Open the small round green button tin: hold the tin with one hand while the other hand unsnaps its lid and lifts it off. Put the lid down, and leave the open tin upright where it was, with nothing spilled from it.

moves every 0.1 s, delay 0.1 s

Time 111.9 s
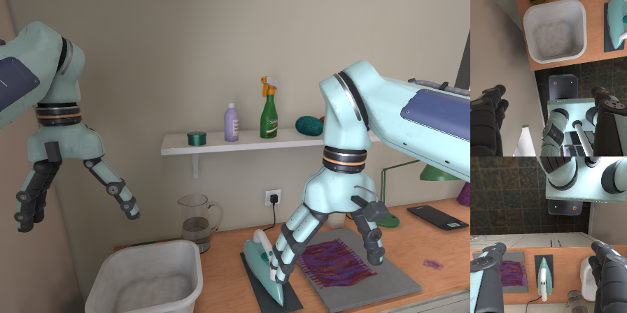C517 R543573333500600500401500485152t500408677i515590678m485590678e587535263 L427558346500600500599500515152t500592677i515409678m485409678e427536271

hold
R500498500 L500498500
R500492500e500492500 L500492500e500492500
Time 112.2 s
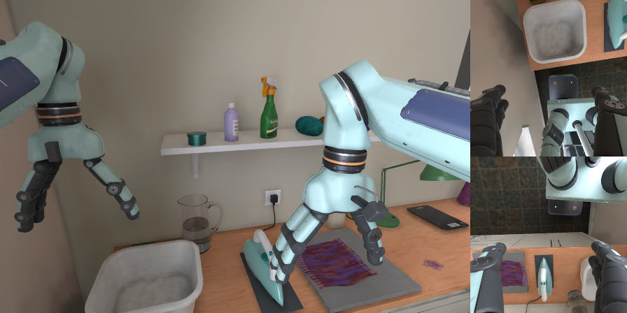C517 R543573333500600500401500485152t500408677i515590678m485590678e587535263 L427558346500600500599500515152t500592677i515409678m485409678e427536271

R500484500e500483500 L500484500e499483499
R500477500e500478500 L500476500e501478501
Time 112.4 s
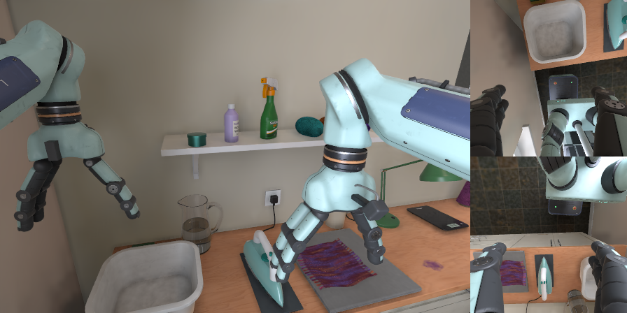C517 R543573333500600500401500485152t500408677i515590678m485590678e587535263 L427558346500600500599500515152t500592677i515409678m485409678e427536271

R500473499e499478502 L500472500e504479504
R500475500e499478501 L500475500e502479503
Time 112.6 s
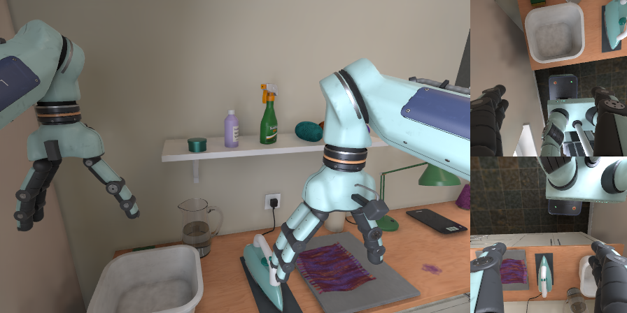C517 R543572333500600500401500485152t500408677i515590678m485590678e587535263 L428557347500600500599500515152t500592677i515409678m485409678e428536272

R500477500e499479501 L500478500e501479501
R499480500e500479500 L500480500e500479500
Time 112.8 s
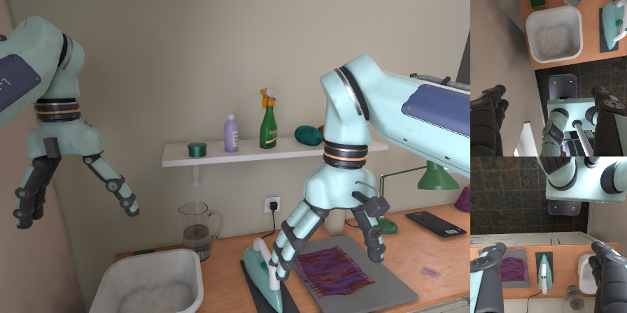C517 R543571333500600500401500485152t500408677i515590678m485590678e587535263 L427557346500600500599500515152t500592677i515409678m485409678e428536272

R500479500e500479500 L500478500e500479501
R501480500e500479500 L500479500e499479500
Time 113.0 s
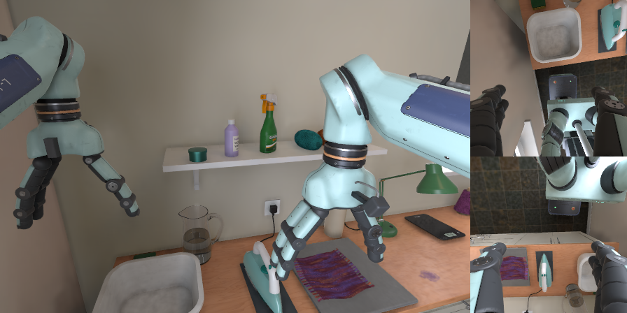C517 R543571333500600500401500485152t500408677i515590678m485590678e587535263 L427557346500600500599500515152t500592677i515409678m485409678e428536272

R500479500e500479500 L500480500e500479499
R500482500e501479499 L500483500e498478497
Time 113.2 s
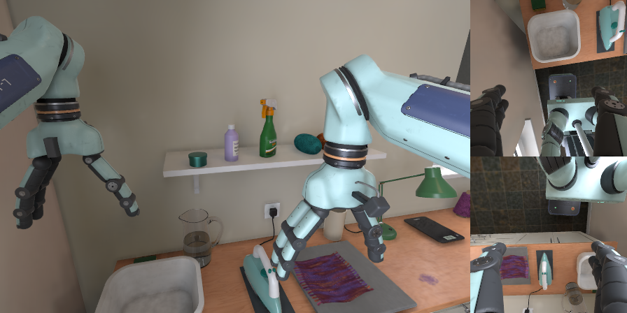C517 R543571333500600500401500485152t500408677i515590678m485590678e587535263 L427557346500600500599500515152t500592677i515409678m485409678e428536272

R500489500e501483498 L500489500e496481495
hold
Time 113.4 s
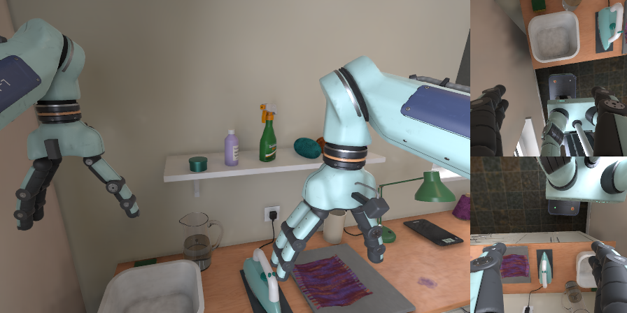C517 R543573333500600500401500485152t500408677i515590678m485590678e587535263 L428558347500600500599500515152t500592677i515409678m485409678e428536271

hold
hold
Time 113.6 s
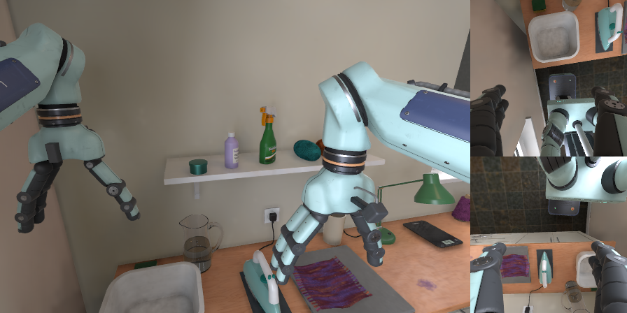C517 R543573333500600500401500485152t500408677i515590678m485590678e587535262 L427559347500600500599500515152t500592677i515409678m485409678e427536271

L500499500
hold
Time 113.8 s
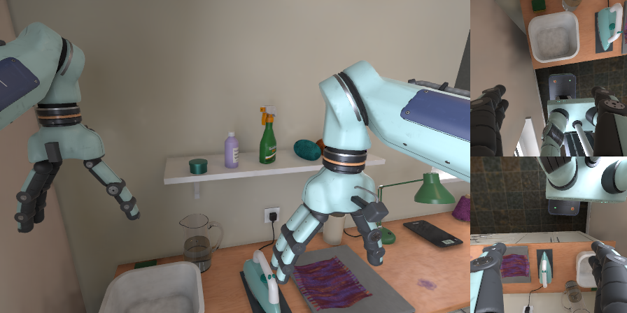C517 R543573333500600500401500485152t500408677i515590678m485590678e587535262 L427558346500600500599500515152t500592677i515409678m485409678e427536271

Rt500501500i500499500m500499500 Lt500499500i500502500m500502500
Rt500505500i500495500m500495500 L501499502501500500500t500495500i500505500m500505500
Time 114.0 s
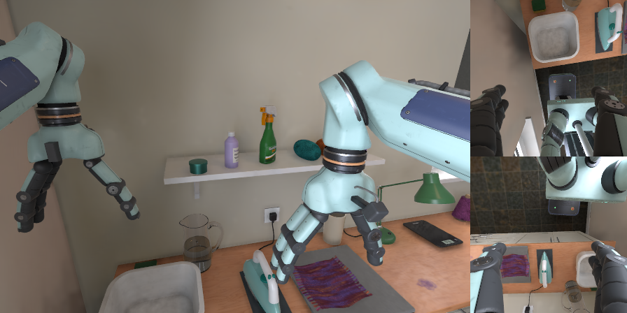C517 R543573333500600500401500485152t500408677i515590678m485590678e587535262 L427558346500600500599500515152t500592677i515410678m485410678e427536271

Rt500508500i500492500m500492500 L503498504502501500500t500492500i500508500m500508500
Rt500510500i500490500m500490500 L508496510505502501500t500490500i500510500m500510500
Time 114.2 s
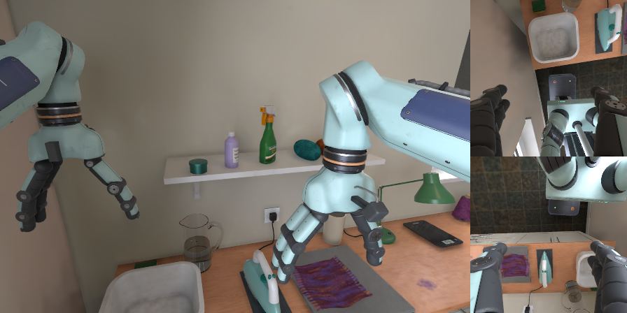C517 R543573333500600500401500485150t500413677i515585679m485585679e587535262 L428558347500600501599500514150t500587677i515415678m485415678e427536271

Rt500510500i500490500m500490500 L513493517509503501500t500489500i500510500m500510500
Rt500509500i500490500m500490500 L519489525513503501500t500491500i500511500m500511500
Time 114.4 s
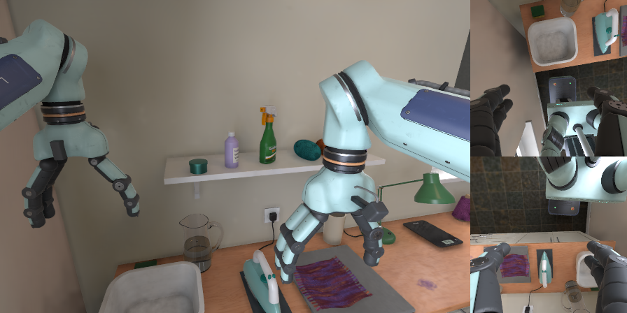C517 R543573333500600500401500485137t500419677i515579679m485579679e587535262 L430557351499600507599500512137t500581677i515421678m485421678e428536271

Rt500507499i500489499m500489499 L523487530516504502500t500493500i500511500m500511500
Rt500506499i500490499m500490499 L525486533518505502500t500495500i500511500m500511500
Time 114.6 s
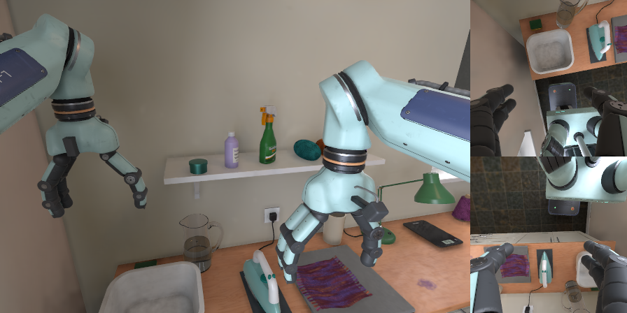C517 R543573333500600500401500485125t500425677i515572679m485572679e587535262 L435554357498598518600500510125t500575677i515428678m485428678e430535272

Rt500506500i500490500m500490500 L525486534518505502500t500494500i500511500m500511500
Rt500507500i500490500m500490500 L525486534518505502500t500493500i500511500m500511500
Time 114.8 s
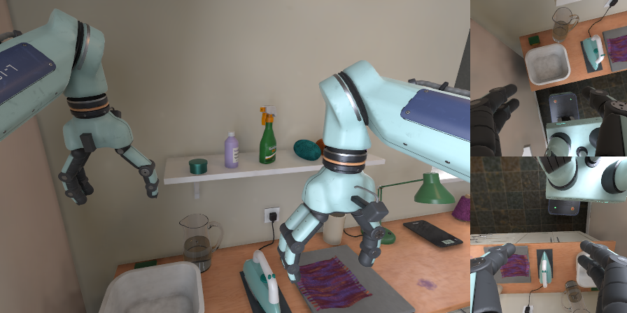C517 R543573333500600500401500485116t500428676i515566678m485566678e587535262 L440551365497595530600501506115t500572677i515434678m485434678e431535272

Rt500508500i500489500m500489500 L525487534519505502500t500492500i500504500m500504500
Rt500508500i500488500m500488500 L525487534519505501500t500492500i500504500m500504500
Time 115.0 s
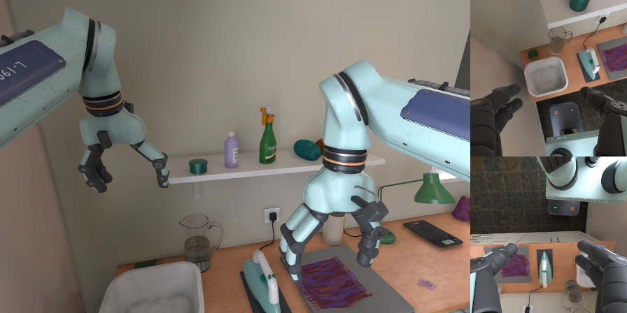C517 R543573333500600500401500485105t500432677i515560678m485560678e587535262 L445549372497591542600502503106t500568677i515440678m485440678e432535271

Rt500509500i500489500m500489500 L524486534519505501500t500492500
Rt500508500i500495500m500495500 L524486534518506502500t500498500i500505500m500505500
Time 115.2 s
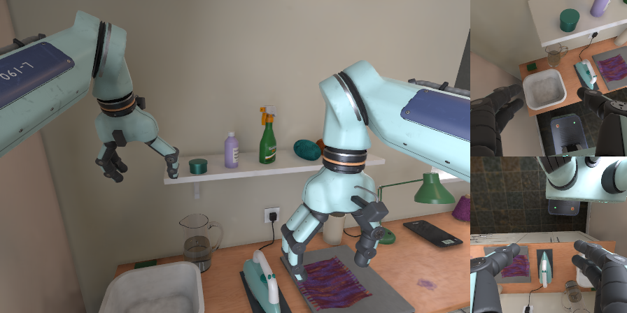C517 R543573333500600500401500485093t500437677i515553678m485553678e587535263 L450546380498585553600503500100t500563677i515440678m485440678e432535271

Rt500509500i500495500m500495500 L525487535518506502500t500503500i500501500m500501500
Rt500509500 L525488535519505502500t500501500
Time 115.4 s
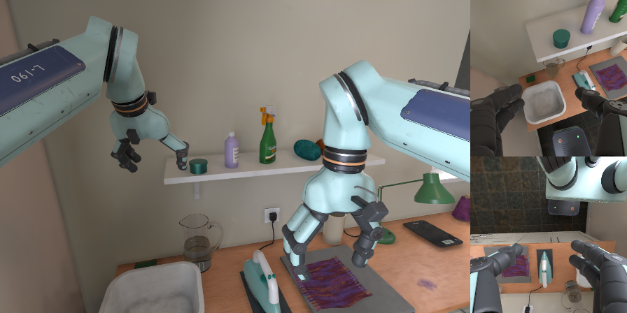C517 R543573333500600500401500485086t500442677i515551678m485551678e587535262 L455543387499578563600505496098t500563677i515443678m485443678e433535271

Rt500499500i500498500m500498500 L524489534519505502500t500499500i500500499m500500499
Rt500508499i500491499m500491499 L521493535516505501500t500488500i500508500m500508500
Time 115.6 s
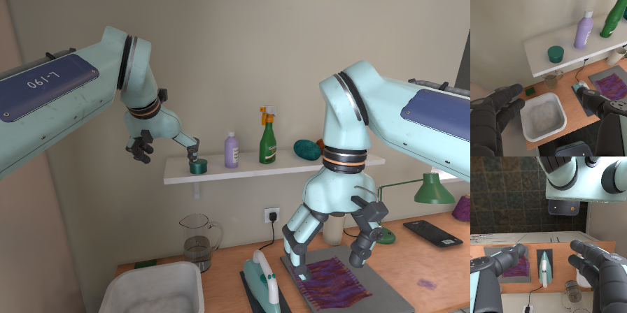C517 R543573333500600500401500485080t500446677i515549678m485549678e587535262 L461540395500569572599508493099t500563677i515442678m485442678e434535271

Rt500502500i500499500m500499500 L517499537513504501500t500498500i500499500m500499500
Rt500504500i500498500m500498500 L512509541509502501500t500498499i500498500m500498500
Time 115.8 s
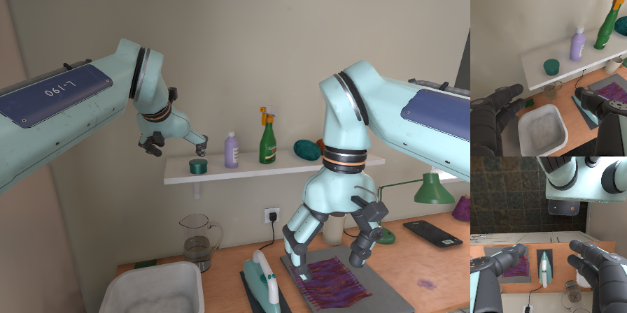C517 R543573333500600500401500485073t500449676i515545678m485545678e587535263 L464540403501562578599509491088t500557677i515446678m485446678e435536274

Rt500501500i500504500m500504500 L508518542506501501500i500496500m500496500
Rt500501500i500503500m500503500 L502522538503501500500
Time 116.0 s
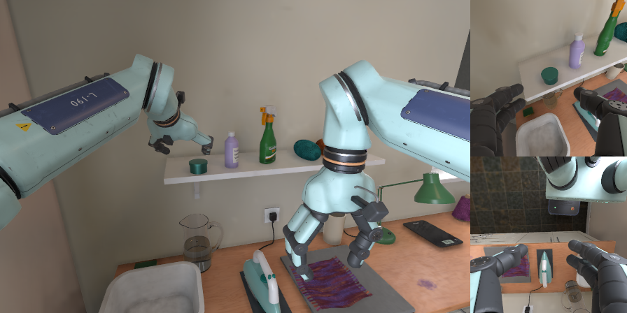C517 R543573333500600500401500485075t500449676i515546678m485546678e587535262 L466543412501559581599510491094t500559677i515443678m485443678e437537279

L500520532
L499514522
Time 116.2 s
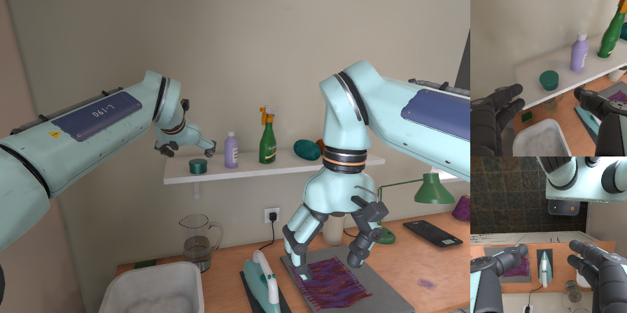C517 R543573333500600500401500485076t500450676i515548678m485548678e587535262 L466547419502559581599510490094t500559676i515442678m485442678e439540284

L500508513
hold
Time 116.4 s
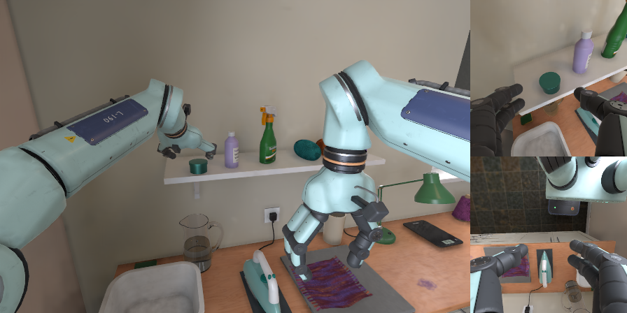C517 R543573333500600500401500485076t500450676i515548678m485548678e587535262 L466549422502558581599510490094t500559676i515442678m485442678e439541286

hold
hold
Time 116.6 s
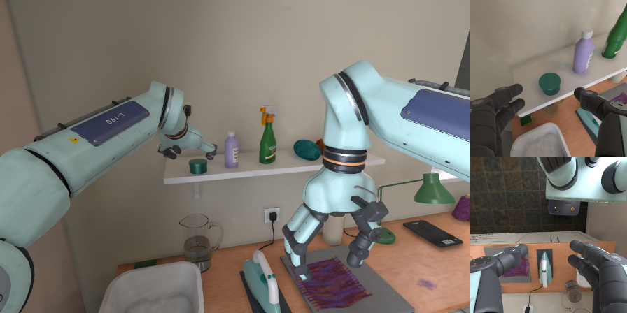C517 R543573333500600500401500485076t500450676i515548678m485548678e587535262 L466549422502558581599510490094t500559676i515442678m485442678e439541286

hold
hold
R500500500500502500500 L500504503t500496500i500503500m500503500
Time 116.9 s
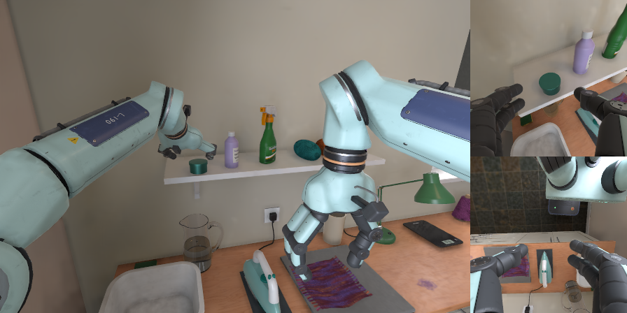C517 R543573333500600500401500485076t500450676i515548678m485548678e587535262 L466549422502558581599510490094t500559676i515442678m485442678e439541286

R500500500500504500500 L501508507t500494500i500505500m500505500
R500500500500509500500 L502517515
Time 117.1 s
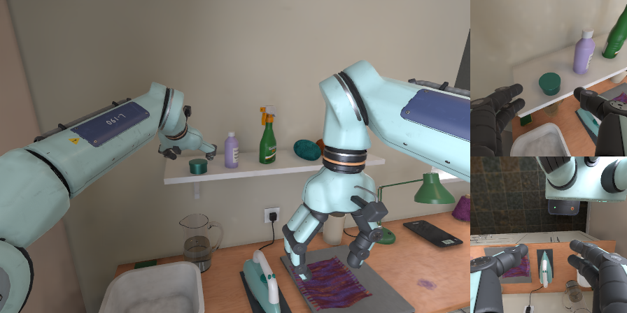C517 R543573333500600500401500488076t500450676i515548678m485548678e587535263 L467551423502558581599510490089t500556676i515444678m485444678e440541287

R500500500500513500500 L503523522t500499500i500501500m500501500
R500500500500515500500 L502526527t500494500i500505500m500505500
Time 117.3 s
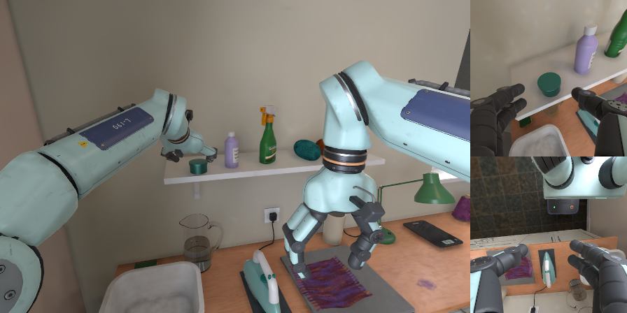C517 R543573333500600500400500497076t500450676i515548678m485548678e587535262 L467556428502558581599510490085t500554676i515446678m485446678e440543291

R500500501499515500500 L501523527t500499500i500501500m500501500
R500499500499515500500 L500519524t500496500i500503500m500503500
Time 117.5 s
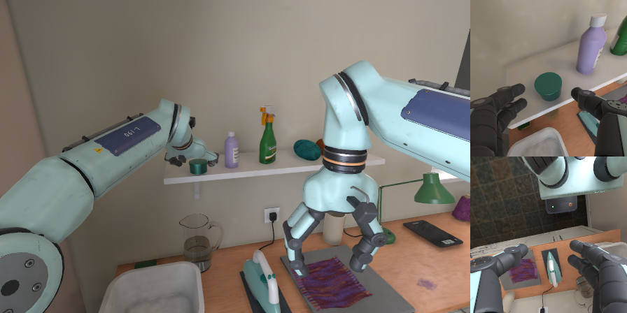C517 R543573333500600500400500508076t500450676i515548678m485548678e587535263 L467561433502558581599510490080t500551676i515448678m485448678e442546295

R499499500500515500500 L501515520t500502500i500501500m500501500
R499500499500515500500 L501512514i500501500m500501500
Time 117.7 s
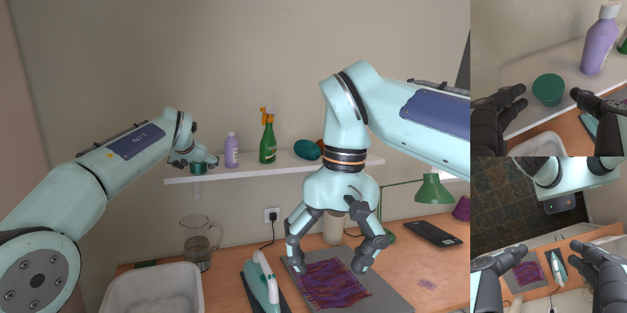C517 R543573333500600500402500520076t500450676i515548678m485548678e587535263 L467564438502559581599510490080t500551676i515449678m485449678e443549299

R500500499499514500500 L501510509i500499500m500499500
R500500500499511500500 L500506504i500499500m500499500
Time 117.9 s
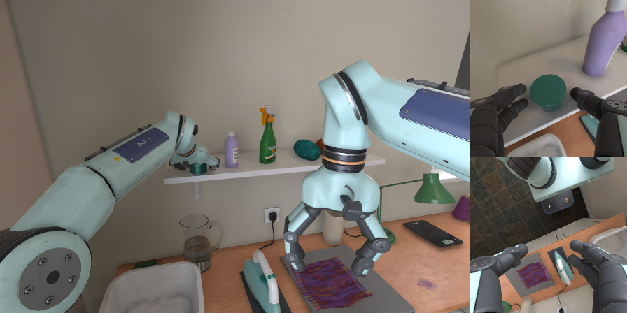C517 R543573333500600499405500530076t500450676i515548678m485548678e587535263 L468567440502558581599510490081t500553676i515449678m485449678e443550301

R500500500500507500500 L500504501
hold
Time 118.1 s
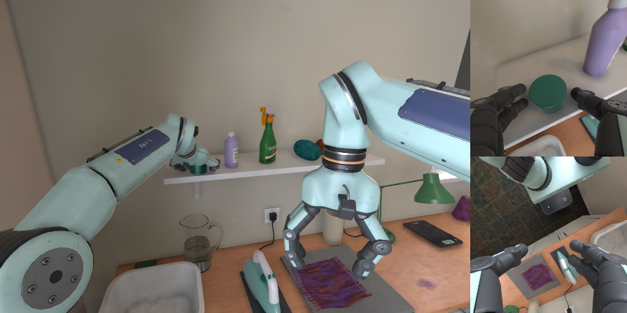C517 R543573333500600499406500535076t500450676i515548678m485548678e587535263 L468567440502558582599510490082t500553676i515448678m485449678e443550301

hold
hold
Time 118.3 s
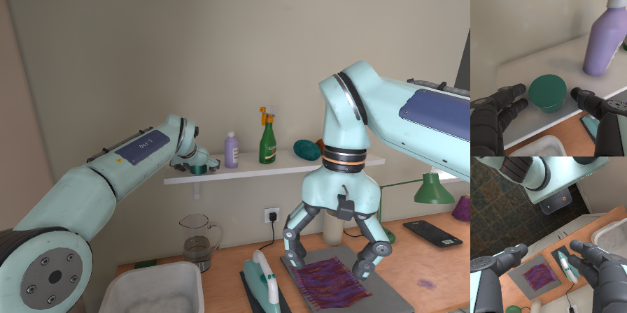C517 R543573333500600499407500536076t500450676i515548678m485548678e587535263 L468567440502558582599511490082t500553676i515448678m485448678e443550301

L500501500t500496500i500503500m500504500
L501499500t500493500i500507500m500507500
Lt500490500i500510500m500511500
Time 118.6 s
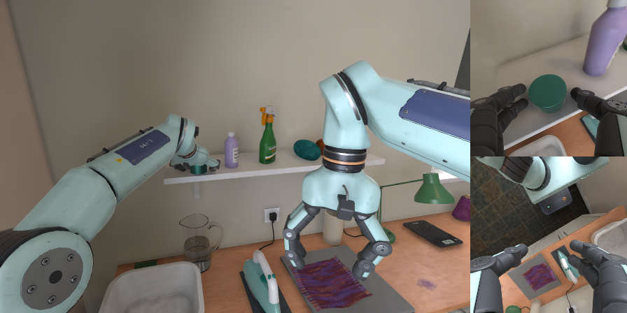C517 R543573333500600499407500536076t500450676i515548678m485548678e587535263 L468567440502558581599510490077t500550676i515450678m485450678e444550301

L501499499t500489500i500512500m500512500
Lt500489500i500512500m500512500
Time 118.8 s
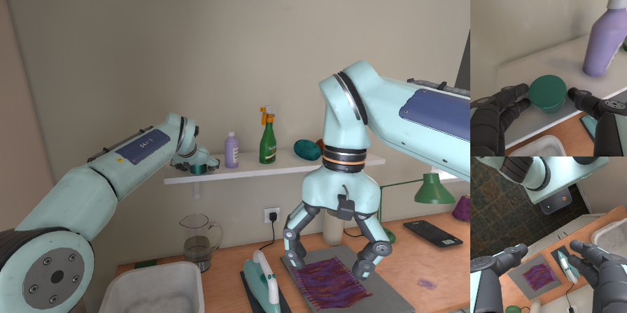C517 R543573333500600499407500536076t500450676i515548678m485548678e587535263 L468566440502558581599510490065t500544676i515457678m485456678e444550301

Lt500499500i500501500m500501500
Lt500499500i500501500
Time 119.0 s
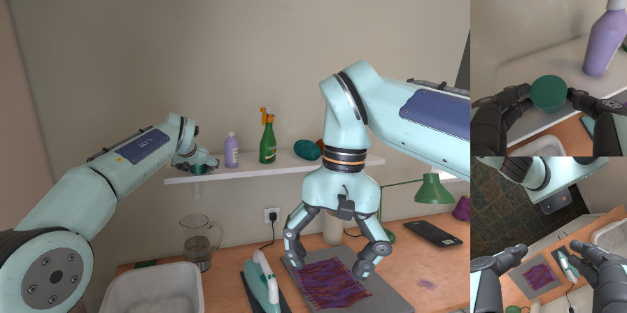C517 R543573333500600499407500536076t500450676i515548678m485548678e587535263 L468566440502558581599510490061t500542677i515457679m485461678e444550301

Li500501499m500496500
Lt500495499i500506499m500499500
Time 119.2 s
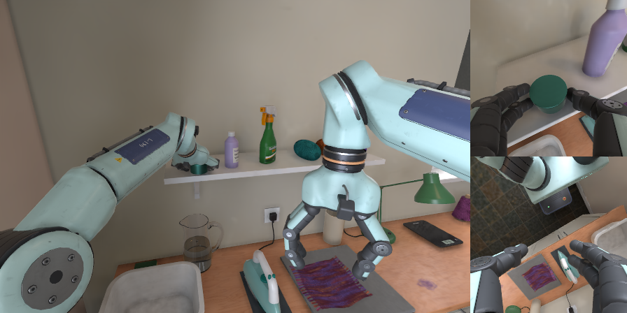C517 R543573333500600499407500536076t500450676i515548678m485548678e587535263 L468566440502558581599510490063t500543677i515457679m485459678e444550301

Lm500501500
Lm500502500
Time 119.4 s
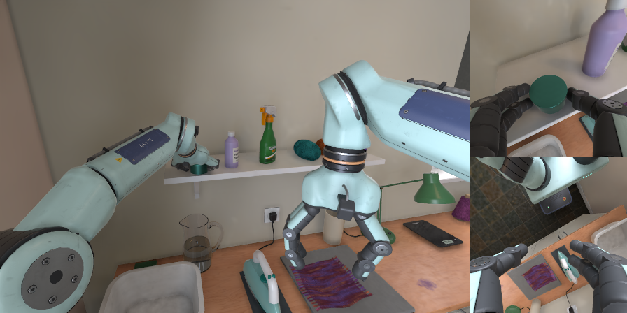C517 R543573333500600499407500536076t500450676i515548678m485548678e587535263 L468566440502558581599510490061t500542676i515457678m485459678e444550301

hold
Lt500497500i500505500
hold
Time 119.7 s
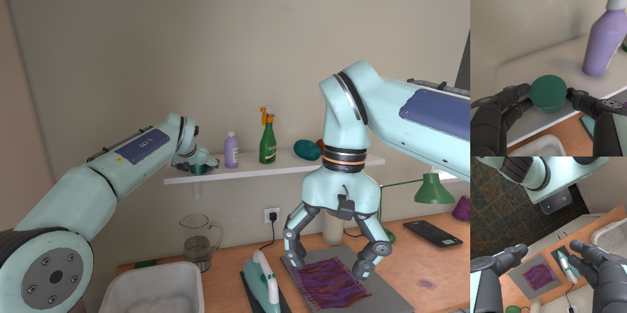C517 R543573333500600499407500536076t500450676i515548678m485548678e587535263 L468566440502558581599510490061t500542677i515457679m485459678e444550301

Li500505499
hold
Li500505499
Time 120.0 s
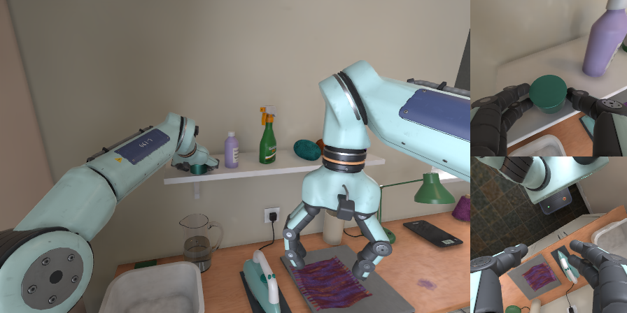C517 R543573333500600499407500536076t500450676i515548678m485548678e587535263 L468566440502558581599510490061t500542677i515457678m485459678e444550301

hold
hold
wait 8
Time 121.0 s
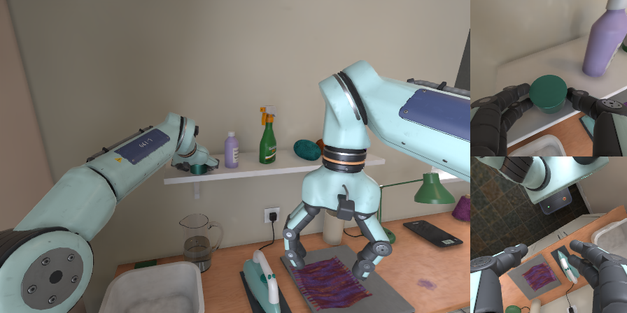C517 R543573333500600499407500536076t500450676i515548678m485548678e587535263 L468566440502558581599510490061t500542677i515457678m485459678e444550301

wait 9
Lt500496499
hold
hold
hold
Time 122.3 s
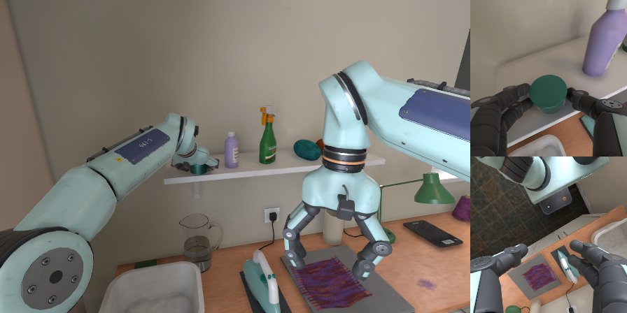C517 R543573333500600499407500536076t500450676i515548678m485548678e587535263 L468566440502558581599510490061t500542676i515457678m485459678e444550301

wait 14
L500499500
R499500501500501500500 L500498500
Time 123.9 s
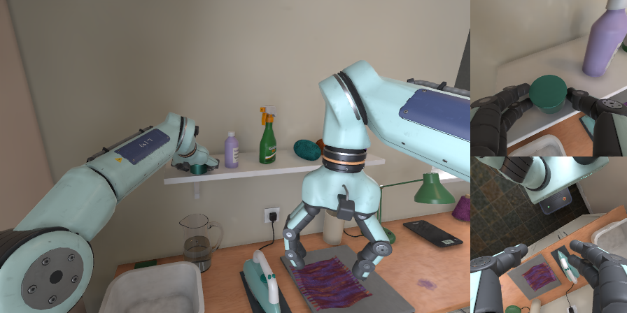C517 R543573333500600499407500536076t500450676i515548678m485548678e587535263 L468566440502558581599510490061t500542676i515457678m485459678e444550301

R498501505500503500500 L501494496t500497500
R496502510500505500500 L503490489m500501500
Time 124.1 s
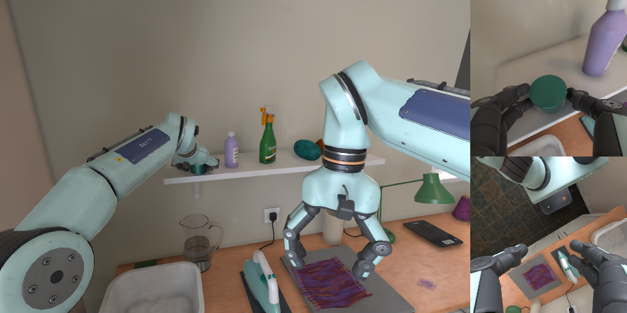C517 R543573333500600499407500537076t500450676i515548678m485548678e587535264 L468566440502558581599510490060t500542676i515457678m485460678e444550301

R492504517500510500500 L507488475500501500500
R489506523500514500500 L510489463
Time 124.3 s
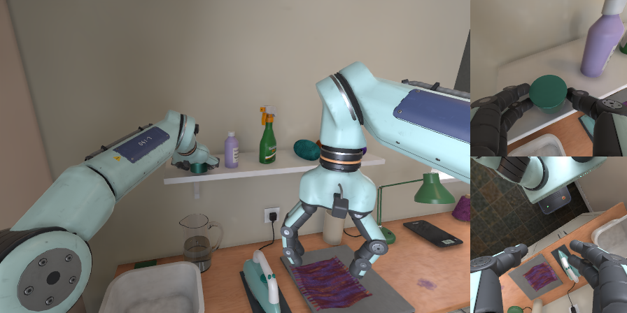C517 R542574336500600499409500541076t500450676i515548678m485548678e585535266 L469564437502558581599510490061t500542677i515457678m485460678e443547296

R487507529500516499500 L513491453500502500500
R486508531500517500500 L515495449500502500500
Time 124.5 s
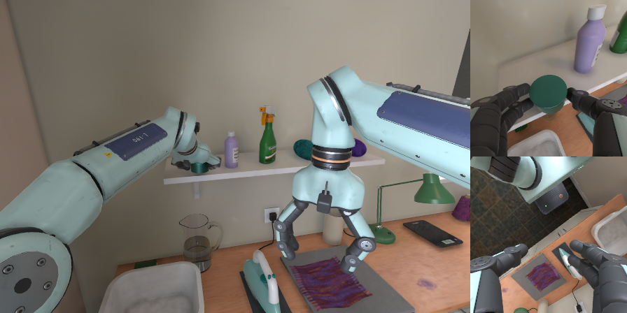C517 R539575341500600499414501551076t500450676i515548678m485548678e582534272 L471561428503558582599510489061t500542677i515457678m485461678e441541287

R485508533500518500500 L516504450499503500500
R485508532500518500500 L515514453499503500500
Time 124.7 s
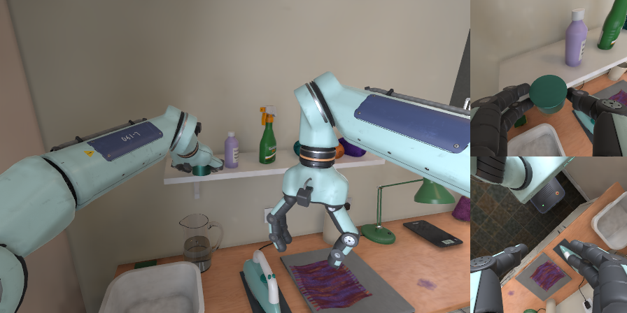C517 R536577348500600498421501561076t500450676i515548678m485548678e578535278 L475561417505557582599510487060t500542677i515457678m485461678e438537278

R485508533500518500500 L513526457499503500500
R485508533500518500500 L512535460499503500500
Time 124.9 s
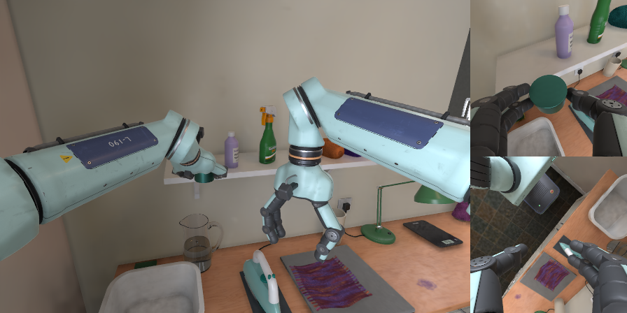C517 R533578355500600497430502571076t500450676i515548678m485548678e574535285 L478565408507557582598510485060t500542677i515457678m485461678e434534270

R485508532501518500500 L511540462499503500500
R484508532501518500500 L512542463499504500500
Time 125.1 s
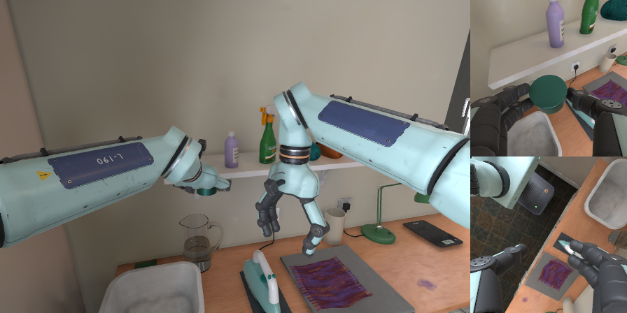C517 R530580362500600497440502580076t500450676i515548678m485548678e571537291 L481573399508557581598510483060t500542677i515457678m485461678e431533264

R480508529501517500500 L512542462499504500500
R474508526500516500500 L511542462499504500500
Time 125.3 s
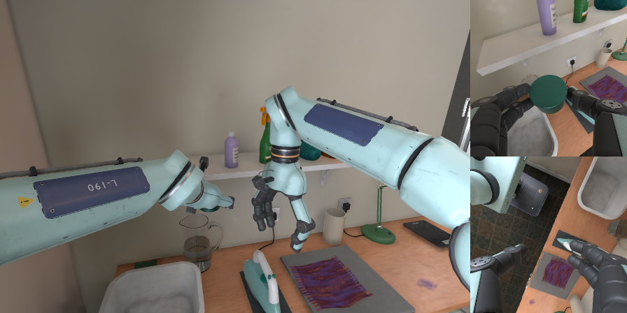C517 R526582368500600497452502588076t500450676i515548678m485548678e566539297 L483581391511557581598510480060t500542677i515457678m485461678e429532259

R464508521500514500500 L511542462499504500500
R455509517501512500500 L510540464499503500500
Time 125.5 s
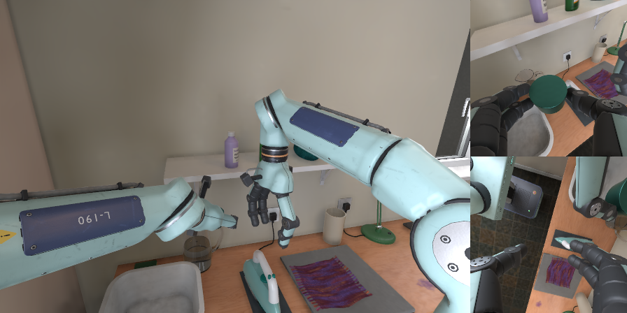C517 R520583374500600497462503592076t500450676i515548678m485548678e560541303 L486590383513558581597510477060t500542677i515457678m485461678e426532255

R450509513501511500500 L508533470499502500500
R451508511500509501500 L507525477499502500500
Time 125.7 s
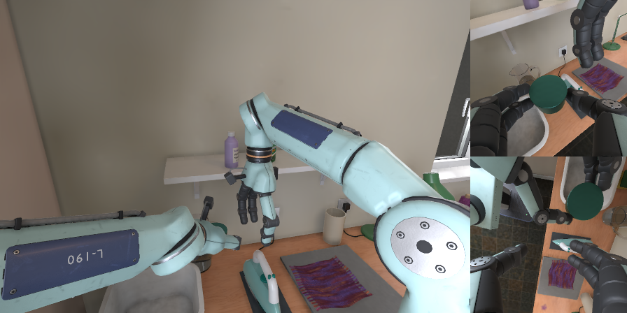C517 R510585377500600497470503595076t500450676i515548678m485548678e553543308 L488599376515558580596510475060t500542677i515457678m485461678e425532253

R461506508500507501500 L504515487
R474505506501505500500 L502507495
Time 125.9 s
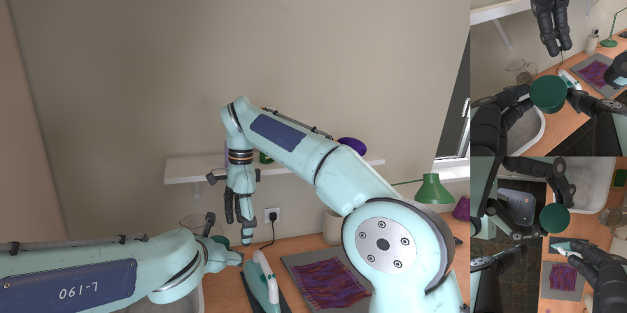C517 R500587379499600497476503597076t500450676i515548678m485548678e546546312 L489603372516558580596510474060t500542677i515457678m485461678e425532252

R487502503501503500500 L501502498
R495500501
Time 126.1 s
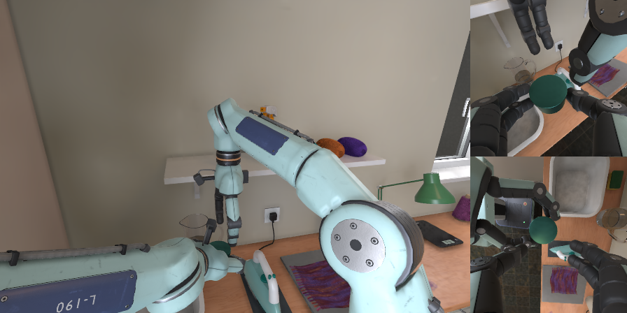C517 R495588380500600497479503598076t500450676i515548678m485548678e543547313 L490604371516558580596510474060t500542677i515457678m485461678e425532252

hold
hold
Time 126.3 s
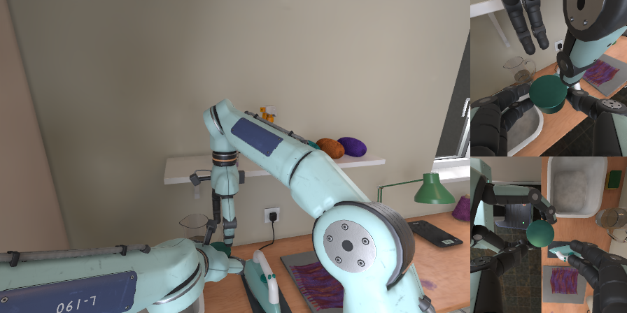C517 R495588380499600497480502598076t500450676i515548678m485548678e543547313 L490604371516558580596510474060t500542677i515457678m485461678e425532252

hold
hold
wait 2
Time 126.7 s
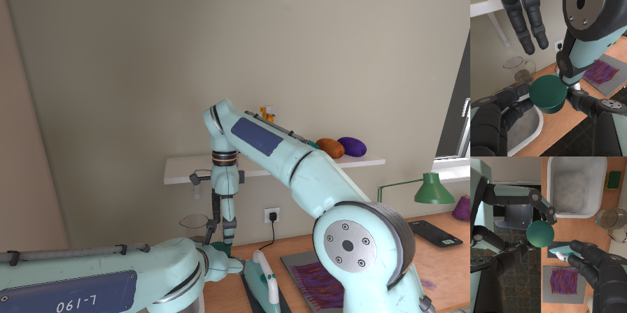C517 R495588380499600498480502598076t500450676i515548678m485548678e543547313 L490604371516558580596510474060t500542677i515457678m485461678e425532252

R499502498
R497505496
R494511491
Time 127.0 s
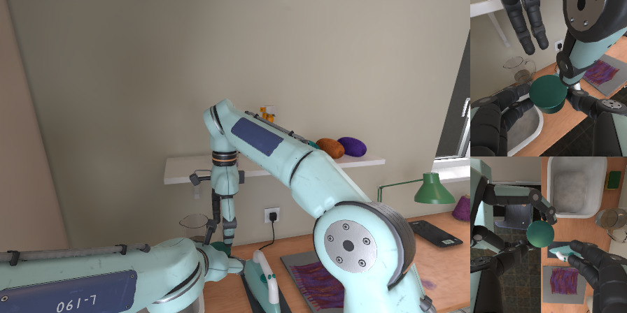C517 R494589380499600497480502598076t500450676i515548678m485548678e544547312 L490604371516558580596510474060t500542677i515457678m485461678e425532252

R491516486
R491518486
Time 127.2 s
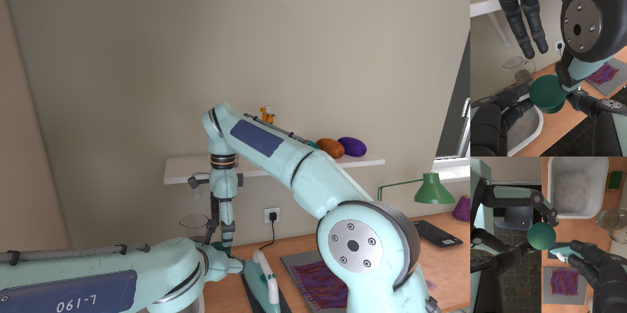C517 R493591377499600498480502598076t500450676i515548678m485548678e546545310 L490604371516558580596510474060t500542677i515457678m485461678e425532252

R494517490
R497515494
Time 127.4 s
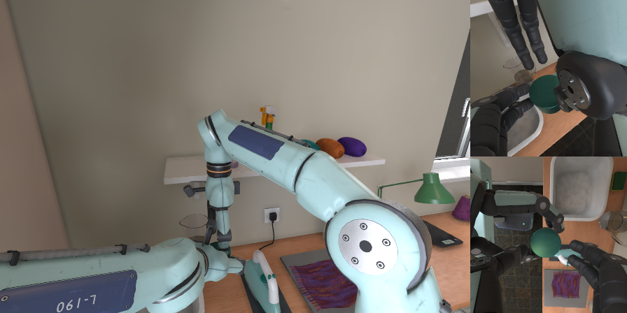C517 R491595375499600498480502598076t500450676i515548678m485548678e547544309 L490604371516558580596510474060t500542677i515457678m485461678e425532252

R499513497
R500508499
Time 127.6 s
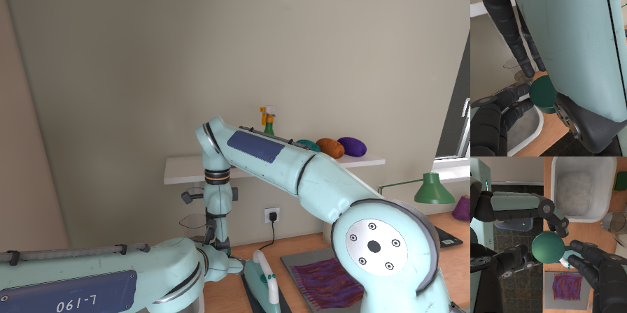C517 R490598374499600498480502598076t500450676i515548678m485548678e548544309 L490604371516558580596510474060t500542677i515457678m485461678e425532252

R500503500
hold
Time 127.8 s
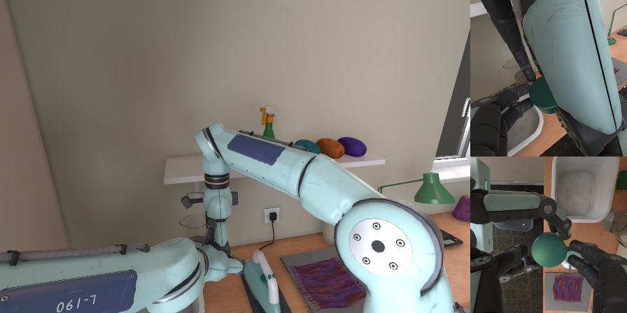C517 R490600373499600498480502598076t500450676i515548678m485548678e548544309 L490604371516558580596510474060t500542677i515457678m485461678e425532252

Rt500502500i500498500m500498500
R500500500t500505500i500495500m500495500
Rt500509500i500491500m500491500
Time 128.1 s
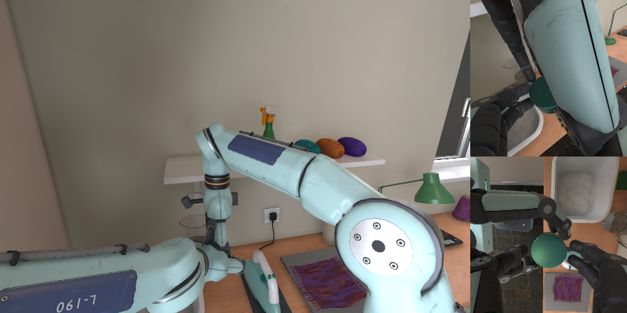C517 R490600374499600498480502598075t500451676i515548678m485548678e548544309 L490604371516558580596510474060t500542677i515457678m485461678e425532252

Rt500511500i500489500m500489500
Rt500501500i500499500m500499500
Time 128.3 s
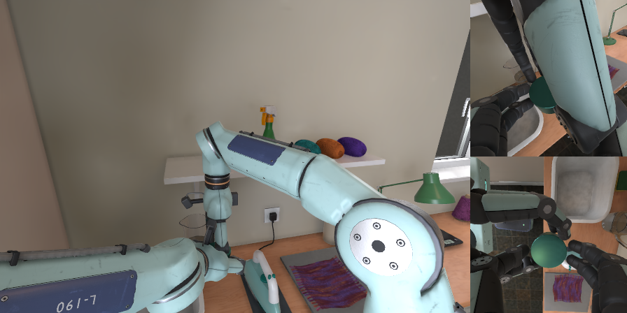C517 R490600374499600498480502598065t500456676i515543678m485543678e548544309 L490604371516558580596510474060t500542677i515457678m485461678e425532252

Rt500507499i500495500m500496500 Li500504500
Rt500518496i500487498m500489498
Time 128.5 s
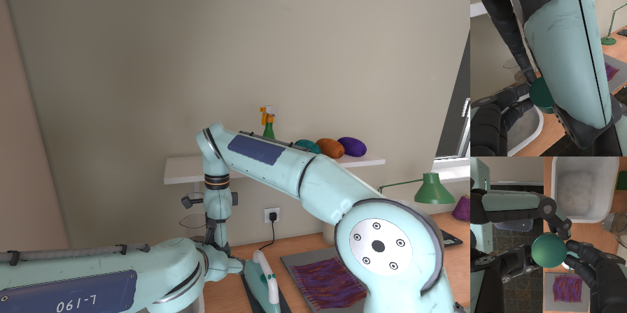C517 R490600373499600497480502598062t500456677i515542678m485541678e548544309 L490604371516558580596510474060t500542677i515457678m485461678e425532252

Rt500528492i500479495m500480495 Li500505500
Ri500479495
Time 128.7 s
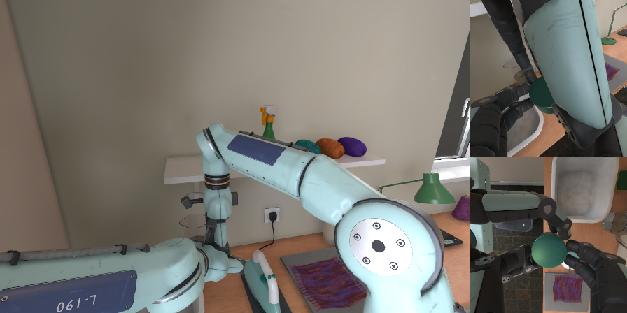C517 R490600373499600497480502598059t500459676i515541678m485540678e548544309 L490604371516558580596510474060t500542677i515457679m485461678e425532252

R500496500t500528492i500476494m500478495
R500493500 Li500505499
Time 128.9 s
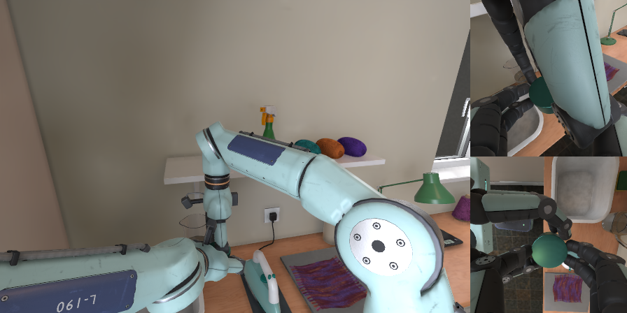C517 R490600373499600497480502598057t500460676i515541678m485539677e548544309 L490604371516558580596510474060t500542677i515457679m485461678e425532252

R500494500
R500497500
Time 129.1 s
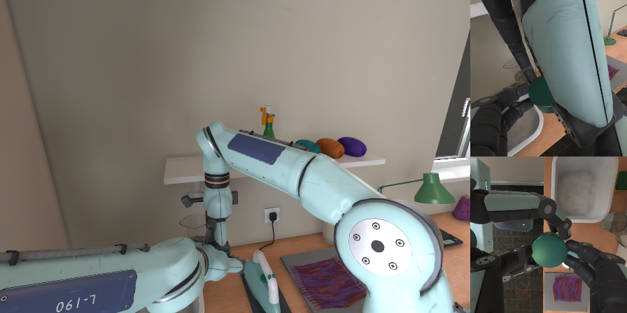C517 R490598374499600498480502598057t500460676i515540678m485539678e548544309 L490604371516558580596510474060t500542677i515457679m485461678e425532252

R500498500
hold
hold
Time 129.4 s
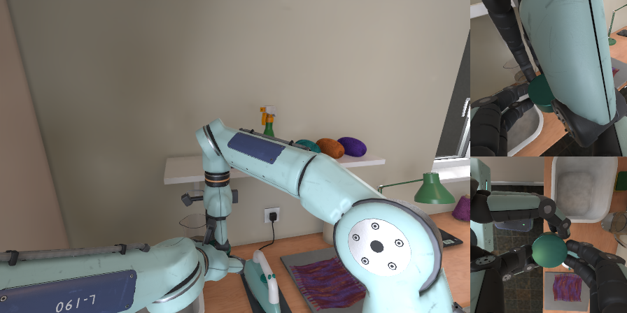C517 R491598374499600497480502598057t500460676i515540678m485539678e548544309 L490604371516558580596509474060t500542677i515457678m485461678e425532252

R500498500 Lt500495499i500507499m500502500
Lt500486497i500514498m500509498
R500495500 Lt500476494i500521496m500516497
R500491500 Lt500472491i500526494m500519495
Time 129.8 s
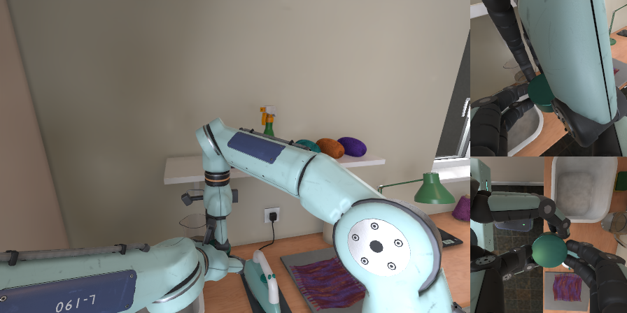C517 R491598374499600497480502598057t500460676i515540678m485539678e548544309 L490604371516558580596509474058t500540676i515457678m485462678e425532252

R500487500 L500502500t500473492
R500485500 Lt500473492i500525494m500520495
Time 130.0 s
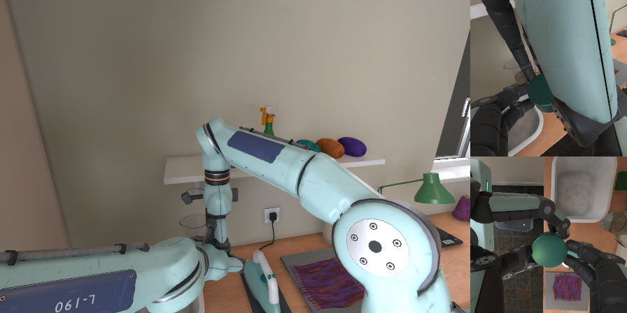C517 R491596374499600498480502598057t500460676i515540678m485539678e547544309 L490604371516558580596510474054t500538676i515460678m485463677e425532252

R500487501 Li500525494m500521495
R500488502 Lt500474492
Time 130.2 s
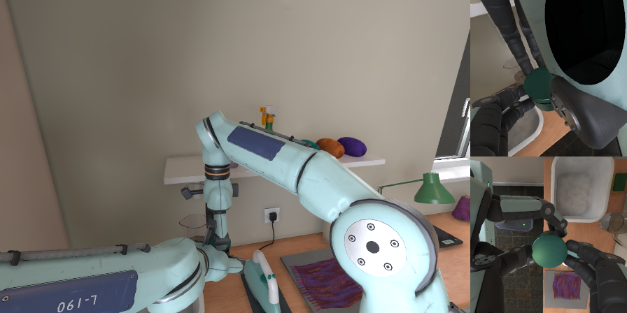C517 R491593374499600498480502598057t500460676i515540678m485539678e546544309 L490604371516558580596510474054t500537676i515460678m485463677e425532252

R500490504
R501492505
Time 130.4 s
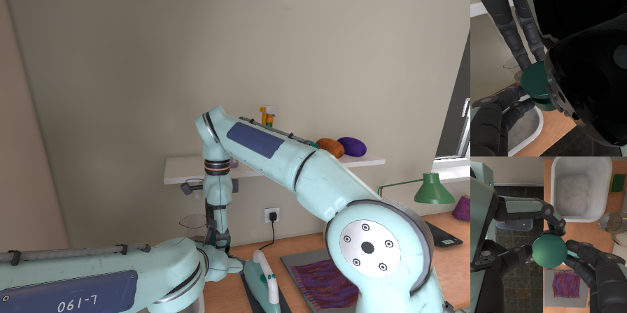C517 R491590374499600498480502598057t500460676i515540678m485539678e545545310 L490604371516558580596510474053t500538676i515460678m485463677e425532252

R501496504
hold
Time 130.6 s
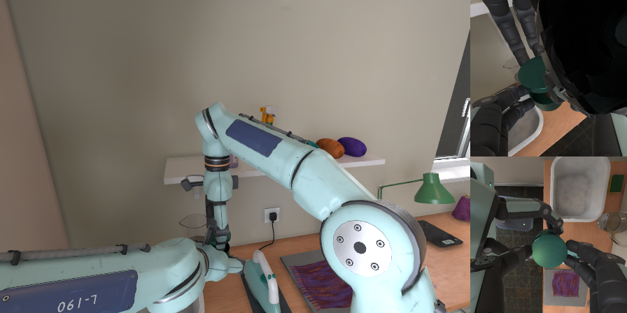C517 R491588375499600498480502598057t500460676i515540678m485539678e544545310 L490604371516558580596510474053t500538676i515460678m485463677e425532252

R500500500
hold
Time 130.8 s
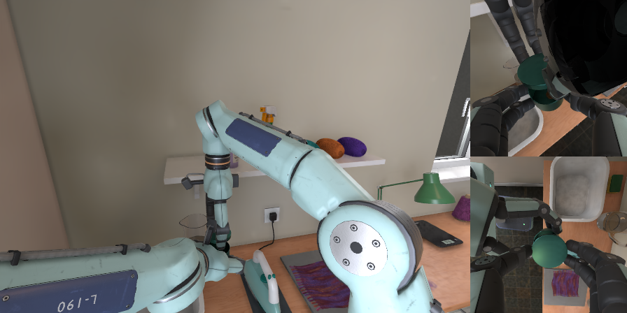C517 R491588376499600498480502598057t500460676i515540678m485539678e544545310 L490604371516558580596510474053t500538676i515460678m485463677e425532252

hold
R503499500
R508498500
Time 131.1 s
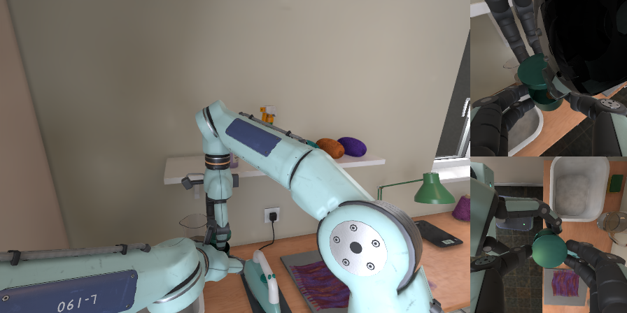C517 R491588375499600497480502598057t500460676i515540678m485539678e544545310 L490604371516558580596510474053t500538676i515460678m485463677e425532252

R520496499
R532494498 L500498501
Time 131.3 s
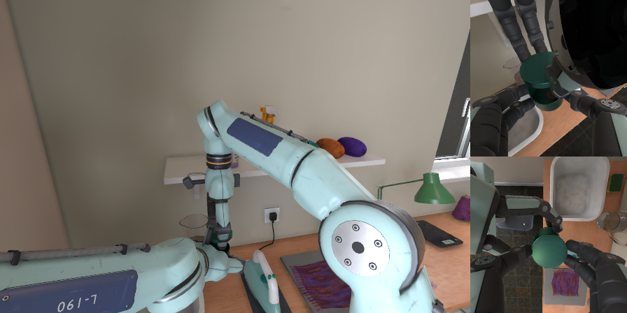C517 R493588375499600497480502598057t500460676i515540678m485539678e546544309 L490604371516558580596510474053t500538676i515460678m485463677e425532252

R545490498 L499493506
R551490497 L497486512501499500500
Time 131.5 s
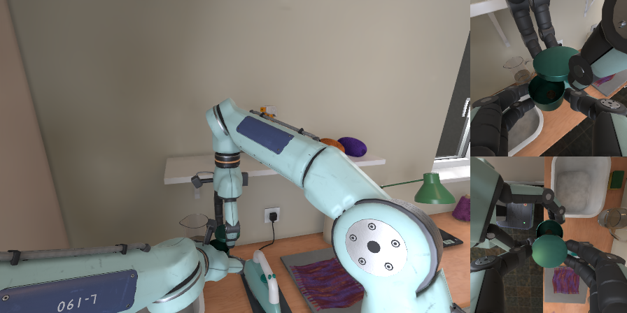C517 R501587375499600498480502598057t500460676i515540678m485539678e552542306 L490604372516558580596510474053t500538676i515460678m485463677e425532252

R550495498 L494477521500498500500
R543503498 L491468529500497500500
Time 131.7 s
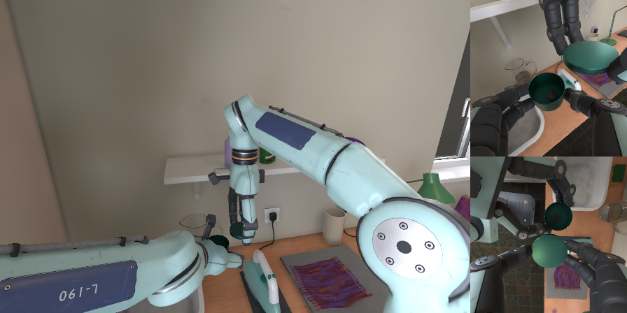C517 R512585375499600498480502598057t500460676i515540678m485539678e559541303 L489600375515558580596510475053t500538676i515460678m485463677e426532254

R529518500 L489461535500497500500
R514534502 L488458537501497500500
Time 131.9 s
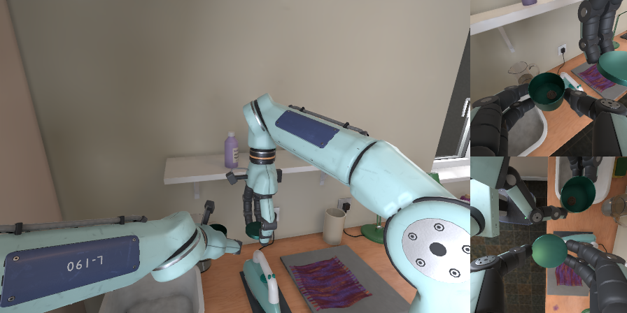C517 R520586374499600498480502598057t500460676i515540678m485539678e563540300 L486593381513558580597510477053t500538676i515460678m485463677e427532256

R502547503500499500500 L488458538501496500500
R495554503501499500500 L488458538500496500500
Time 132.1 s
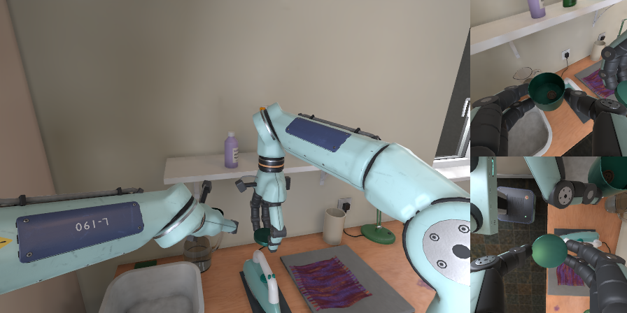C517 R522594375499600498480502598057t500460676i515540678m485539678e565540300 L484584389512558581597510479053t500538676i515460678m485463677e429532260

R493556503501499500500 L489458538500496500500
R491555504501499500500 L488459538501496501500
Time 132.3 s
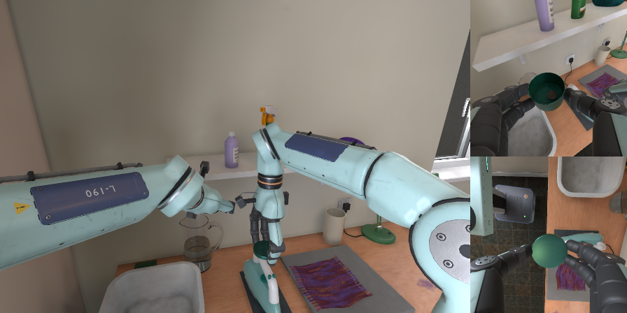C517 R521606376499600498479502598057t500460676i515540678m485539678e566540301 L481575397509559580598509482053t500538676i515460678m485463677e432533265

R487554506501499500500 L488464540501497501500
R483553508 L487471543501497500500
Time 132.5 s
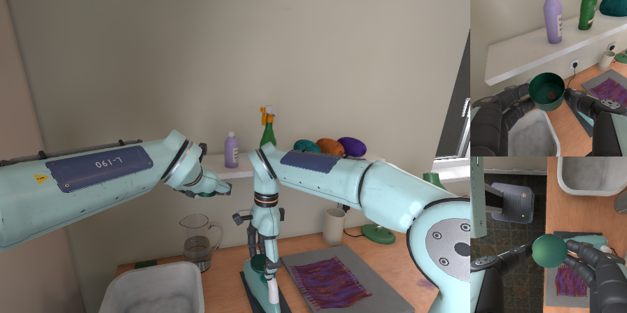C517 R519618377500600498478502598057t500460676i515540678m485539678e565541303 L479567405507559581598510485053t500538676i515460678m485463677e436535272

R479551511501499500500 L485484548501497500500
R476550513 L484495551501497500500
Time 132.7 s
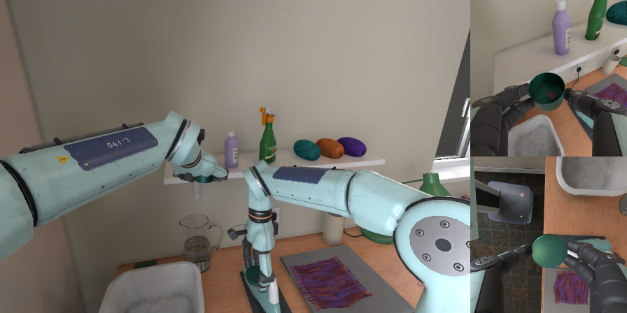C517 R515629378500600498478501597057t500460676i515540678m485539678e563544308 L476561415505559581599510487053t500538676i515460678m485463677e439538281

R476549512 L484502551
R479548510501500500500 L485504548502498500500
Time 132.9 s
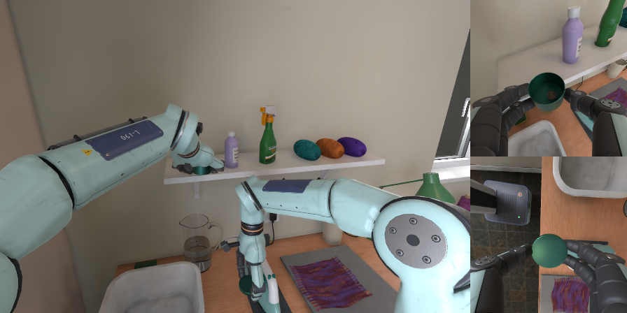C517 R510640381500600499477501597057t500460676i515540678m485539678e559547314 L473561425504559580599510488053t500538676i515460678m485463677e442543290

R485547507 L487504537
R492547504 L492502525
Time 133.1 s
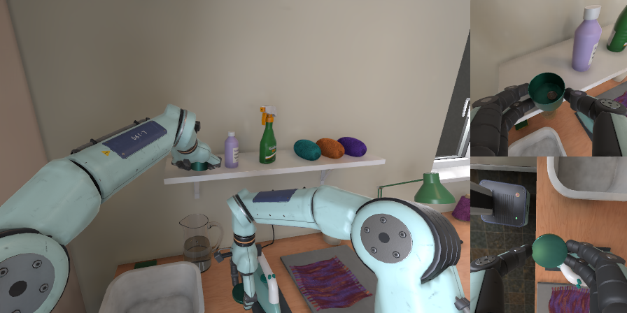C517 R506650383500600499477501597057t500460676i515540678m485539678e555550318 L469563435502559581599510490053t500538676i515460678m485463677e445548298

R497547501e497514518 L496500512501499500500
R499546500e498514517
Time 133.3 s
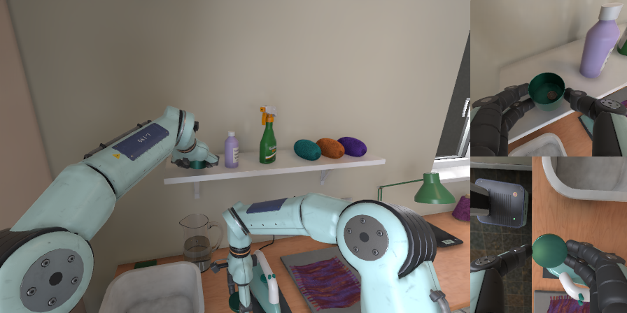C517 R505660384501600499477501597057t500460676i515540678m485539678e554553322 L468563440502559581599510490053t500538676i515460678m485463677e445550302

R501543500e497514515 L500499500
R500538499501499500500e496513513
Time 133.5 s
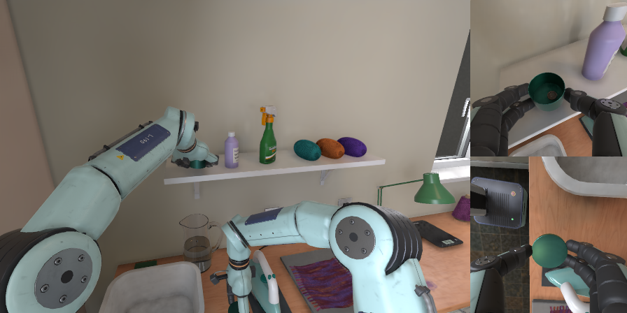C517 R504670384500600499477501597057t500460676i515540678m485539678e553557326 L468563440502558581599510490053t500538676i515460678m485463677e445551302

R500528500
R500518500
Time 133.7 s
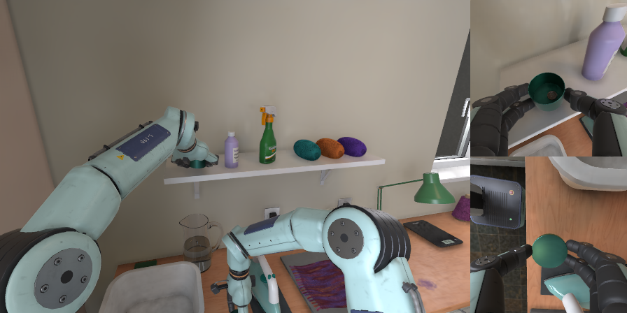C517 R504678383501600500476501597057t500460676i515540678m485539678e552559328 L468563440502558581599510491053t500538676i515460678m485463677e445550302

R501508500
R500502500
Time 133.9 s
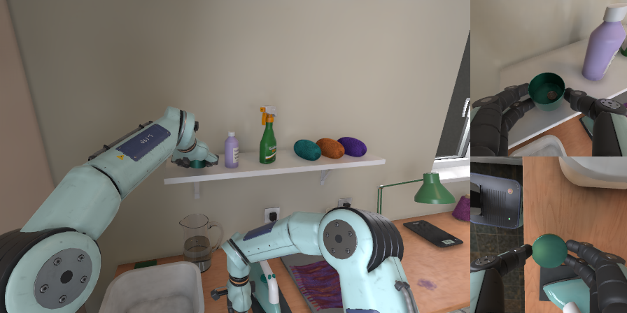C517 R504681384501600500476500597057t500460676i515540678m485539678e552560329 L468563440502558581599510491053t500538676i515460678m485463677e445550302

L500500500
hold
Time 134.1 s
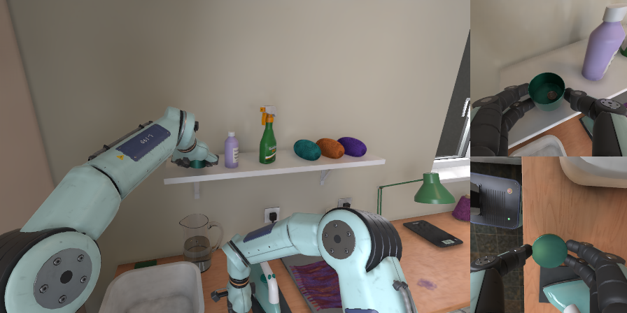C517 R504681384500600500476500597057t500460676i515540678m485539678e552560329 L468563440502558581599510491053t500538676i515460678m485463677e445550302

hold
R500503500 L500500500499500500500
R500507499 L500501500498500500500
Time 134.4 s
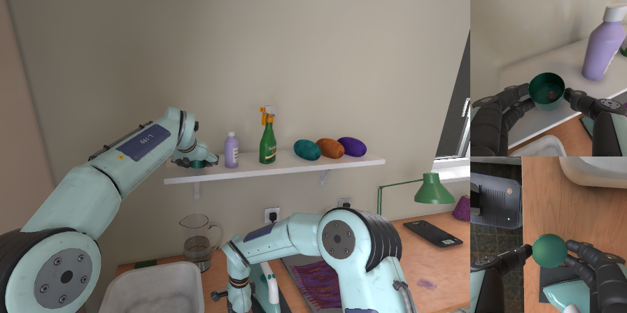C517 R504681384500600500476500597057t500460676i515540678m485539678e552560329 L468563440502558581599510491053t500538676i515460678m485463677e446551302

R500515499 L500503501496500501500
R500522499 L500505501493500502500
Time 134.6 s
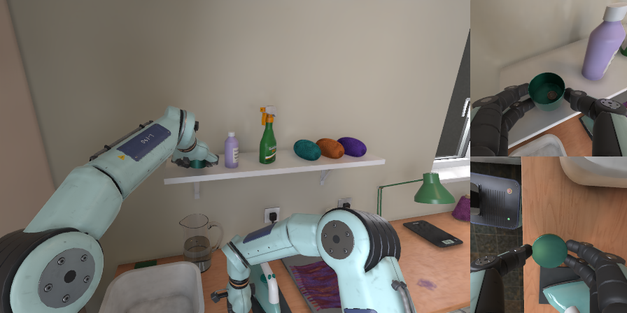C517 R504683384500600500476500597057t500460676i515540678m485539678e551561330 L468563440502560580599510490053t500538676i515460678m485463677e447552304

R500524499 L501505502492500502500
R500521500 L502506502492500502500
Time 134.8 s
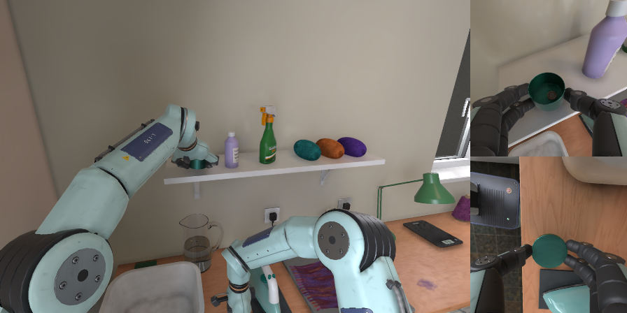C517 R505688383501600500476500597057t500460676i515540678m485539678e550564332 L468564440501564577599511490053t500538676i515460678m485463677e450557309

R500516500 L501504501494500501500
R500512500 L501503499496500501500e518536529
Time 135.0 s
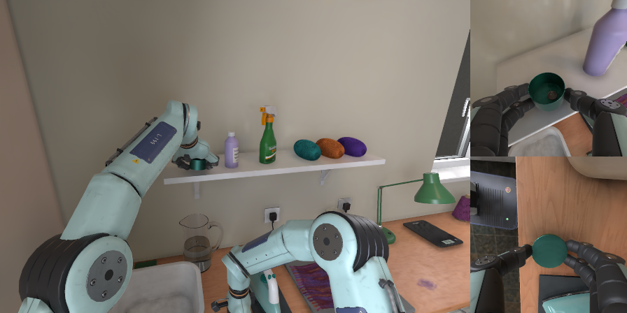C517 R504693383501600500476500597057t500460676i515540678m485539678e549565334 L468566440500568573599512489053t500538676i515460678m485463677e453563315

R500508500 L501502498497500501500e513528519
R500505499 L502503498e504507505
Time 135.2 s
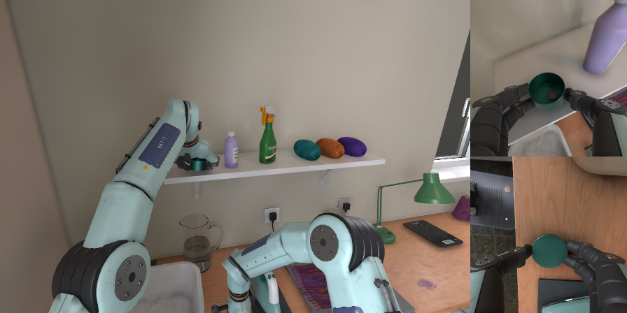C517 R504695384500600500476500597057t500460676i515540678m485539678e549566334 L468566440500570571599512488053t500538676i515460678m485463677e457570320

Le497493495
L500501499
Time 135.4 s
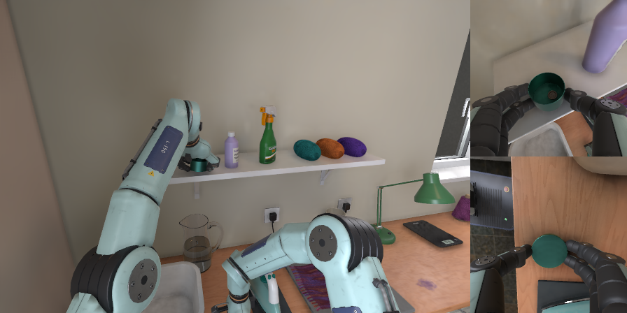C517 R504695384500600501476499597057t500460676i515540677m485539678e549566335 L469567440500571571599512488053t500538676i515460678m485463677e456569319

hold
hold
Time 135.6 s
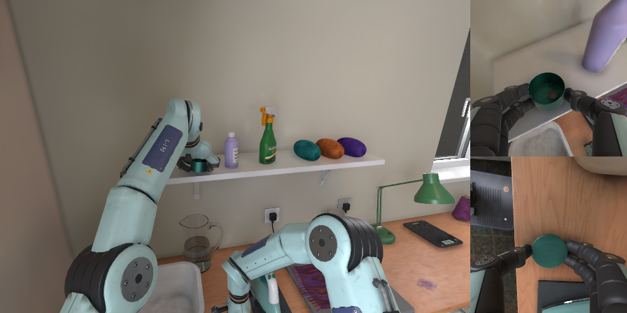C517 R504695384500600501476499597057t500460676i515540677m485539678e549566335 L468567440499571571599512488053t500538676i515460678m485463677e456568319

Rt500521495i500482497m500484497 Lt500480495i500519496m500515497
Rt500507499i500494499m500494499 Lt500493499i500507499m500505499e503506504
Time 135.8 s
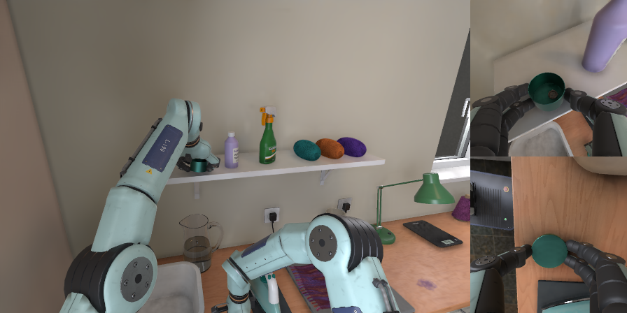C517 R504695384500600501476499597057t500460676i515540678m485539678e549566335 L468567440499571571599512489053t500538676i515460678m485463677e456568319

Rt500499500i500501500m500501500 Lt500501500i500499500m500499500e505511507
hold
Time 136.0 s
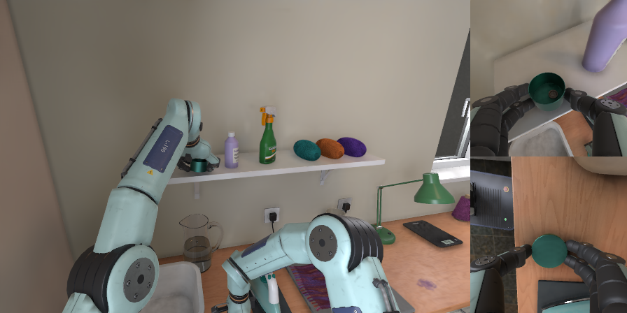C517 R504695384500600501476499597059t500458676i515541677m485539678e549566335 L469566440499571571599512488056t500539676i515459678m485463677e457570320

Ri500501500m500501500 Li500499500m500499500
Rt500500499i500501500m500501500 Lt500500499i500499500m500499500
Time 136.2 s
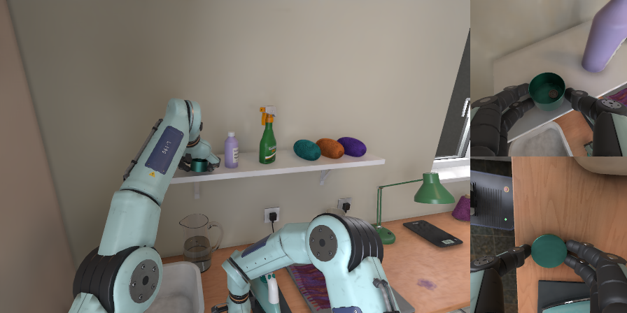C517 R504695383500600501476500597061t500457676i515541677m485540677e549566335 L469566440500571571599512488058t500540676i515458678m485462677e457571321

Rt500498500i500504500m500504500 Lt500502500i500497500m500497500
Rt500494500i500508500m500509500 Lt500507500i500493500m500491500
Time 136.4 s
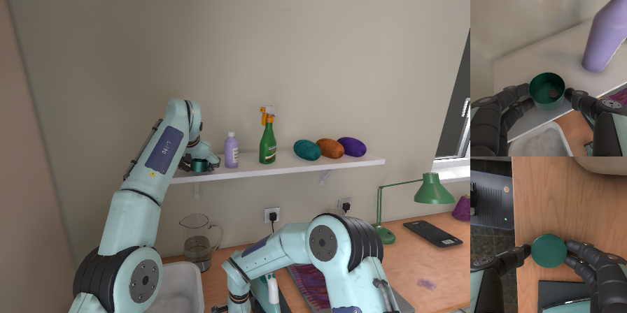C517 R504695383500600501476499597062t500456676i515541677m485540677e549566335 L469566440500571571599512488059t500541676i515457678m485462677e457571321

Rt500489501i500514501m500515501 Lt500513501i500491500m500486501
Rt500484501i500518501m500519501 Lt500518501i500489500m500484501
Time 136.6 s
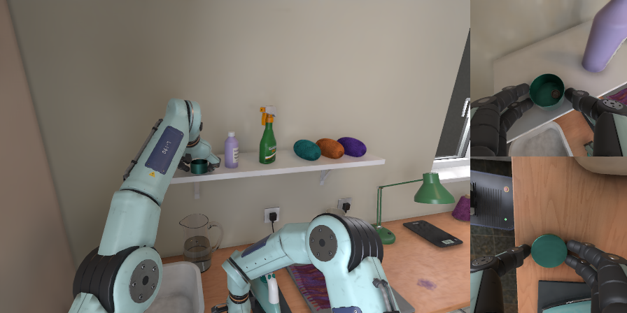C517 R504695383500600501476500597070t500453676i515546677m485545677e549566335 L468566440499571571599512489068t500544676i515453678m485455678e457571321

Rt500483501i500519501m500519501 Lt500521500i500489500m500488500
Rt500490500i500516500m500516500 Lt500519499i500493500
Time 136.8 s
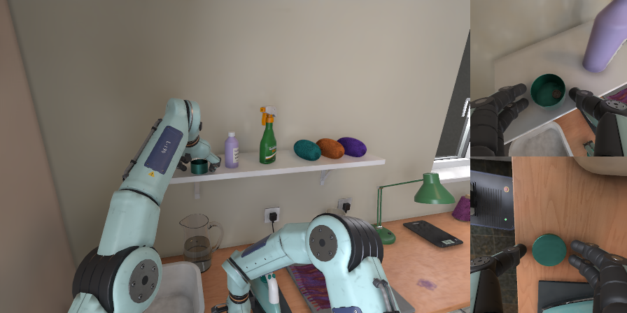C517 R504695384500600501476499597091t500442677i515556678m485555678e549566335 L468566440500570571599512489086t500555677i515446678m485446678e457571321

Rt500499500m500511500 Lt500514499i500497500
Ri500501500m500502500 Lm500499500
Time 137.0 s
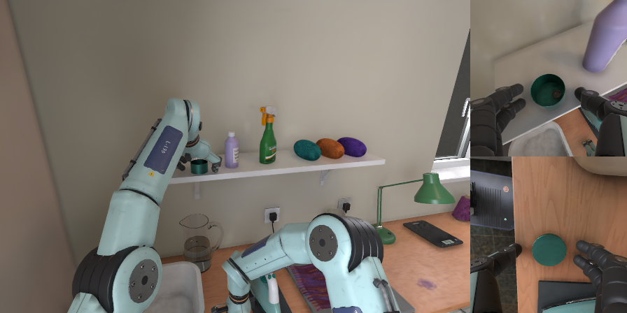C517 R504695384500600501476499597102t500438677i515563678m485562678e549566334 L468566440500570571599512489098t500564676i515443678m485443678e457571321

Rt500511500i500490501m500490501 Lt500505500
Rt500521499i500480500m500482500 Lt500502500
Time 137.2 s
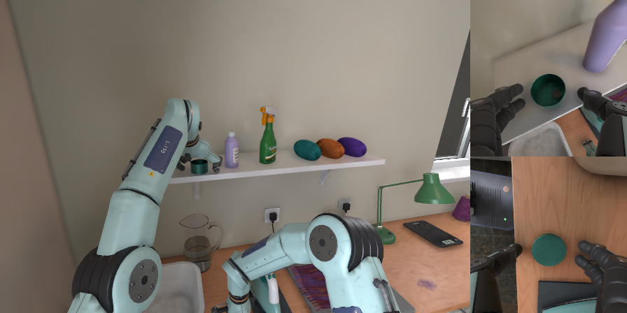C517 R504695384500600501476499597101t500439677i515563678m485562678e549566335 L468566440500570571599511489100t500566676i515443678m485443678e457571321

Rt500531497i500473499m500473499 Lt500499500
Rt500532496i500476498m500476498 Lt500498501
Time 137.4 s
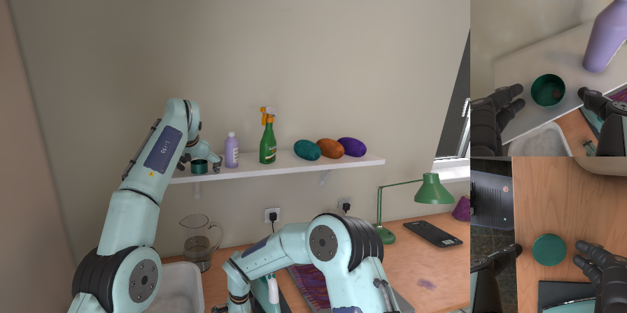C517 R504695383500600501476499597087t500441677i515551678m485551678e549566335 L468566440500570571599511489100t500566676i515443678m485443678e457571321

Rt500526497i500487499m500487499 Lt500496501
R500502506t500517499i500501501m500501501 L501502502t500496501e498495496
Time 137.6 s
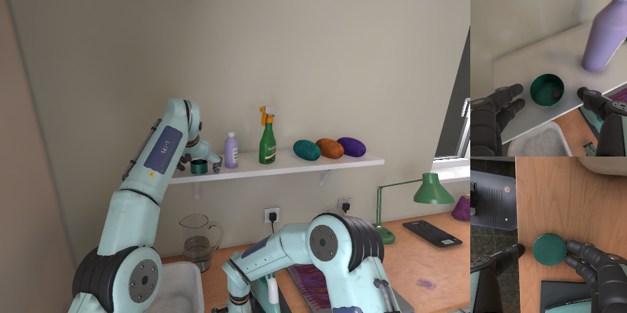C517 R504695382500600500476500597071t500445677i515539676m485539676e549566335 L468566440500570571599511489099t500564676i515443678m485443678e457571321

R500500507t500509500i500509502m500509502 L501502502t500495500e496491493
Rt500505500i500512502m500512502 L500501502t500495500e501500500
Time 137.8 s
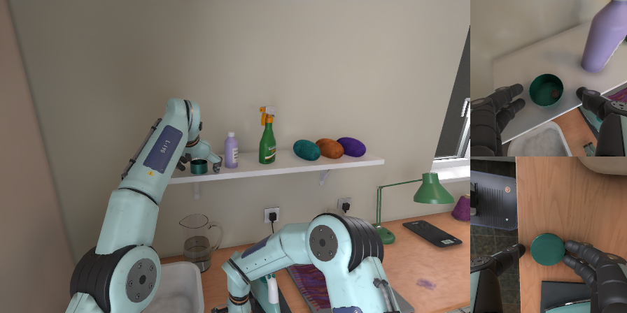C517 R504695382500600500476500597071t500447677i515540677m485540677e549566335 L469566440500570571599511489097t500563677i515443678m485443678e456569320

Rt500504499i500510501m500510501 L499501502t500495500e506512508
Rt500497500i500503500m500504500 Lt500496500e506512507
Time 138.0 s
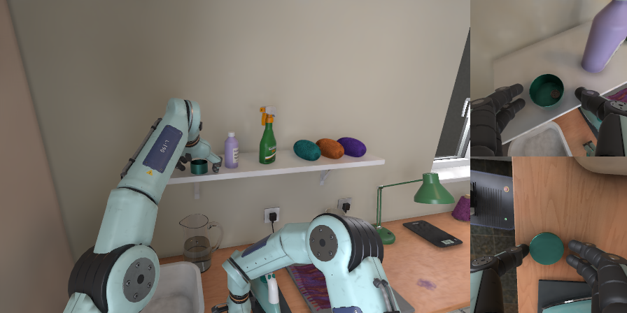C517 R505695383500600500476500597073t500451677i515547678m485547678e549566334 L469566440500571571599511489095t500560676i515443678m485443678e457571321

R500501500t500495500i500506500m500507500 L500501500t500496500
R500500500t500492500i500510500m500511500 L499500500t500496500e498495496
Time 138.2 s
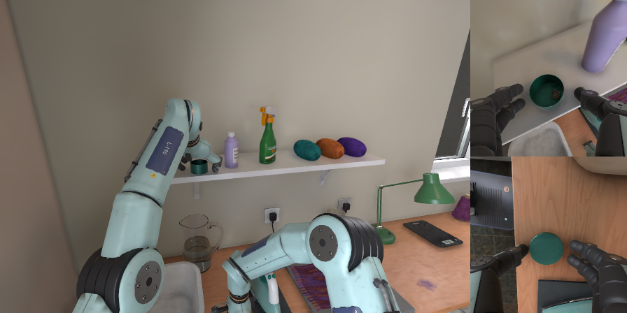C517 R504695384500600501476500597076t500449677i515548678m485548678e549566335 L469566440500571571599511488093t500559676i515443678m485443678e458572322

R500498500i500511500m500512500 L498498499e495488492
R500492500i500510500m500510500 L499493494e496488491
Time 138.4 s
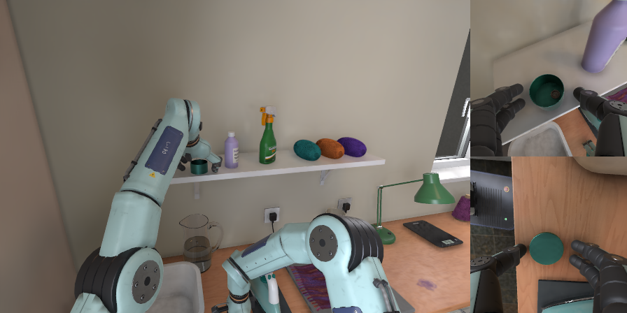C517 R505695383500600500476500597089t500444677i515555678m485556678e549566334 L468566439500571571599512489091t500557676i515443678m485443678e457570320

R499483499i500502500m500501500 L501486488t500500501
R500470499i500498500m500497500 L501479483t500502500
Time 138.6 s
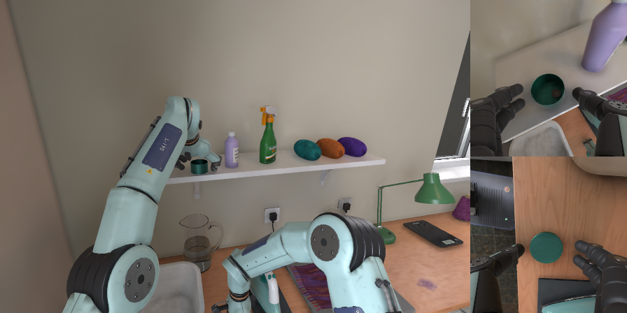C517 R505691383500600500476500597094t500443676i515559678m485560678e550564333 L469563437500571571599512488090t500556677i515443678m485443678e456567318

R500459500 L500475479e496480484
R499450500 L499471473
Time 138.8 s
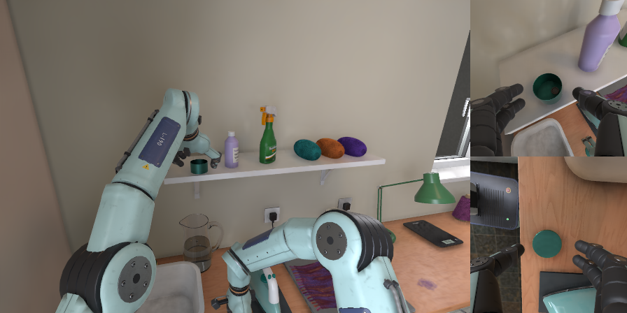C517 R505683383500600500476500597091t500443676i515557678m485557678e551560329 L469558433500571571599512488092t500557677i515443678m485443678e456564315

R499446500 L500467468
R500448499i500499500 L499462464
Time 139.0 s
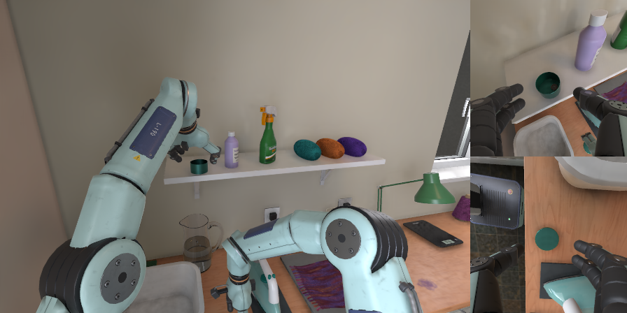C517 R504672383500600500476500597091t500443676i515557678m485556678e553556325 L469551427500570571599512489092t500558676i515443678m485443678e454558309

R500455500 L500463464e508494492
R500470500 L501471470e505492490
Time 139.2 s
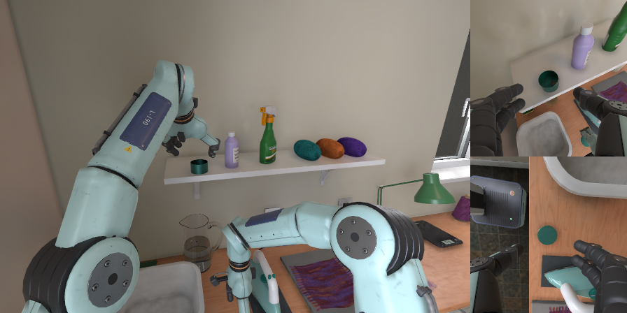C517 R504662383500600500476500597091t500443676i515556678m485556678e554553321 L468543419500570571599512488092t500558676i515443678m485443678e455556307

R500484501 L500481479e505497496
R500495500 L499490488e503500499
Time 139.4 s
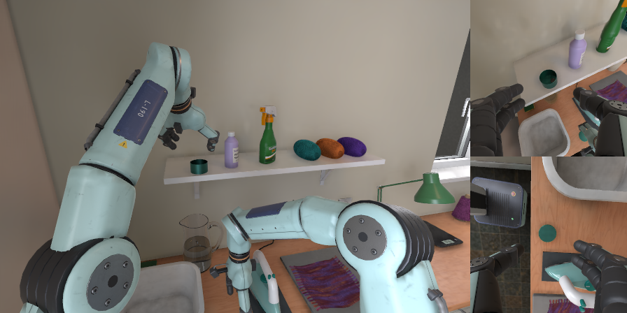C517 R504658383500600500476500597091t500443676i515556678m485556678e555552320 L469538414500570571599512488092t500558676i515443678m485443678e456554306

Le500500499
hold
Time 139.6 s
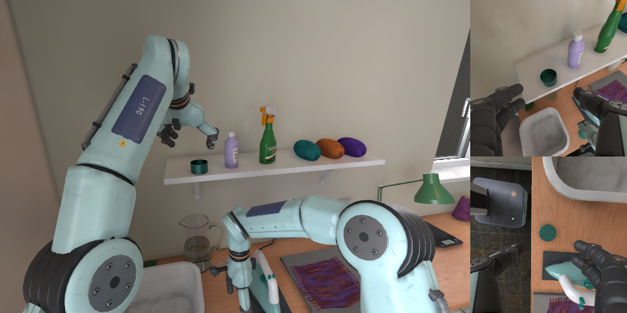C517 R504658383500600500476500597091t500443676i515556678m485556678e555552320 L469538413500570571599512488092t500558676i515443678m485443678e456554305

hold
hold
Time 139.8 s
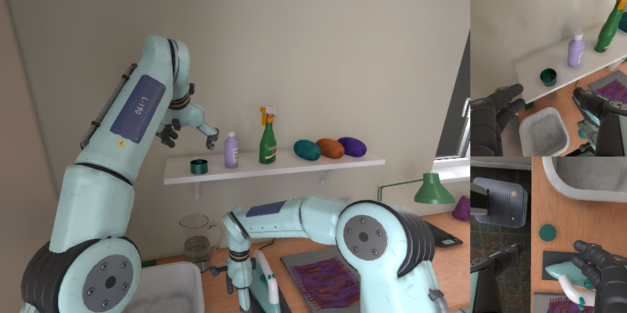C517 R504658383500600500476500597091t500443676i515556678m485556678e555552320 L468538413500571571599512488092t500558676i515443678m485443678e456554305

hold
hold
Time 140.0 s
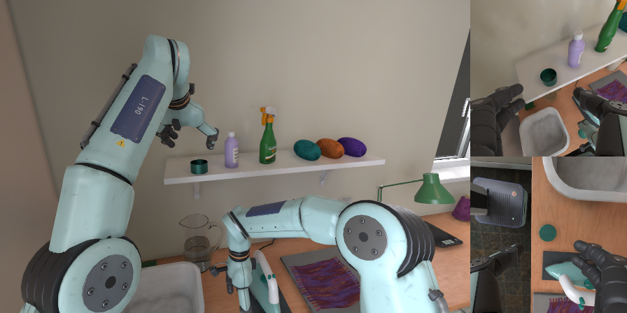C517 R504658383500600500476500597091t500443676i515556678m485556678e555552320 L468538413500571571599512488092t500558676i515443678m485443678e456554305

hold
hold
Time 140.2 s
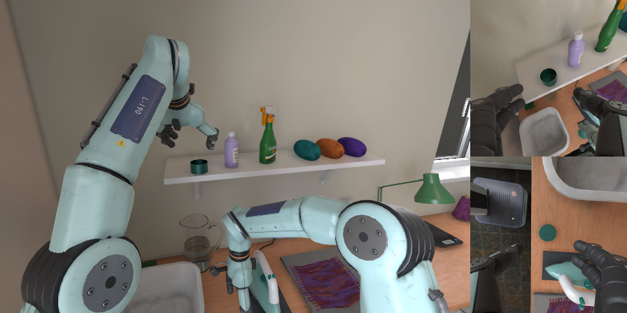C517 R504658383500600500476500597091t500443676i515556678m485556678e555552320 L468538413500571571599512488092t500558676i515443678m485443678e456554305

hold
hold
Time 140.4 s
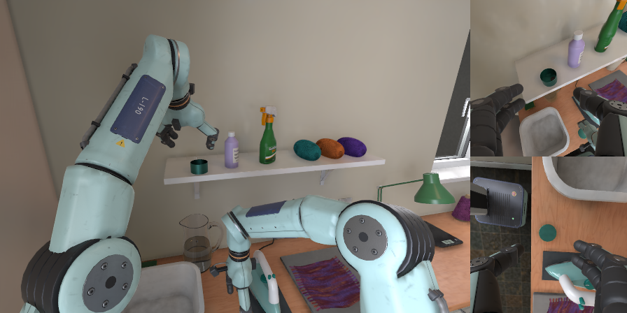C517 R504658383500600500476500597091t500443676i515556678m485556678e555552320 L468538413500571571599512488092t500558676i515443678m485443678e456554305

done
